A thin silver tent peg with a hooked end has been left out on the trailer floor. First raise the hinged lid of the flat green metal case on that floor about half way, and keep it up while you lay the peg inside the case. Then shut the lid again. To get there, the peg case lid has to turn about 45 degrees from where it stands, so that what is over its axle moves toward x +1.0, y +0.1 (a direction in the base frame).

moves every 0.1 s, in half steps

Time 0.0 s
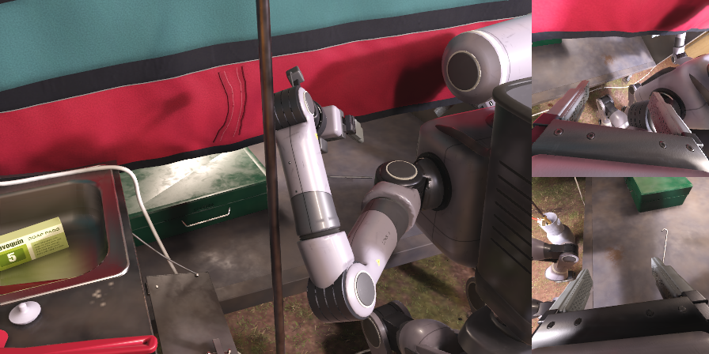C533 R621679593424563482468489594094e697690559 L527624473539563567592471474094e524647395

hold
R500506500 L500506500
R500518500e500518500 L500518500e500518500
R500534500e500536500 L500534500e500534500
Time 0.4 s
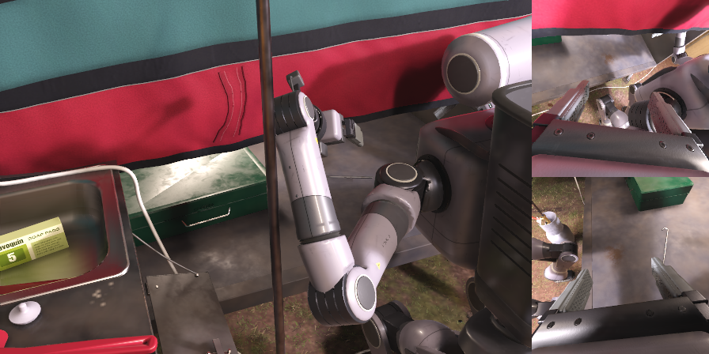C533 R621682593424563482468489594094e697692559 L527628473539563567592471474094e524648395

R500546500e500544498 L500546500e500546500
R500548500e502544496 L500548500e502546498
R500546500e502542498 L500546500e502544498
R500542500e500542500 L500542500e500542500
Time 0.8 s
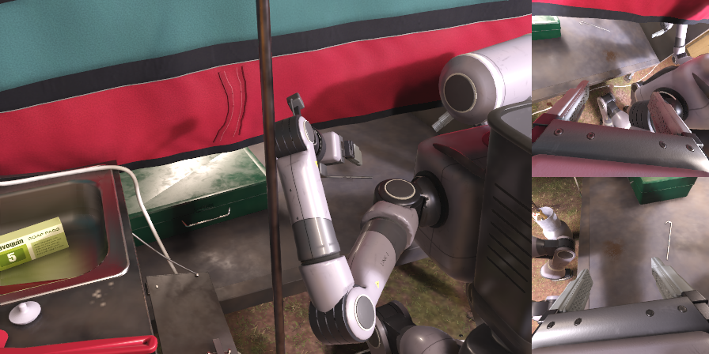C533 R621693593424563481468490594094e698702558 L527638473539563567592471473094e524658395

R500540500e500540500 L500540500e500540500
R500536500e500538502 L500536500e500538500
R500526500e497534506 L500526500e496530502
hold
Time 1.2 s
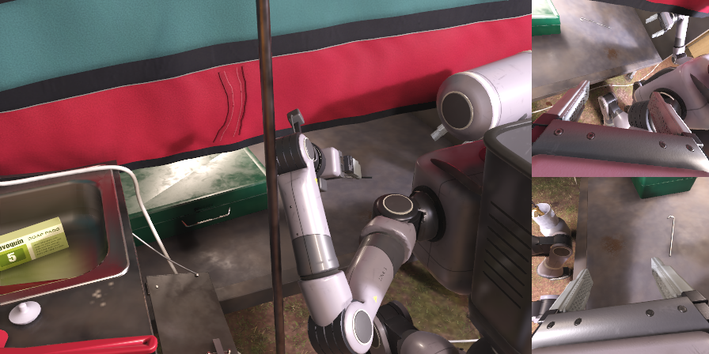C533 R621699593424563482468489594094e697710559 L527645473539563567592471474094e524666395

L500502500
hold
R500504500
hold
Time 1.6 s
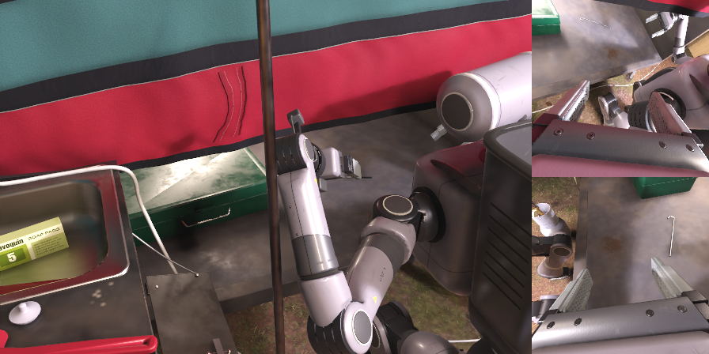C533 R621699593424563482468489594094e697710559 L527645473539563567592471473094e524667395

R498502500500500500460 L500500500500500500460
R493506505504496500460 L497502506500496498460e496502504
R487510511508492501460 L493504511499492494460e489506507
R482516516512490501460 L490506517499488490500e487510509
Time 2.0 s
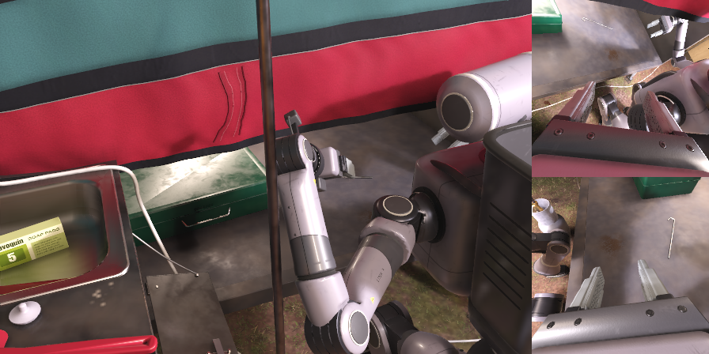C533 R619701594425563481464486592054e696710560 L526645475538562568592468477061e522667396

R478518520514488503471 L488506523499484488460e493504505
R474520522516486503500 L483508533497478484472
R474522522518484502500e490498505 L478512538496472478500e500500500
R476522522518484502500e479496510 L476514540496470476500e494506503
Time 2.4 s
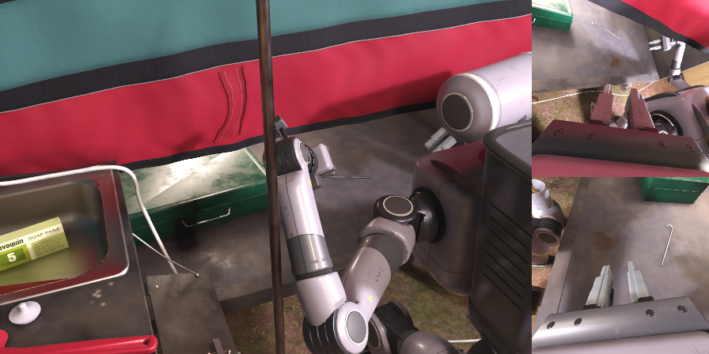C533 R614705599426564480455474585026e692710561 L522647482534559573589455494026e522668396

R476518520518484502500 L476514540496470478500
R476518518520484502500 L476514540498470478500
R480518518520484502500 L474516540498472476500e500502500
R480518516518484502500 L474516540498472476500e491508505
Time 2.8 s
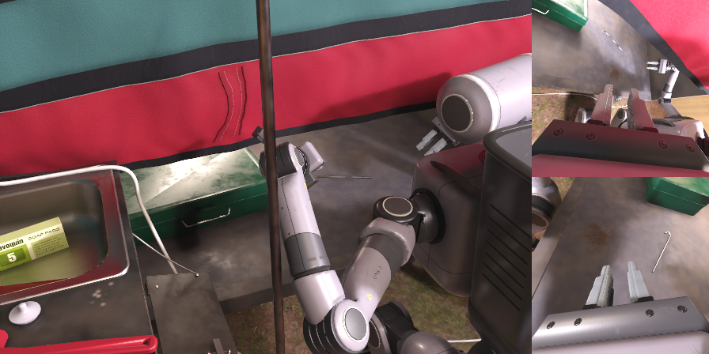C533 R609710603427566480445462574026e687709563 L517651491528555579579440514026e522668396

R480516516518484500500 L477516538498470478500e500500500
R483512515520484502500 L477516536500470478500
R483516515520484502500 L475520536500472476500
R483514515518486500500 L475520536500472476500
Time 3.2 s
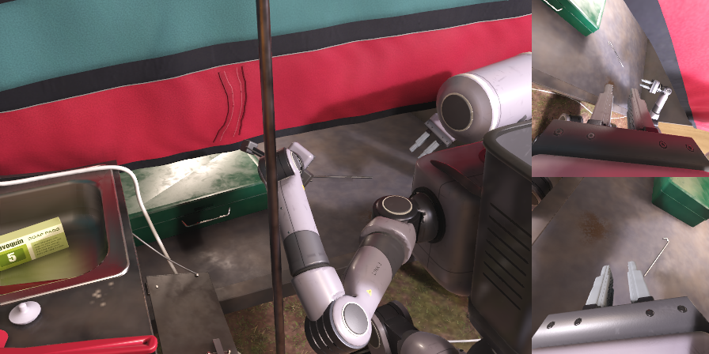C533 R605713606429568480437451560026e683707565 L512654499520550584562427529026e523666396

R483512513518484500500 L475520536500470476500
R485512513518484500500 L473520532502470476500
R485514513520484500500 L473522532502472476500
R487512513520484502500 L473522530502472478500
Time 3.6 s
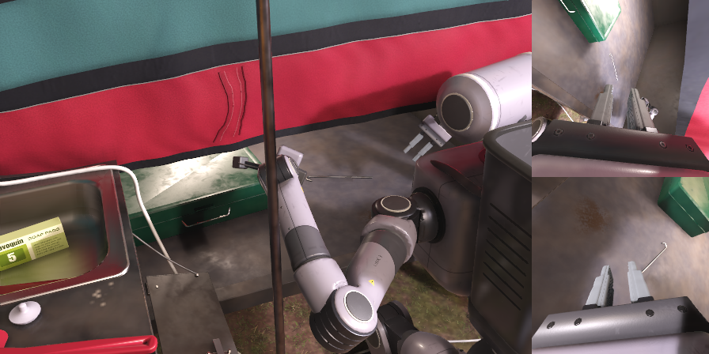C533 R602715609431570481430444544026e680705566 L506659507510547588540417539026e525661395

R487512513518484502500 L473524530502470478500
R487510511518486500500 L469526527502470476500
R487510511518486500500 L466530525500470478500e499464506
R487510511518484500500 L462532523498468480500
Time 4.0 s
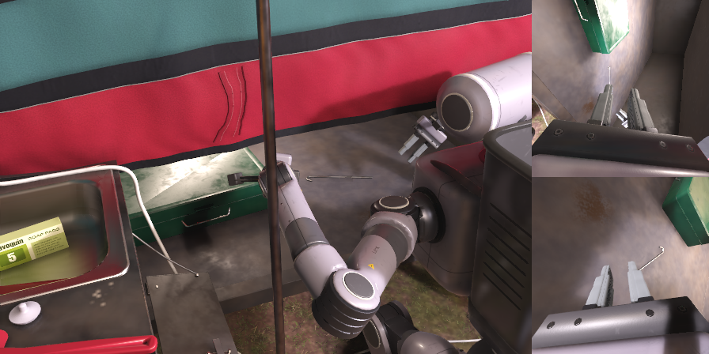C533 R599718611433572483426438528026e677704567 L499665513498545589515412545026e525653396

R487510511520484500500 L460534521497470484500
R487510513520484500500 L458536516497472490500
R487510511518484500500 L457538512493474493500
R487508511518484498500 L459538510490478497500
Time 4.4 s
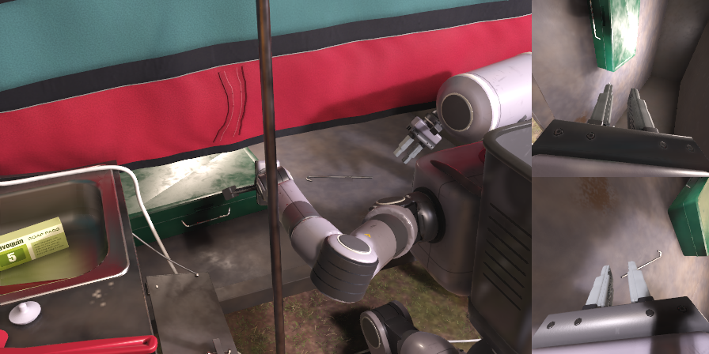C533 R596720614435575485424436509026e674702568 L490673516484549585498413550026e525639400

R489508511520484498500 L457540510488484501500
R489508511518484500500 L459544514484490505500
R487510511518484500500 L460548519479494510500
R487508511518484500500 L462554525475502514500
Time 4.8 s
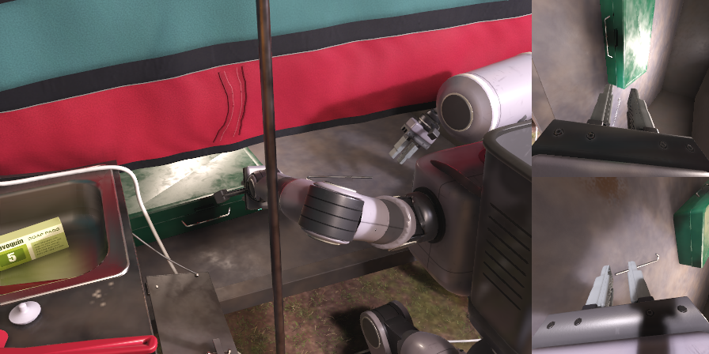C533 R593722616437577488424436490026e672700569 L481684519475559577498421561026e521623413

R489506511518486500500 L463562529472508516500
R489508511520486498500 L467572535472514516500e451468600
R489508511520484498500 L468576541472520516500e441494595
R487506511518484498500 L462578541477522514500e435524578
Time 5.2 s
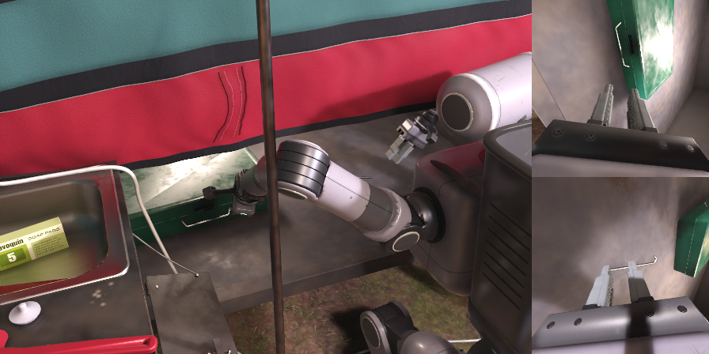C533 R591723618439579492425440472026e669699570 L473699527477571566514435575026e510616435

R489508511518484498500 L458574538483524513500e431552552
R487508511518484500500 L457562534491522509500e432580516
R487506511518484500500 L459546530497520508500
R489508511518484498500 L463532529504520504500
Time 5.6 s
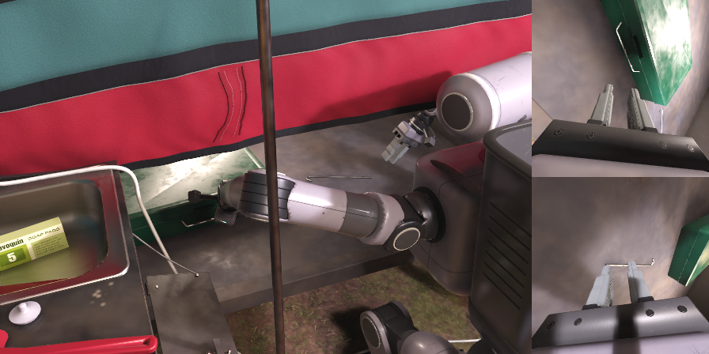C533 R588725621441580496429445455026e667697570 L464712534483574565531441575026e495632440

R487506511520484498500 L471524530512518501500
R487506511520486498500 L483516535520518498500
R487506511518484498500 L492506541524520496500
R487508511518484498500 L502500548531518495500
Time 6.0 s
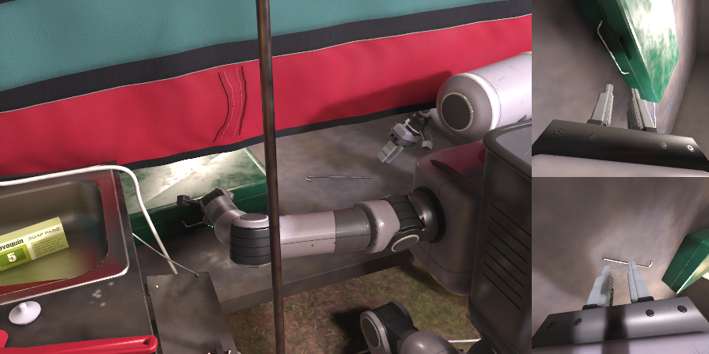C533 R585726623442582500435454439026e664696570 L461715543495562578539430559026e489654436

R487508511518486498500 L507496551532516497500
R487508511518486498500 L511494551534512497500
R487506511518484498500 L513494551537508495500
R487506511518484498500 L516496550535502493500
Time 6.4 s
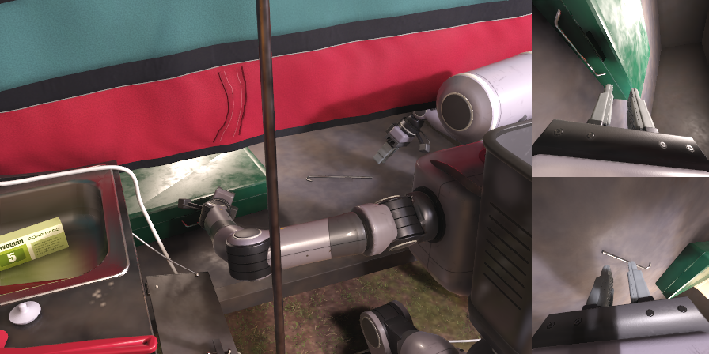C533 R582728626443582505443465426026e661694570 L465713555504540592540415535026e487665440

R485506511518486498500 L518500548531498493500
R485506509518486500500 L516504544529494493500e498540524
R485508509520484498500 L515508537527490488500e500550520
R485508511520484498500 L509512531523484486500e507566509
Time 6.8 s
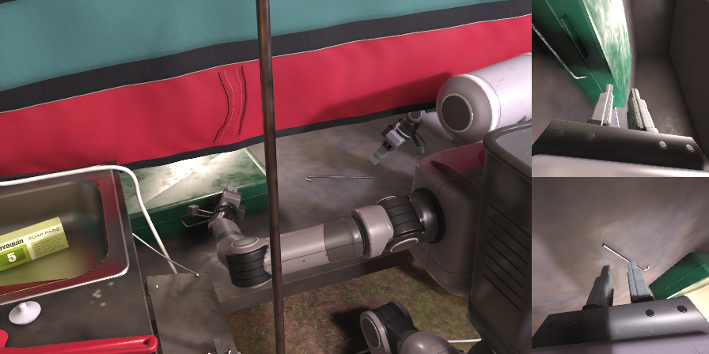C533 R579730628443582510452477416026e659694570 L468714564501519598532407518026e486674445

R483506511518486498500 L506516527520480484500e514578505
R483510509518486498500 L500522518518476482500
R481508508520484498500 L495518510516474481500
R481508508520484498500 L484520497514470483500
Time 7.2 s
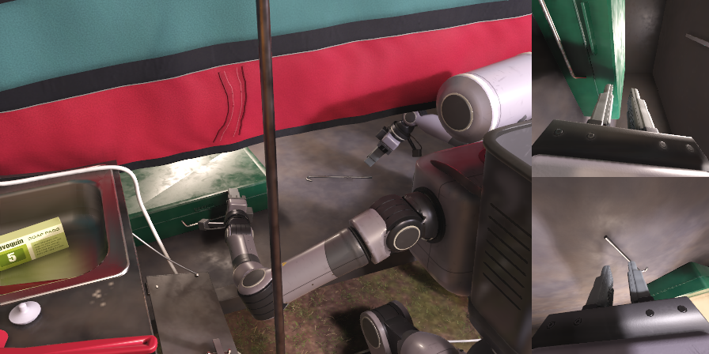C533 R575731630443581515462491408026e656693569 L468718568484508598515402510026e491695444

R481506508518486498500 L475516490513468485500
R483508507516488497500 L466514481511468485500
R484506505516488499500 L460510476509466487500
R488506505514490499500 L454512472507464491500
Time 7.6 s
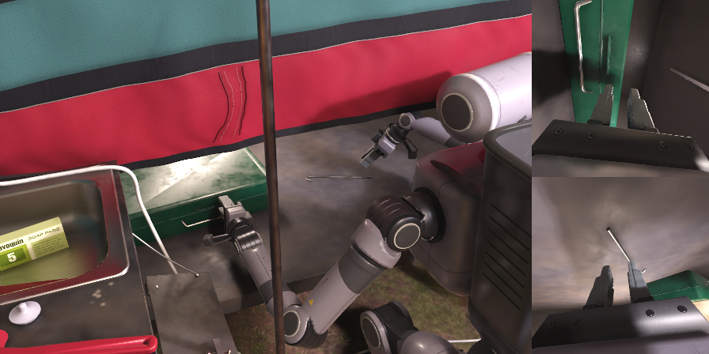C533 R571733631442579520471503404026e653693569 L460721563460504592503400505026e511723447

R490506505512492499500 L453514468507466491500
R490504503510494499500 L457516468505470492500
R492504501506496499500 L462516473500474496500
R494504501504496500500 L474518480500480498500
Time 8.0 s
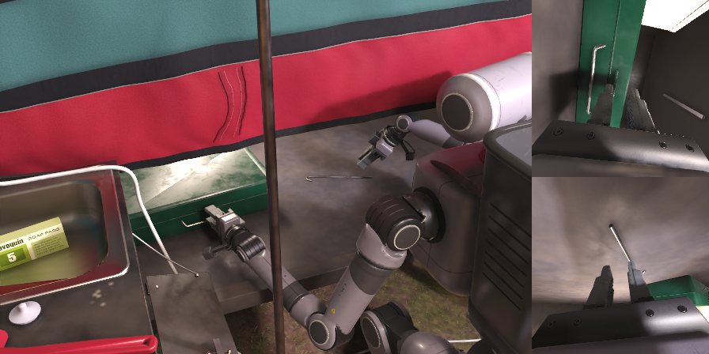C533 R569734631442578522475509404026e652693568 L451725557442504581498400503026e527734456

R496502502504498500500 L483518486500484500500
L493512493
hold
hold
hold
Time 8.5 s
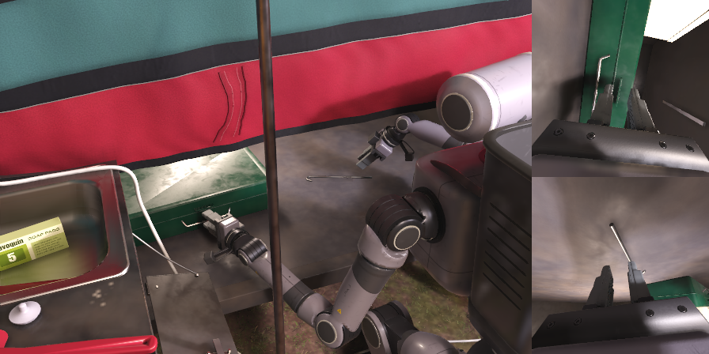C533 R569734632442578523476510404026e651693568 L450727556438504578498400503026e531736459

R490514499502498502500 L497500516
R482528500504498502500 L491500529
R478538500506498503500 L487502535500498500500
R480538502 L487502535
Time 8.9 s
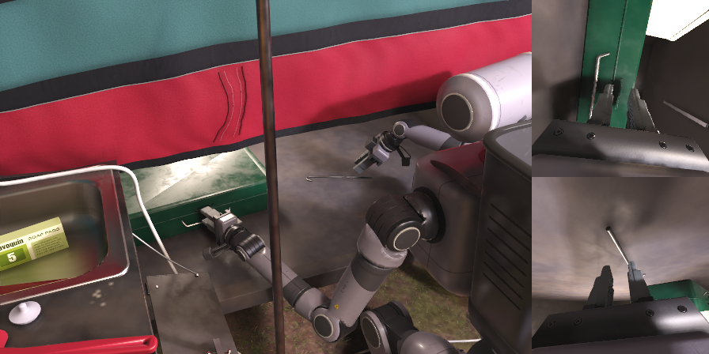C533 R565739632440576524477512403026e648694566 L448727561437504578498400503026e530735464

R486538501502500502500 L489502533
R492530501502500502500 L492500527
R496524502 L492500521
R496516502 L495502516500498498500
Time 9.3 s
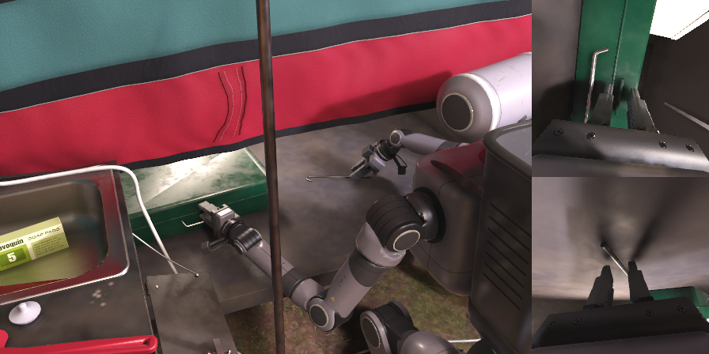C533 R563745632439575525477513404026e643693564 L446727567437504578498400503026e528734470

R496516502
L500504504
R498516500
R498516500502502500473 L500502502500500500474
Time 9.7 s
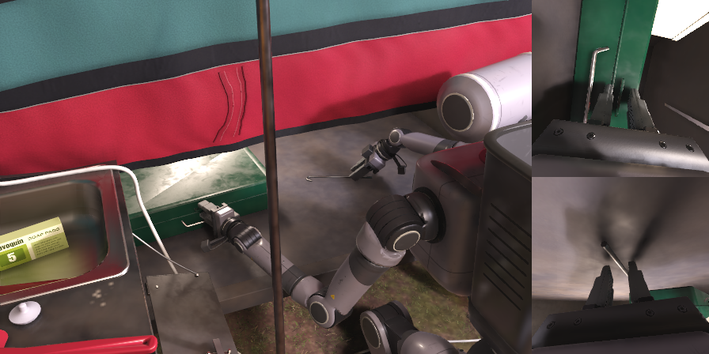C533 R563745632439575524478512403026e641691564 L446727568437504577497400503026e528734472

hold
hold
hold
R500514502
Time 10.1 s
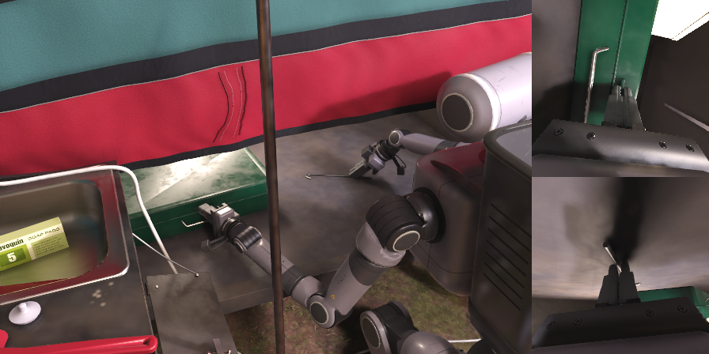C533 R563746632438575524478513403006e641692563 L446727568437504577498400503004e528734472

hold
hold
hold
hold
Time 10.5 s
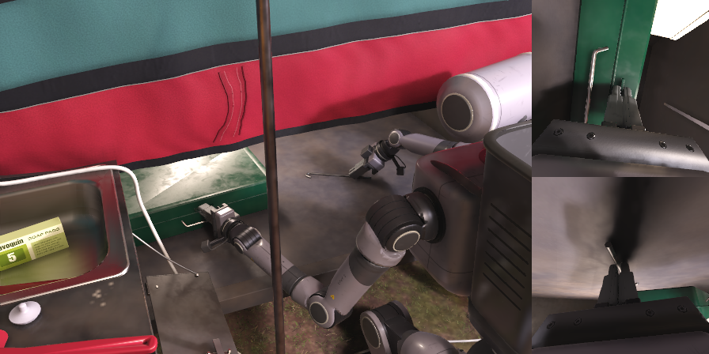C533 R562746632438575525477513404006e641691563 L446727568437503577498400502004e528734472

Re502498502
hold
Re504494504
hold
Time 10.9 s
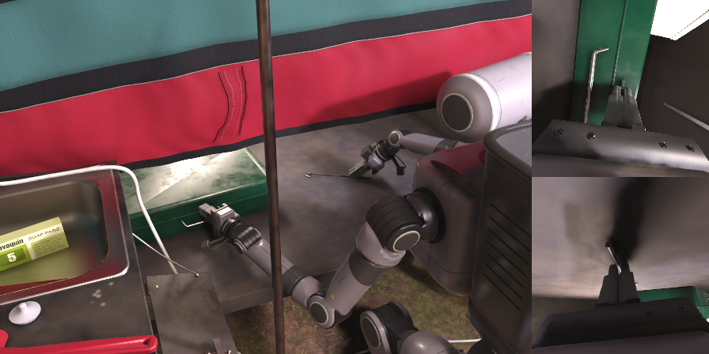C533 R562746632438574525477513404006e642690564 L446727568437503577498400502004e528734472

hold
Re500492502
hold
R505502494498506498500e527496514 L500496498
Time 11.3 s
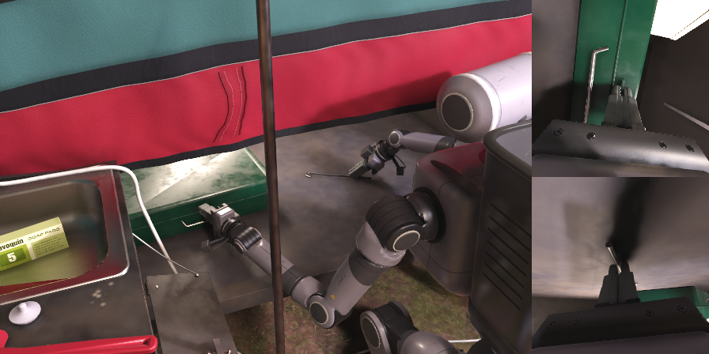C533 R562746632438574525477513404006e642689565 L446727568437503577499400502004e528734472

R503490484498512498500e556496527 L500492498
R503480472498520500500e566492530 L505490490498500498500
R499478462498528502500e558492523 L510494481
R500484456496534504500e543494516 L517498469e522510480
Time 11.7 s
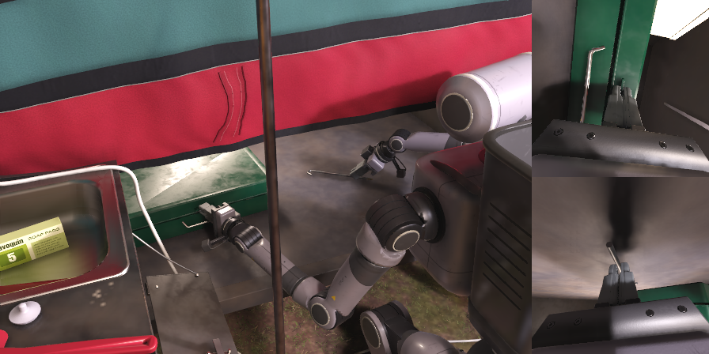C533 R563743627443575534463513408006e654687571 L447726567437503577498400503004e529734471

R500488454496536504500 L522498462e529512472
R502490456496536504500 L524498460
R502494456498538504500 L524500460
R502496456498538504500 L524500460
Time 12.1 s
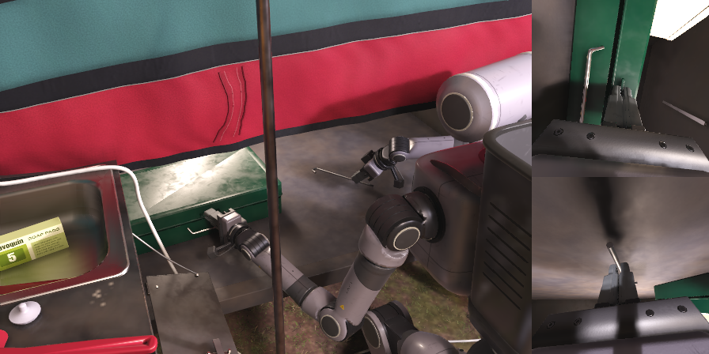C533 R563741617453575547439510422006e658687572 L451726558437503577498400503004e535737464

R500496456498538504500 L524500460
R502496456498538504500 L524498458
R502500454498538504500 L522498460
R502502454498538504500 L522498460
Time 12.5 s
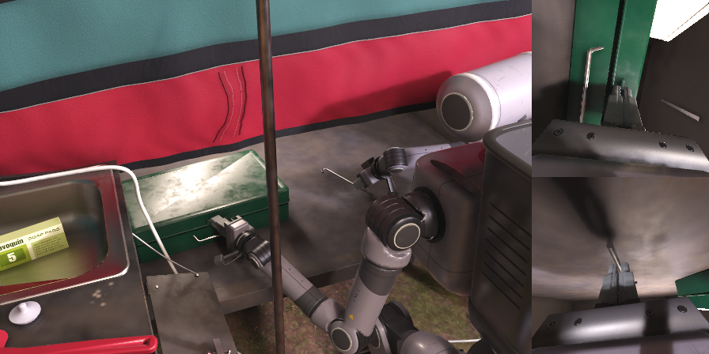C533 R564740608466574558419507442006e654690570 L456725550436504577498400503004e540738455

R502500454498536504500 L524500460500498498500
R502500454498536504500 L524500460
R504504456498536502500e463506483 L524500460498498498500
R502504454498536502500 L524498460
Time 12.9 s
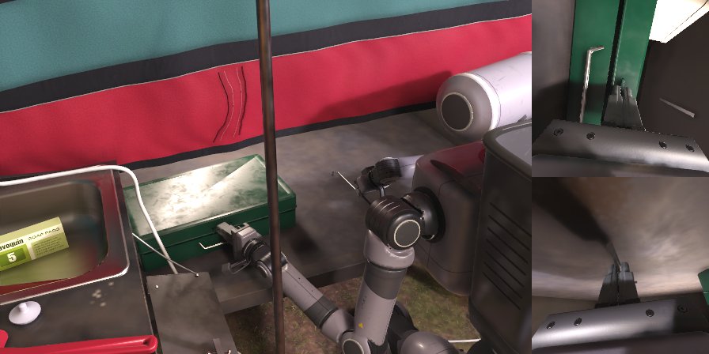C533 R565740598481574564406505467006e647692566 L462725541436504576498400503004e545738447

R504504452498538504500 L524500458
R504506452498538504500 L522500460e531496467
R502508454498536502500e458504474 L522500460e533494469
R502510456498532502500e462502475 L522500462500498500500e529492468
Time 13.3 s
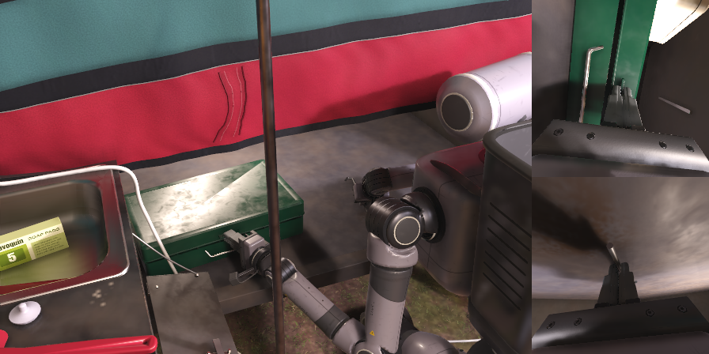C533 R566742587498575566400502495006e638694560 L467725532436504576498400503004e551737439

R503512462500528502500 L519500466e527492470
R503516470498522502500 L516498473e520492476
R500516480500514502500 L512498479e514492481
R501514488500508502520 L507500487e509496489
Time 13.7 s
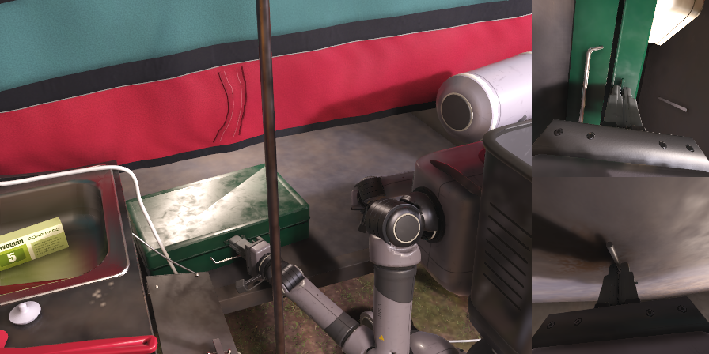C533 R566745581508576565401500512006e633696555 L470726526435503576498400503004e556735433

R501506494500504500500 L503500492e505498494
Le502500500
hold
hold
hold
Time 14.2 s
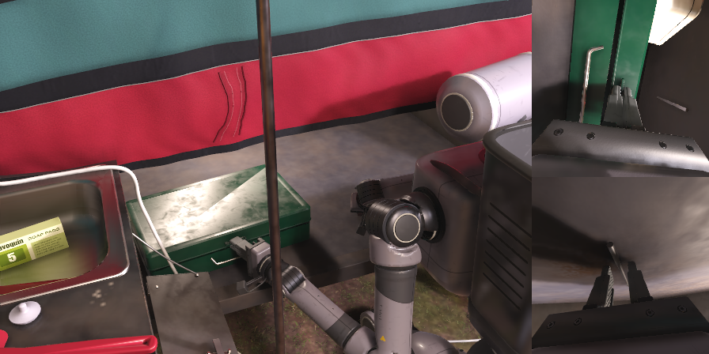C533 R566745580509576565401500514026e632697554 L470726525435503576498400502004e556735433

R500490500
R500472498
R498456496
R499450494
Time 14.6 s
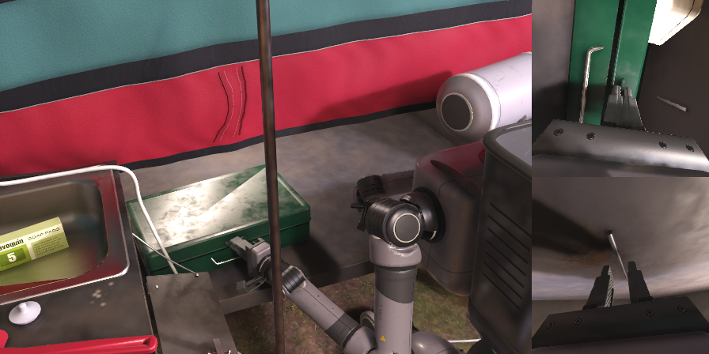C533 R566740579509576565401500514026e632695555 L470726525435503576498400502004e556735433

R499454494
R500466496
R500482496
hold
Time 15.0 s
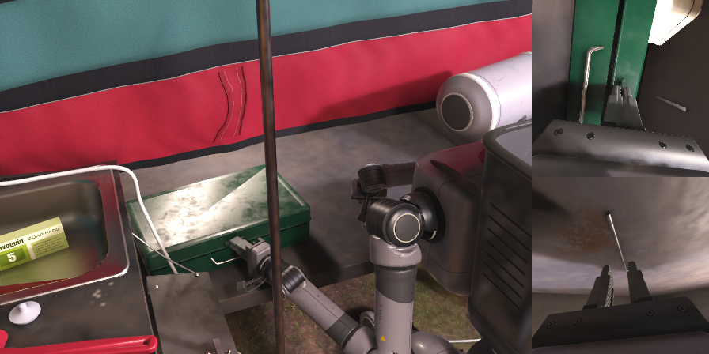C533 R566733578509576565401500513026e632692557 L470726525435503576498400502004e556735433

hold
hold
R494494499497496508497 L502486500496500498507
R486488497493492515500 L502472500494500495500
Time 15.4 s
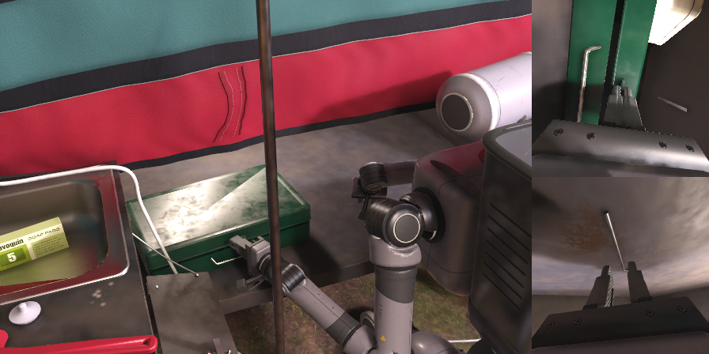C533 R565732578505577564401497512026e632692557 L470724525435505576497400504004e556735433

R480484496490490521500 L500456504492500495500
R474478496490488527497e526500518 L499446508492500495500
R474474496489486531500e532500521 L497438512494500497500
R472472496489484531497e532504519 L497436514494500497500
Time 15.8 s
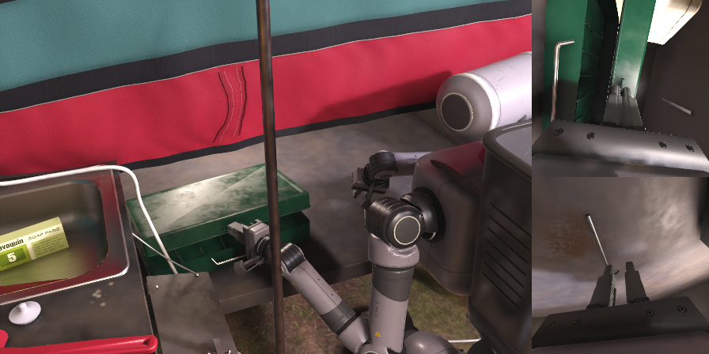C533 R560727577483581556403477503016e638693561 L469713527435513575494401512004e553737440

R472474496487484531500e531508515 L494436518494500495500
R472472496487484531497e529510513 L494438520494500495500
R470470495487486531500e527510510 L494442522494500497500
R470470495487486531497 L492442523494500497507
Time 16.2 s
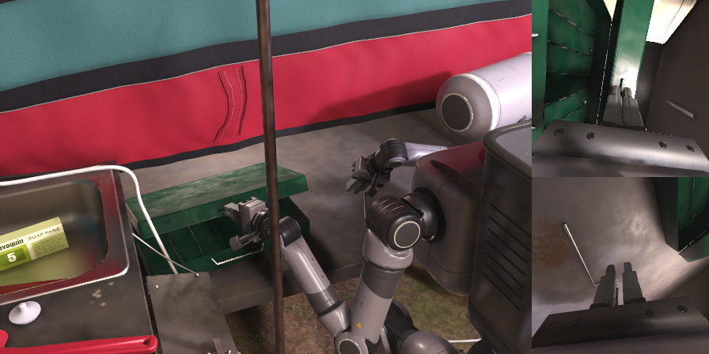C533 R553721576458579545411455496010e644694564 L468701531435520573491402518005e541738449

R470468497489484531500 L492442527494500495500
R470466497489484531497 L489442529494500495500
R470466497487484531500 L489446531494500495500
R468464495487484531497 L487448533494500495500
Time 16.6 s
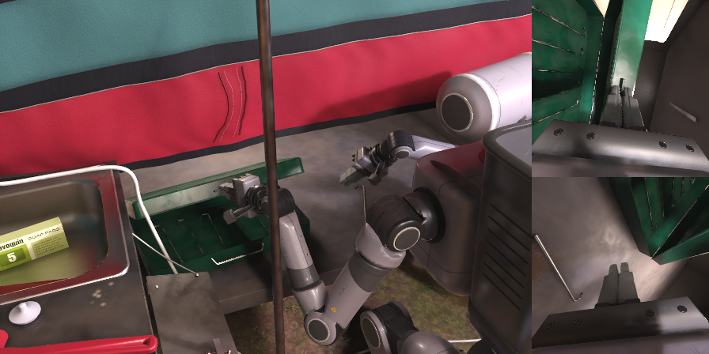C533 R546713575436570531424435491000e649698565 L465689536436527572488404525006e525733460

R466462497487484531500 L487450535494500495507
R466460497487484531500 L485454535494500495500e449464554
R466458497487484531500 L485458537494500495500
R464458495487484531500 L483460537494500495500
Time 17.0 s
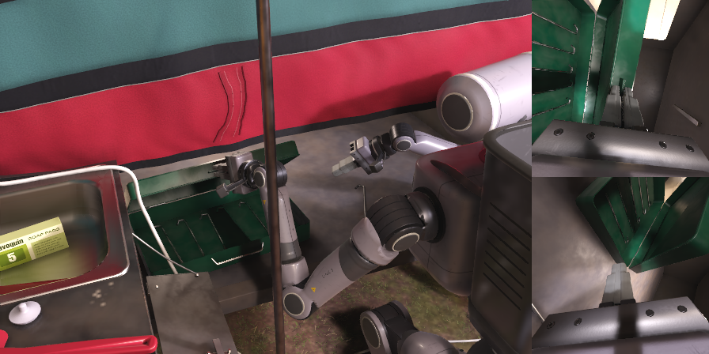C533 R539704574418556515443419490000e651700564 L461679544437533570485406531007e512724471

R460456494487484531500e494504495 L485468533496500496500
R459452492487484531500e488498497 L486476527498500496500
R457450490487486529500 L490484519498500498507
R455450490485486529500 L493492513500498498500
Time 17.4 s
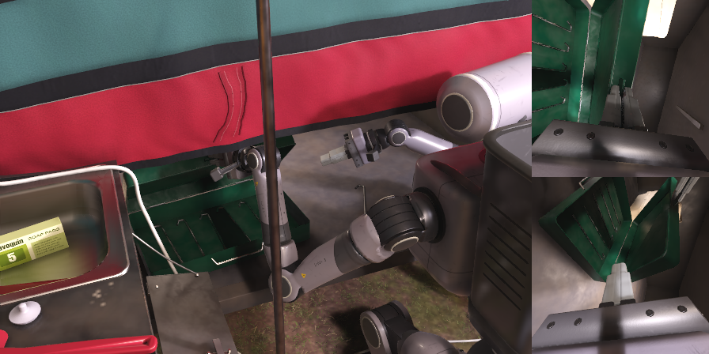C533 R530694572407537500463407494000e648700563 L459674549438536569484407534007e506717477

R459456488488486525500 L495496508
R465464489490490519500
R471470489493494513500
R479478492495496510500
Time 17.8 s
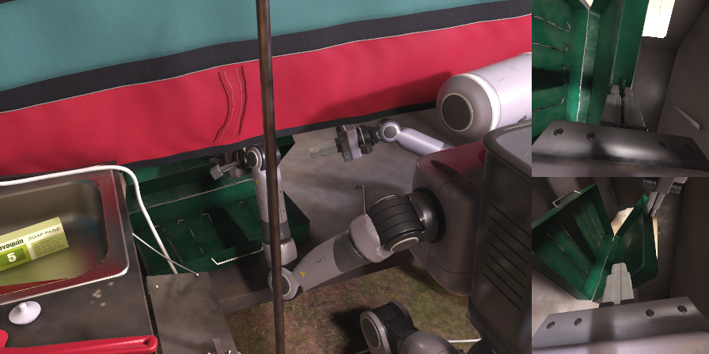C533 R522686569403524491476403499000e642699560 L459673550437536569484407534008e505717478

R488490495
R498498500500498502500
hold
R500502500
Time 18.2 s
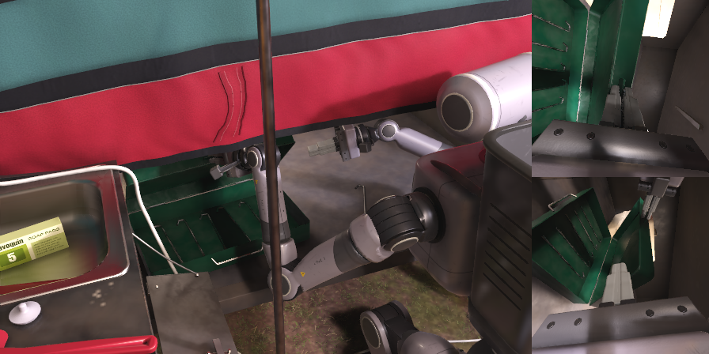C533 R521686569403522490478403499000e640699559 L459673550437536569484407534008e505717478

hold
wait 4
Re505490509
Re514474521
R500502500e518464528
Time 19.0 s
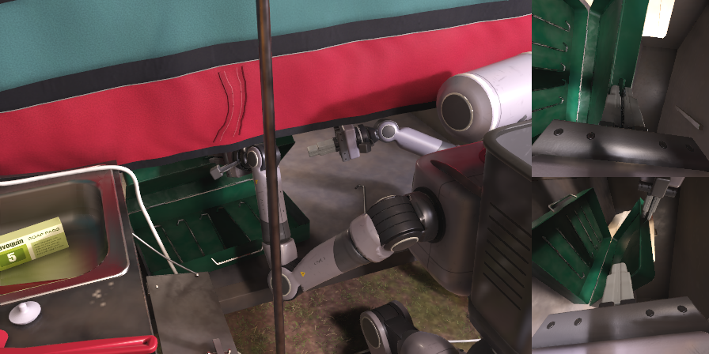C533 R521686569403522490478403499000e642696562 L459673550437536569484407534008e505716478

Re518460528
Re516458526
R498500500e512458521
R490502499496502500500e497470510
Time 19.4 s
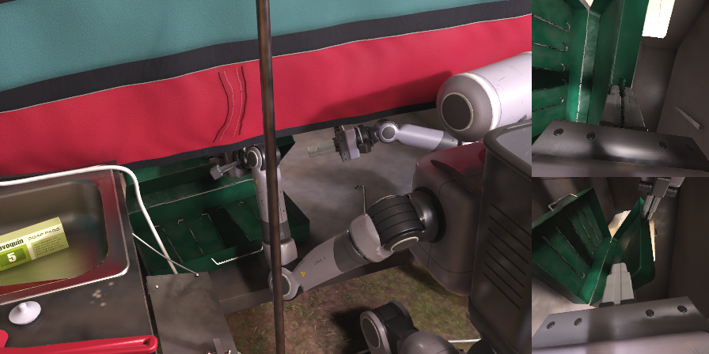C533 R521686569403522490478403499000e645687567 L459673550437536569484407533008e506716478

R478506500488502501500
R466508499482502502500
R456508498480504502500
R452506500482504500500
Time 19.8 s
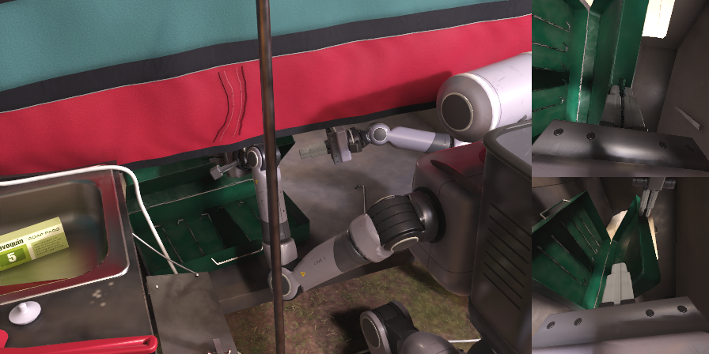C533 R514687568403520490479403511000e638687563 L459673550437536569484407534008e505716478

R455504504488504501500
R465498507494502501500
R477492510e473482486
R489494509
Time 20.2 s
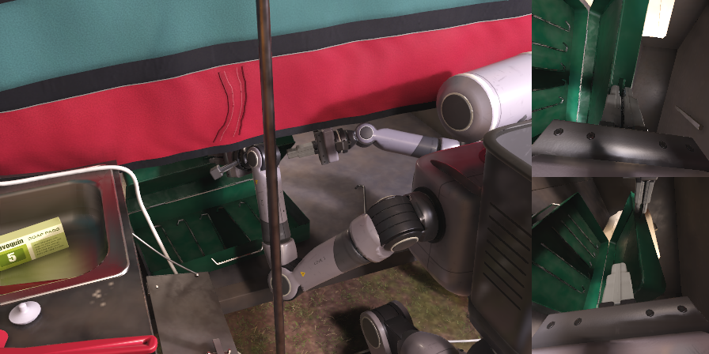C533 R506687570402519489479404517000e629685557 L459673550437536569484407534008e505717478

R496498504
hold
hold
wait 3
R502500502
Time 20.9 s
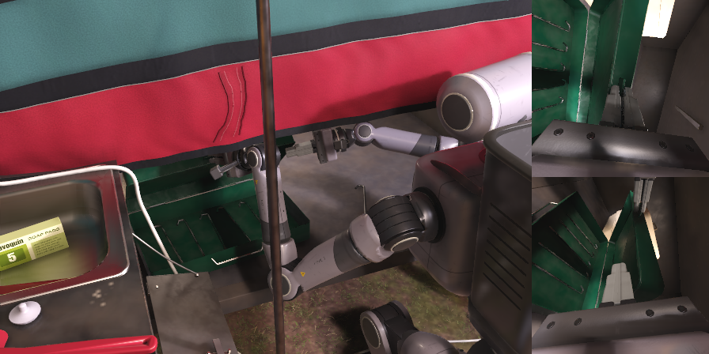C533 R506686570402519490479404517000e629685557 L459673550437536569484407534008e505717478

hold
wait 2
L498506502500500498519
hold
hold
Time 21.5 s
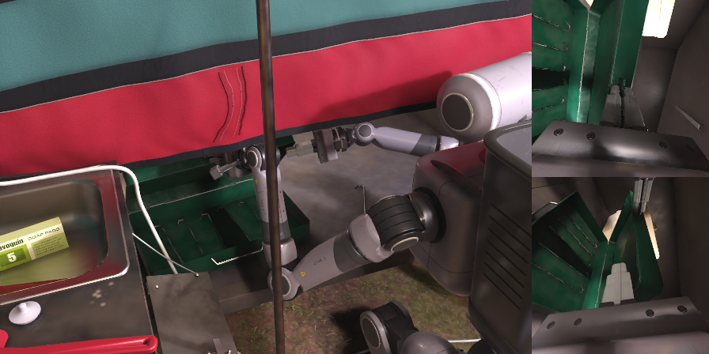C533 R506686570402519490479404517000e629685557 L459673550438536569484407534012e505716478

L498506502
hold
hold
L504506498
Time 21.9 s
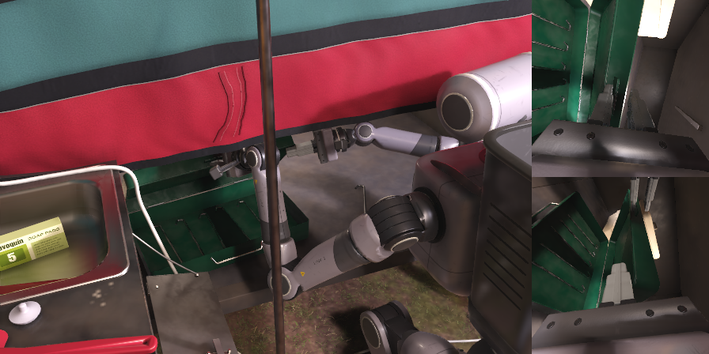C533 R506687570402519490479404517000e629685558 L459673550437536569483407533026e505716478

L515506487
L526508478500504502500
L524512476499506506500
L528526482497512512500
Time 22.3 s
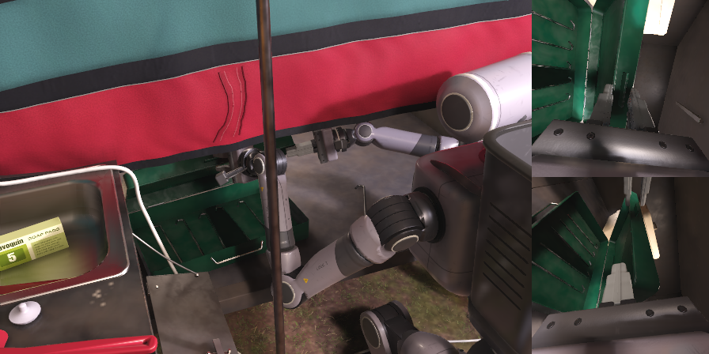C533 R506687570402519490479404517000e629685558 L464676545439535571487407534027e507719474

L544544498492518517500
L559558513490522521500e545542450
L568566524490526523500e549540450
L574568531490526523500e545532450
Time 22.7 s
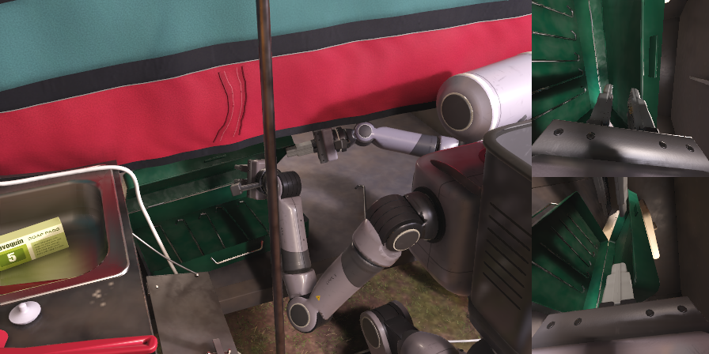C533 R506687570402519490479404517000e629685557 L477688549446531579509409541027e516728463

L577568535488526523500e538524455
L577566537488526523500e533518463
L577564539488526523500
L579564541488526523500
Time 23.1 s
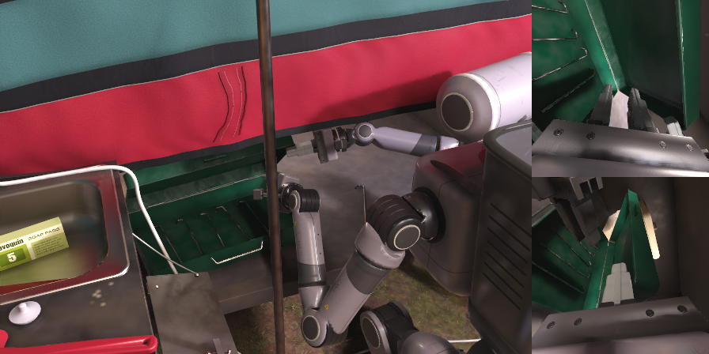C533 R506687570402519490479404517000e629685558 L494702557457529585533417545027e524732455

L579564541488526523500
L579562541488526523500e517508491
L579562541488526523500e516508501
L579558541488526523500e507504507
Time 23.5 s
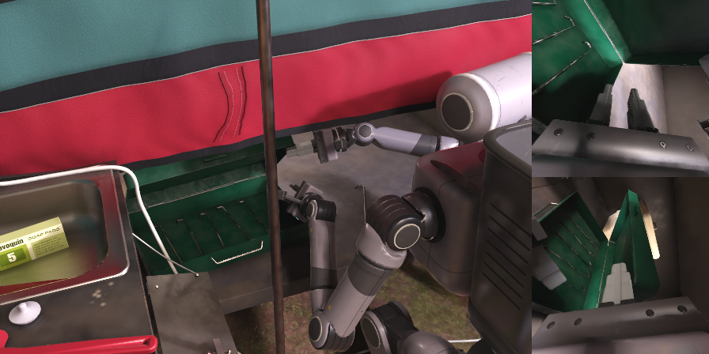C533 R506687570402519490479404517000e629685558 L512716567468531590556430544027e527733453

L577556541488526521500e503502514
L575554541488526521500e502502520
L575552539488526523500e500502526
L575548539488526523500e497500532
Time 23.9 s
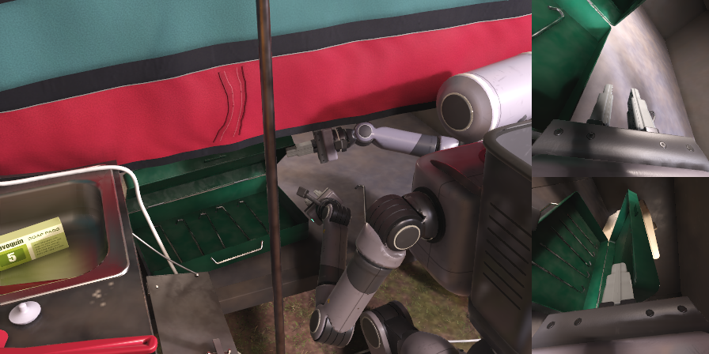C533 R506687570402519490479404517000e629685557 L529727576480535592575445537027e528734458

L573546539486526521500e499500538
L571542538486526521500
L569538536486526521500
L569534534486526521500
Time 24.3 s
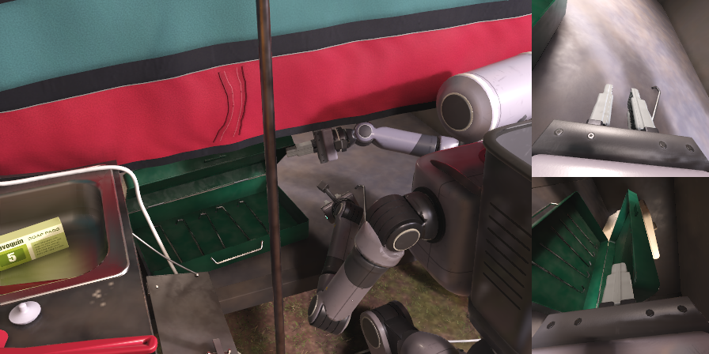C533 R506687570402519490479404517000e629685558 L545736585492542590589462526027e527734467

L565528532488526521500
L563522532488526521500e501492552
L562516530486526521500e503488554
L558508525486526521500e499484554
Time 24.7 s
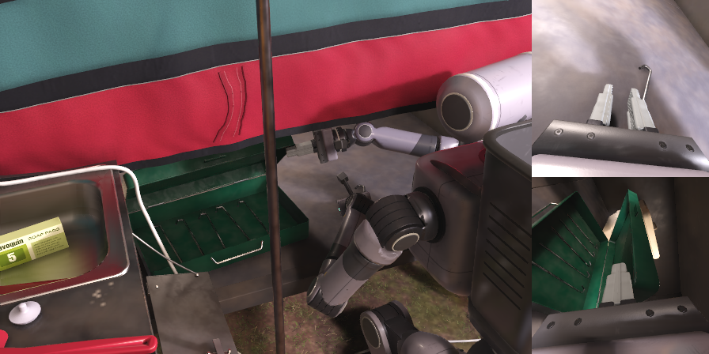C533 R506686570402519490479404517000e629685558 L559740592501550587598480510027e527732479

L550498521488526519500e495482552
L541492516489522515500
L529486513491518513500
L519484508493514509500
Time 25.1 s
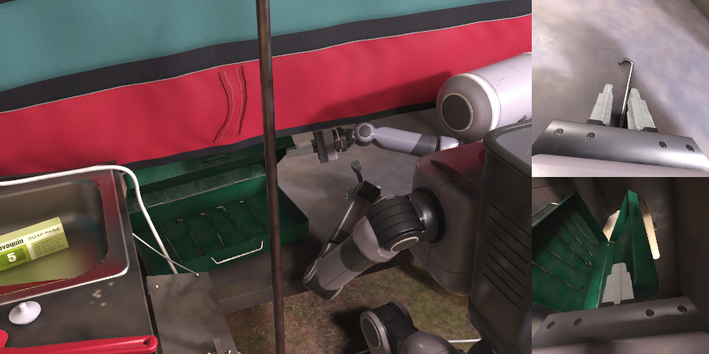C533 R506687570402519490479404517000e629685558 L567738596508557582600493496027e526728489

L514488503495508506500
L508492501498504504500
L504496500
L500498500500502500500
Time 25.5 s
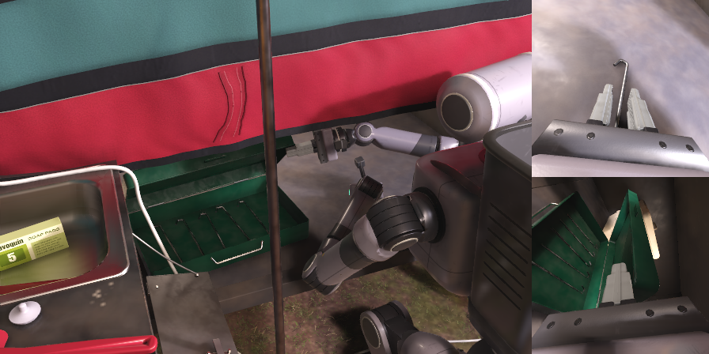C533 R506687570402519490479404517000e629685558 L568737596509559581600495493027e526726492

hold
hold
R498498502 L505512507
R498496502 L511526513500502500500
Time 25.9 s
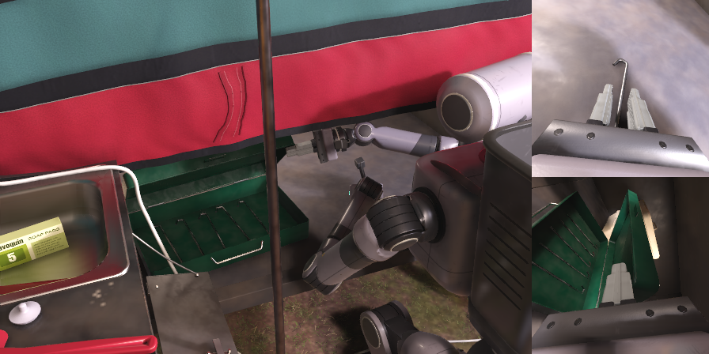C533 R506686571402519490480404517000e629685557 L569739597509559580600495492027e526726492

R498496504e500488502 L513534515
R498494504e498484504 L507532513500502500500
L503526508
R498498502 L499526506
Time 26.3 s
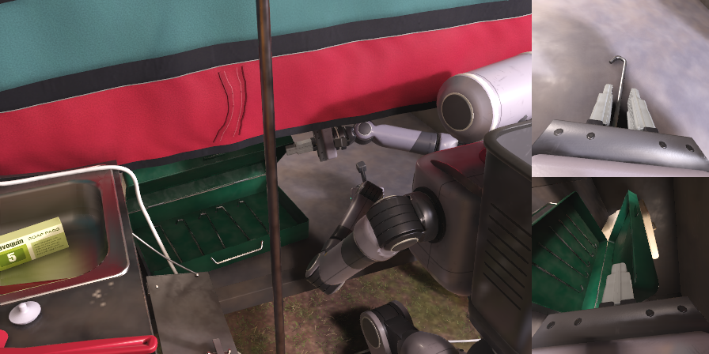C533 R506685571402519490479404517000e629683558 L570742599510558581599496491027e528727493

R496500502 L500528504
L500528504496500498473
hold
hold
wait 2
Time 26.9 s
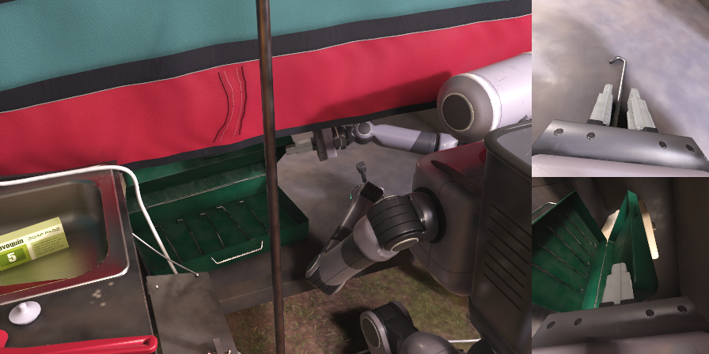C533 R506685571402519490480404517000e628683558 L570742599510557582600496491026e528727492

hold
hold
L506528499494502497500
hold
hold
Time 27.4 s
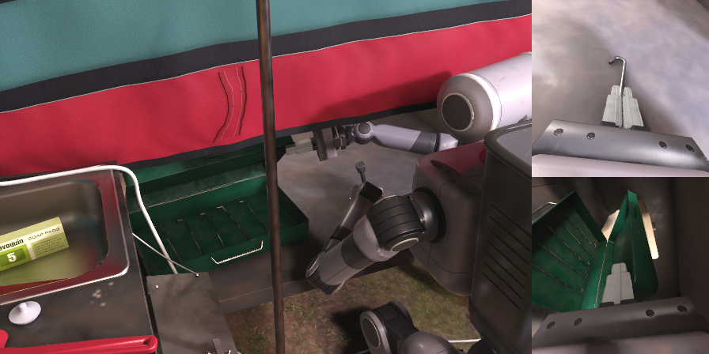C533 R506685571402519490480404517000e628683558 L570742600510557582600496491006e528727493

L506506499
L504488498
L499474494498500498500e498498500
L485468487506496497500
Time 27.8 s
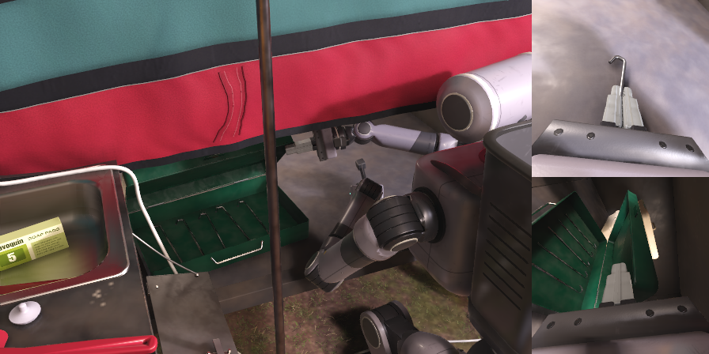C533 R506685571402519490480404517000e629683558 L570740599511558581599495491006e528726494

L464478471514492495500
L446482455521488492500
L431480444523482488500
L421474439523478486500e475514401
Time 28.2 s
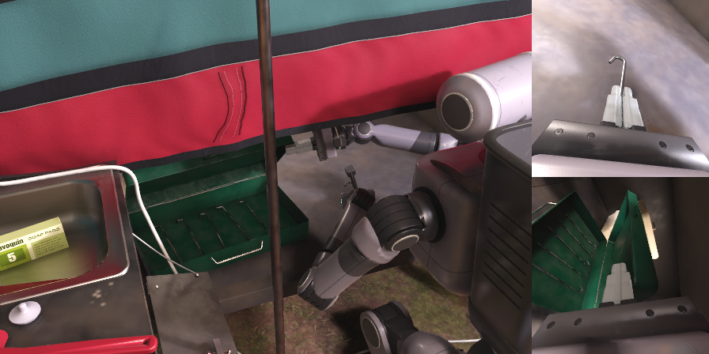C533 R506685571402519490480404517000e628683558 L559735590506546588599489499006e522729479

L413466440520476484500e480508406
L410460446514474483500
L408458456508472483500
L403460463502470480500
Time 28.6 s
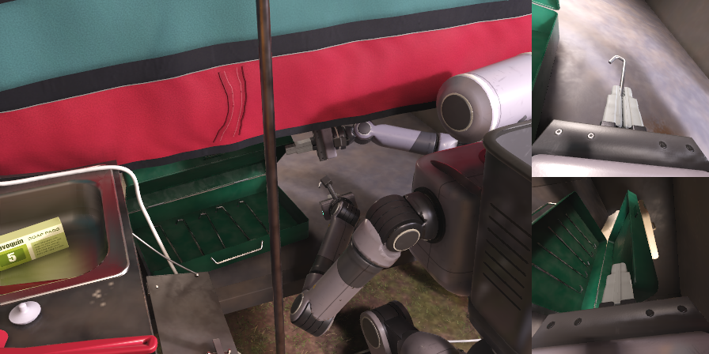C533 R506685571402519490480404517000e628683558 L539727577494536593596475516006e517728461

L400464475496472482500e474480480
L395468485487472485500e466474499
L392480496479476488500e458464520
L391494506473480492500e455460532
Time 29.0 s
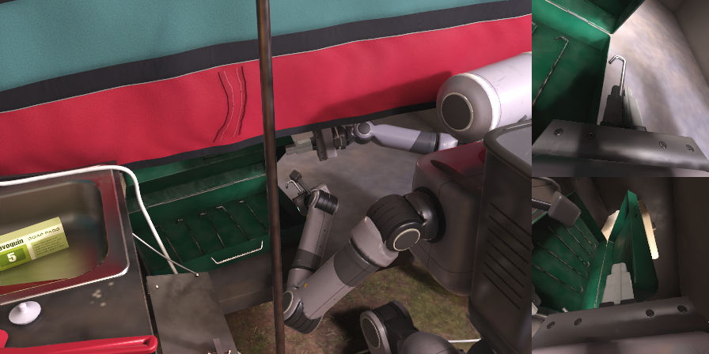C533 R506685571402519490480404517000e628683558 L516721573481546587587466537006e509722460

L398508513470486497500e460462541
L410518518470492499500e470466543
L428522520476496502500
L446522515480498504500
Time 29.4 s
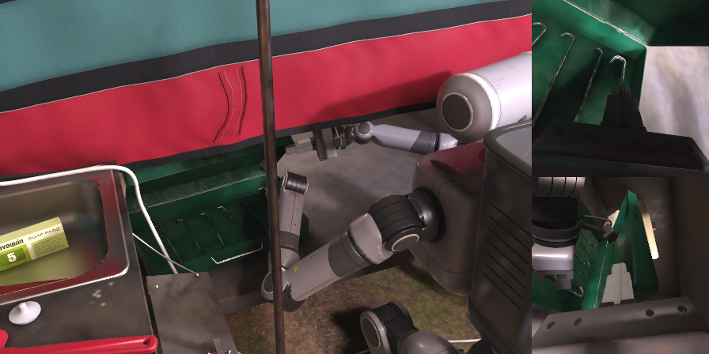C533 R506685571402519490480404517000e628683558 L497725577476564573583475549006e502715469

L463518511486500503500
L475512508492500501500
L490506503496500502500
hold
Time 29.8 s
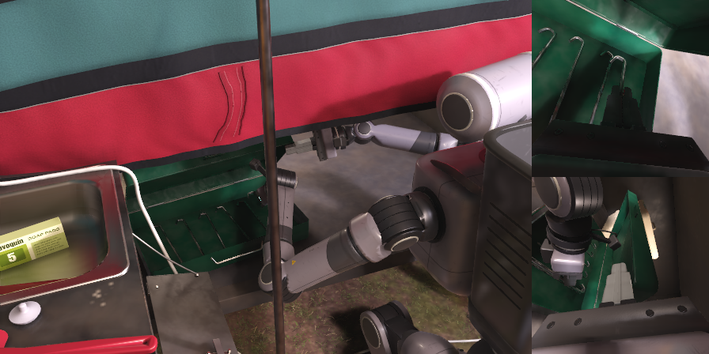C533 R506685571402519490480404517000e628683558 L491728579475569568583480551006e501712472

L500500500
hold
L500504502502500500500
L499518512506500503500
L498532522512500505500
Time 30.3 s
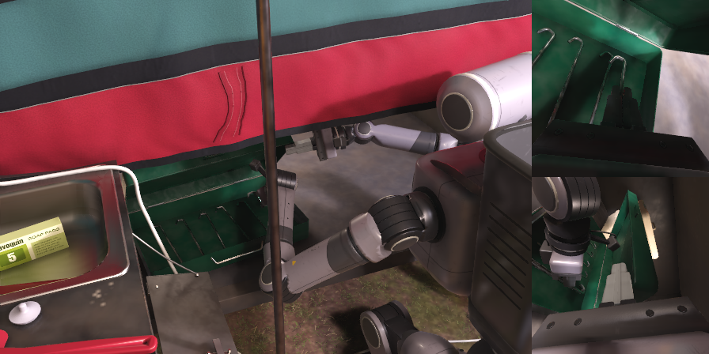C533 R506685571402519490480404517000e628683558 L491729580474568569584480551006e501713472

L498542520512502505500
L499542512510500505500
L499538506510500505500
L500532502
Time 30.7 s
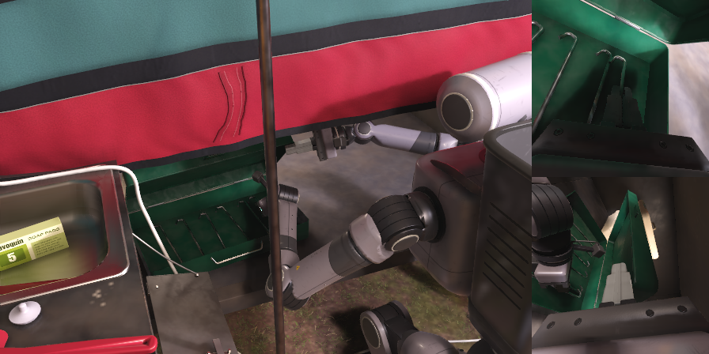C533 R506685571402519490480404517000e629683558 L491738583472561574585479549006e505717470

L500526500504500502500
L500520500504500502520
L498514500
L498506500
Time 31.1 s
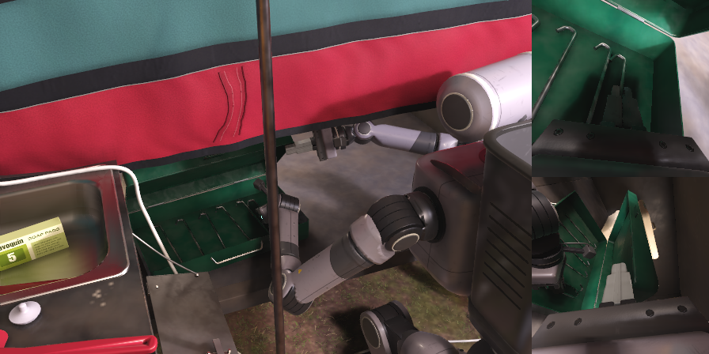C533 R506685571402519490480404517000e628683558 L491742584471559576585480548010e506719469

hold
hold
hold
L498484498e500500502
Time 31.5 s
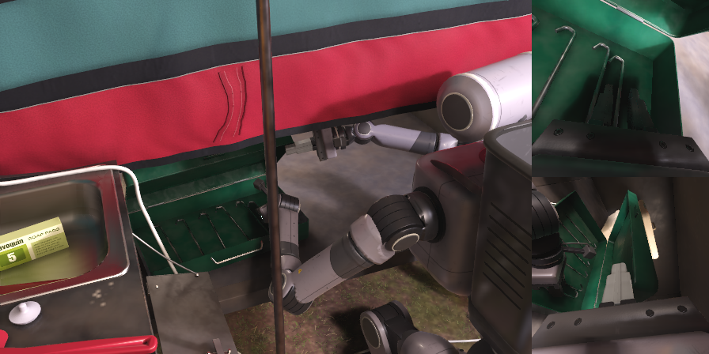C533 R506685571402519490480404517000e628683558 L491742584471559576585479548026e506719469

L498466498
L496458498504496496500
L491458489507492493500
L484450474511486487500
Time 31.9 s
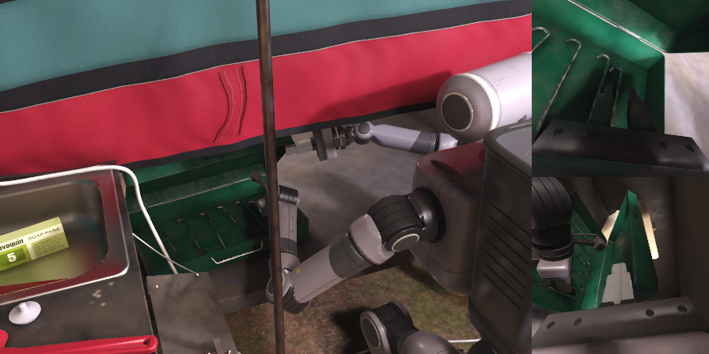C533 R506685571402519490480404517000e628683558 L489732581470557577582474551026e505718469

L479436462516482483500
L476428450518478482500e494496459
L477424442518478482500e496496455
L477424438518478480500e494494455
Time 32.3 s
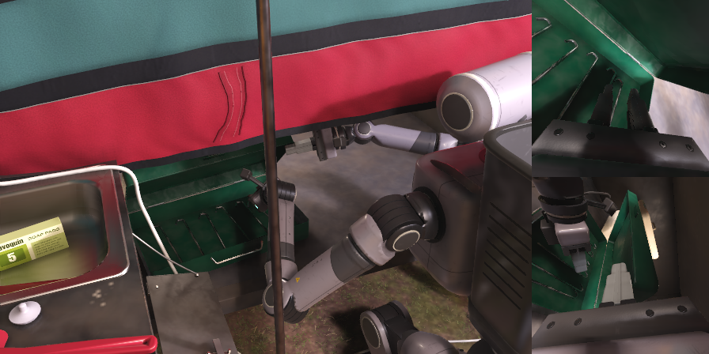C533 R506685571402519490480404517000e628683558 L484717569465551579568456559026e503716460

L477424438520478480500e496494459
L479428442520476480500e501498468
L481430448518476480500e506502478
L480438454518478480500e507504491
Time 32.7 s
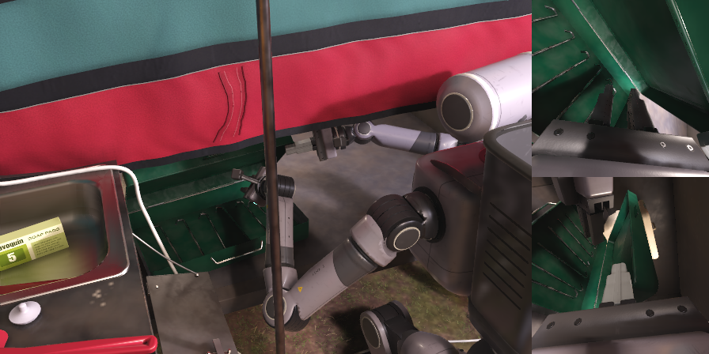C533 R506685571402519490480404517000e628683558 L479701557459545579549437561026e503715452

L477444460518478480500e506508499
L479448468520476480500
L478450474520476480500
L478454478518476480500
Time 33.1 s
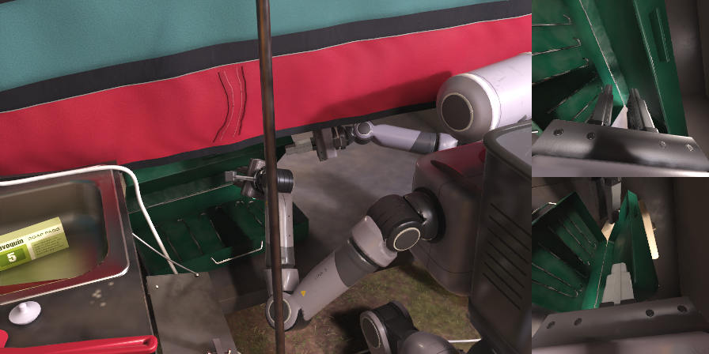C533 R506685571402519490480404517000e628683558 L474690549452541578527422557026e504717454

L478458482518478480500
L477460486520476480500
L477462490520476480500
L476464494518478480500e500500540
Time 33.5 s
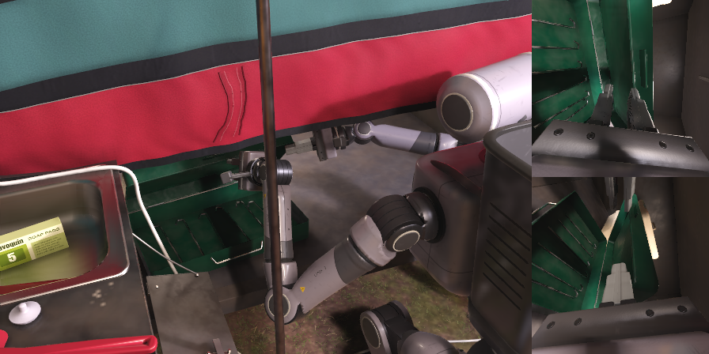C533 R506685571402519490480404517000e628683558 L470681546445537575505412547026e504717460

L476468494518478482500
L480474496516480483500
L484480499511484485500
L488484501509488489500
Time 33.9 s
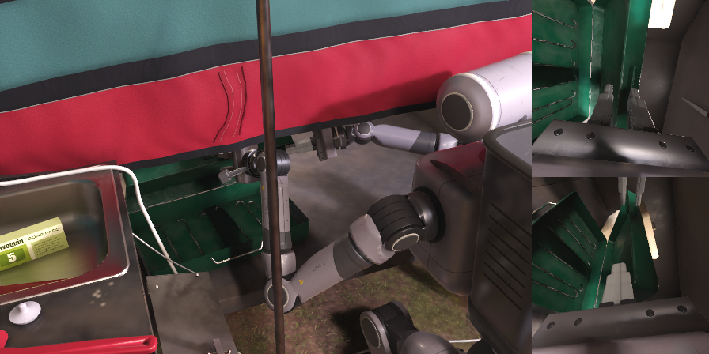C533 R506685571402519490480404517000e628683558 L466675546440537571488408537026e503716467

L490490501507492493500
L494494501504494496500
L496494500504496498500
L498498500502498498500
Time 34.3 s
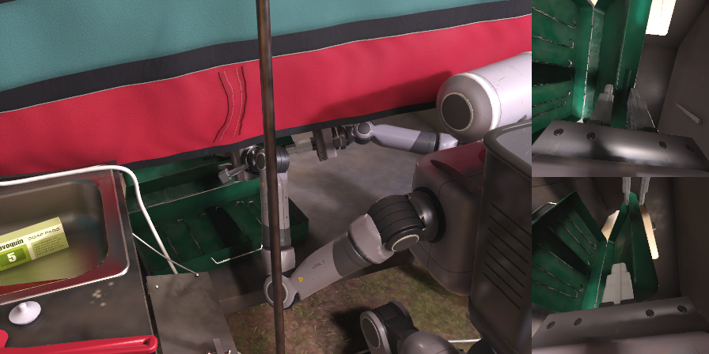C533 R506685571402519490480404517000e628683558 L464674546438536570484407533026e503716469

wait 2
L500500500
L498500502500500500495
L491498509
L482496518
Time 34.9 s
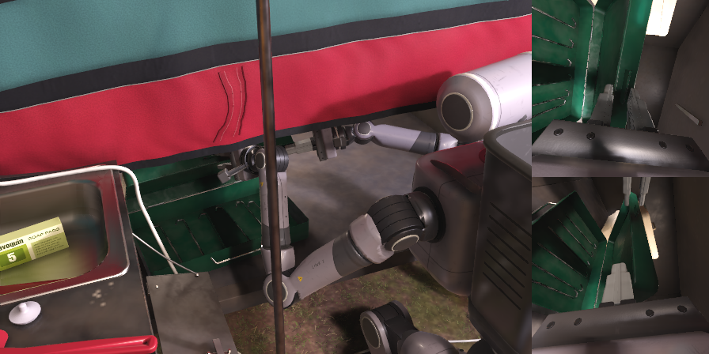C533 R506685571402519490480404517000e628683558 L464674547438536570483407533026e503715470

L480498522
L482502520
L484504517
L489506511
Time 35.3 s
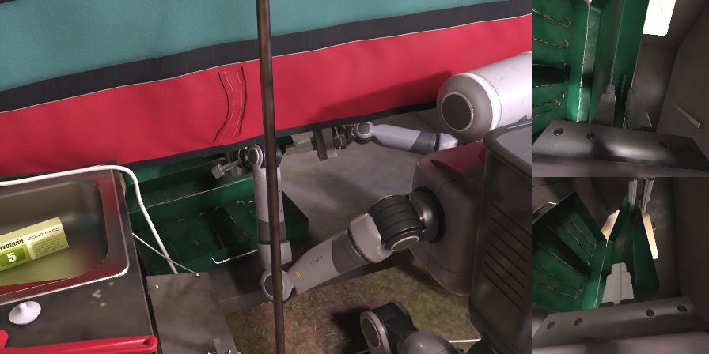C533 R506685571402519490480404517000e628683558 L460673551438536570483407533020e501713472

L489508507
L491510505498500500480
L495508506500500500500
hold
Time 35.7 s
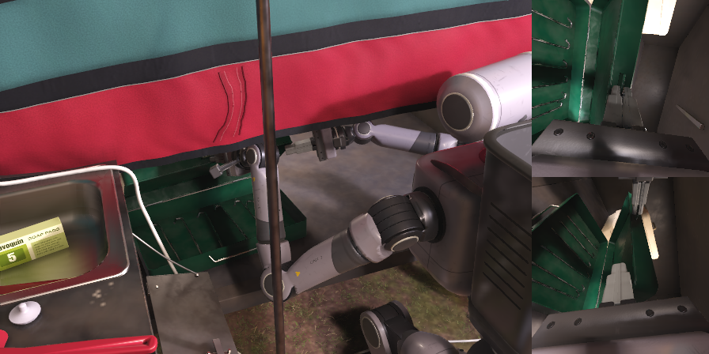C533 R506685571402519490480404517000e628683557 L459674552439536570484407534005e501713472

hold
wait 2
L498504504500498500507
R504502500 L495506506
R520508500 L495508508
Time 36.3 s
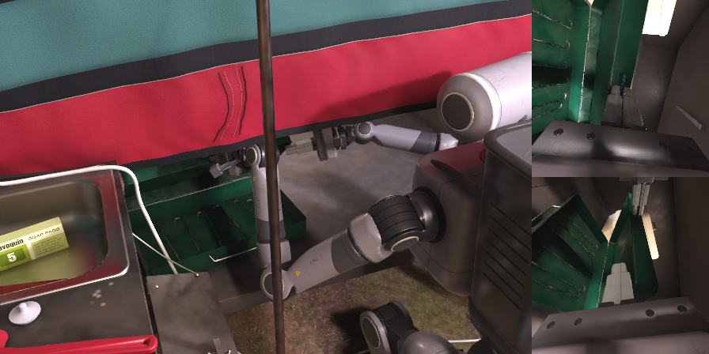C533 R507685571402519490479404517000e629683558 L459674552438536570484407534006e501713473

R538514501 L497512506502500500500
R558514507 L503522494502500500500
R571510512498500500526 L508536481504500500500e526536474
R577504515 L515550471508500503500
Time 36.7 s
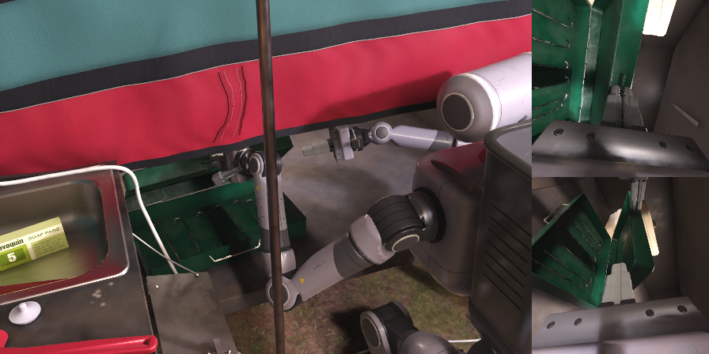C533 R520688573402519490480404518000e642686566 L461677548438532571485406530006e504717469

R577500515e581498535 L517564463510500505500
R571496514 L518572461510500505500
R567496512 L518572459510500505500
R553494509 L516572461512500505500
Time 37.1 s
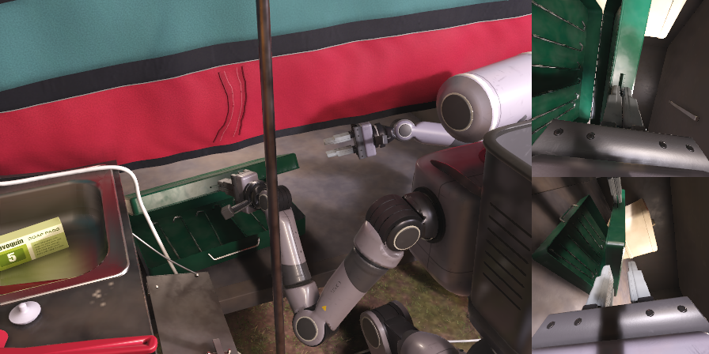C533 R535687576402519490479404518026e658686573 L465692539437524574489403522005e519729455

R541494508 L515574465512500505500
R528496504 L513576469512498505500
R518498504 L510576473512498505507
R508498501 L506576476512500505500
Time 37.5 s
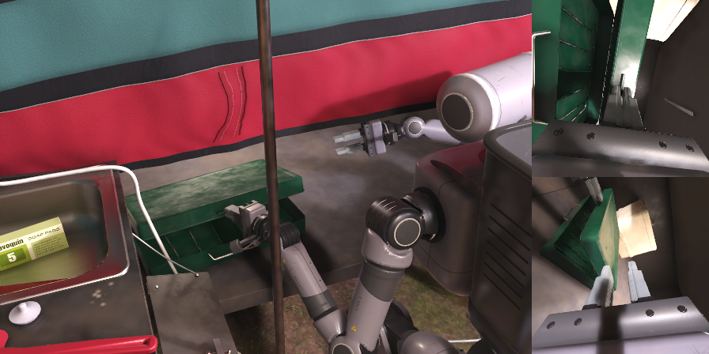C533 R541686577402519490479404518026e665686574 L468708533436515575493401513004e538735441

L504572480512500505500
L503564486512498505507
L501556490510498505500
L499544492508500503500
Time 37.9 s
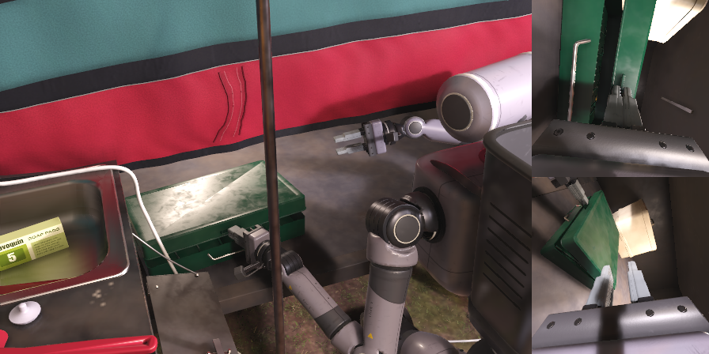C533 R541686577402519490479404518026e665686574 L469722530435508576496400507004e549735434

L499536494506500503500
L498526496504498502500
L498518496504498502500
L496508498
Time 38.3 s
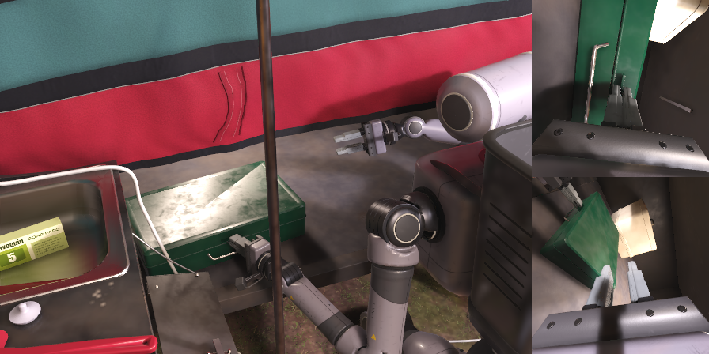C533 R541686577402519490479404518026e665686574 L470727530435504576497400503004e551734433

hold
hold
L496498498500498500490
L496498500
L489498513
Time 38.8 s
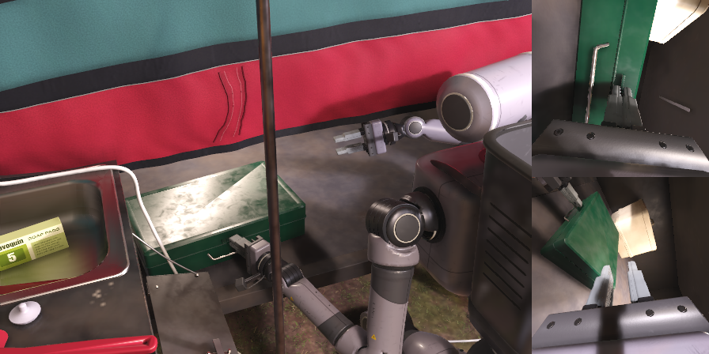C533 R541686577402519490479404518026e665686574 L469727530435504576497400503004e551734433

L482498526
L478498538
L476498544e481514553
L476498546
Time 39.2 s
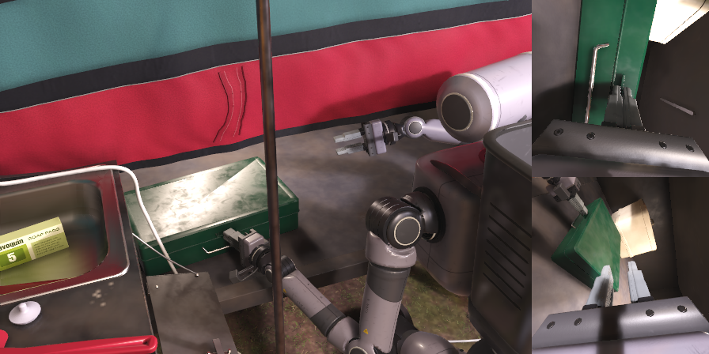C533 R541686577402519490479404518026e665686574 L465727538435504576498400503004e547737441

L478498544
L478498544
L478498544
L478498544
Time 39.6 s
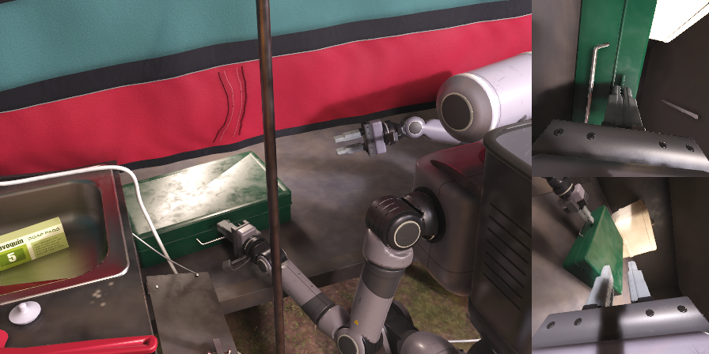C533 R541686577402519490479404518026e665686574 L460727548435504576498400503004e542738451

L476498544
L476500544
L478500544
L478500544
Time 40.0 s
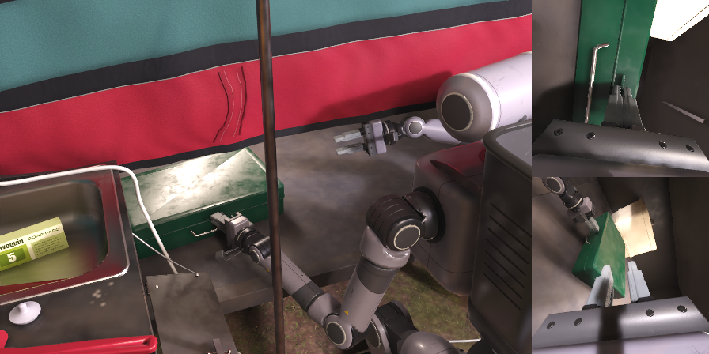C533 R541686577402519490479404518026e665686574 L455727558435504576498400503004e537737460

L478500542500500498500
L478500540
L480500538
L483500531
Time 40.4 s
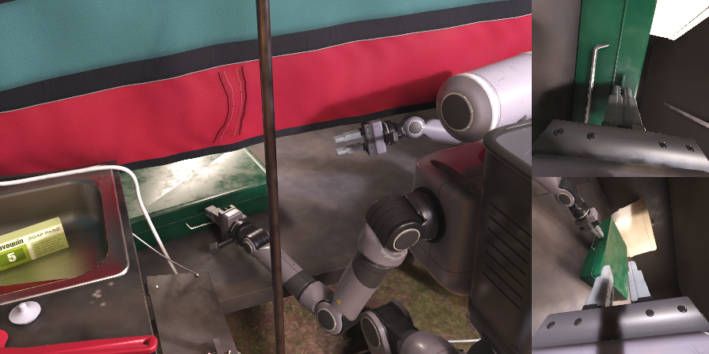C533 R541686577402519490479404518026e665686574 L450727566435503576498400503003e533736469

L490500521500500498523
L495500512
hold
hold
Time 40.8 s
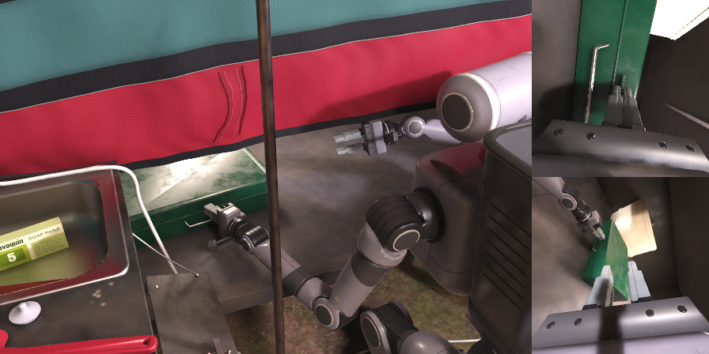C533 R541686577402519490479404518026e665686574 L449727568435503576498400503015e532735471

hold
hold
hold
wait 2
L505500486
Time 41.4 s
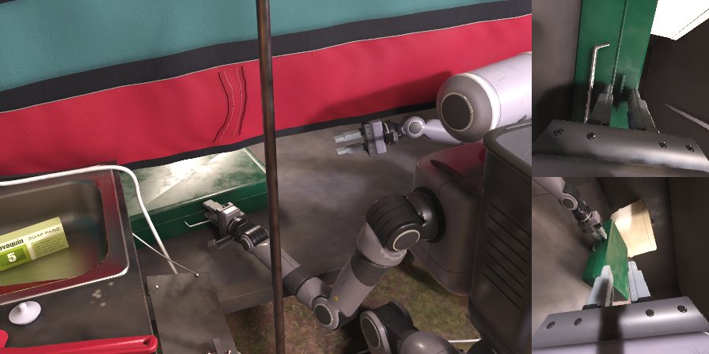C533 R541686577402519490479404518026e665686574 L449727568435504576497400503026e531735472

L513498471
L522490454e522512460
L527482442e527512448
L528478438e523508444
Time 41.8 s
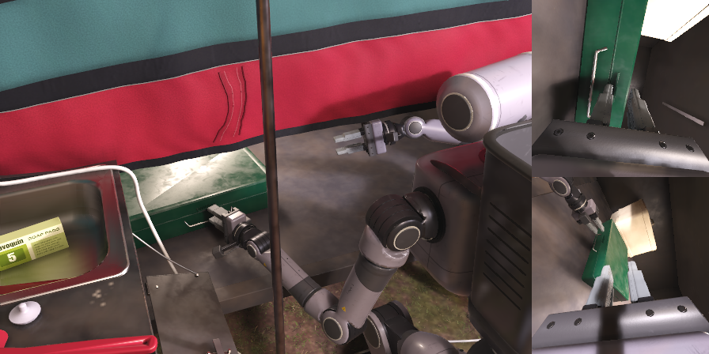C533 R541686577402519490479404518026e665686574 L454724557435504576497400503026e535737463

L527476444e519504445
L522478454500502500500e514502455
L515482463
L510488473
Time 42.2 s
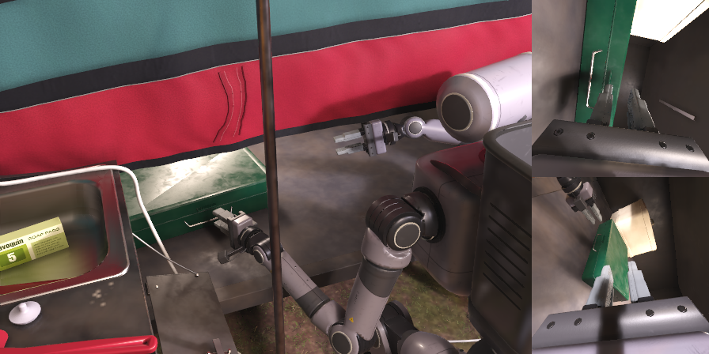C533 R541686577402519490479404518026e665686574 L459720547435504576497400503026e539738453

L508492483
L505496492
hold
hold
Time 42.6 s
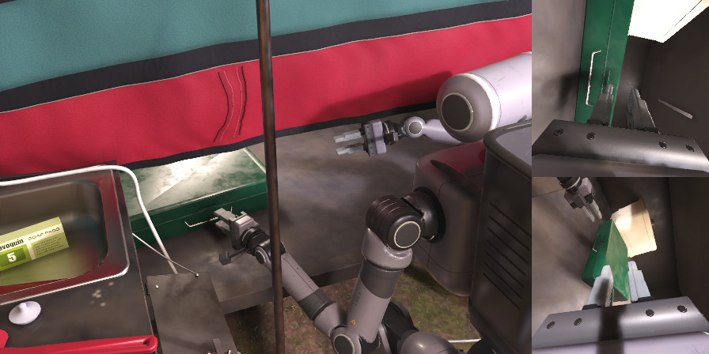C533 R541686577402519490479404518026e665686574 L460719545435504576497400503026e540737451

hold
hold
hold
hold
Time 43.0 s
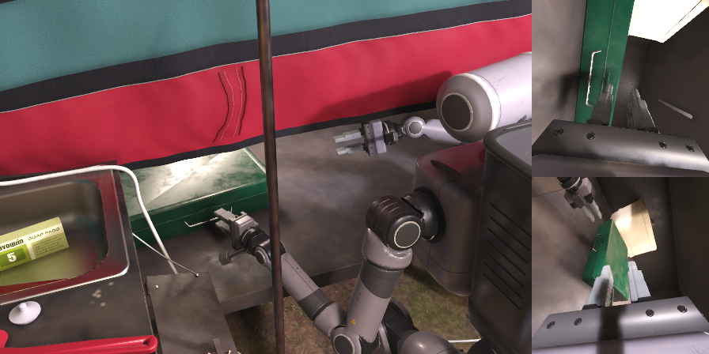C533 R541686577402519490479404518026e665686574 L459719545435504576497400503026e540737451

hold
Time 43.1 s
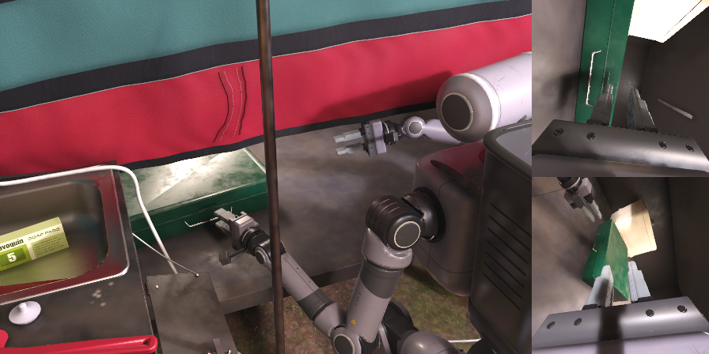C533 R541686577402519490479404518026e665686574 L459719545435504576497400503026e540737451

hold
hold
hold
hold
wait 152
done
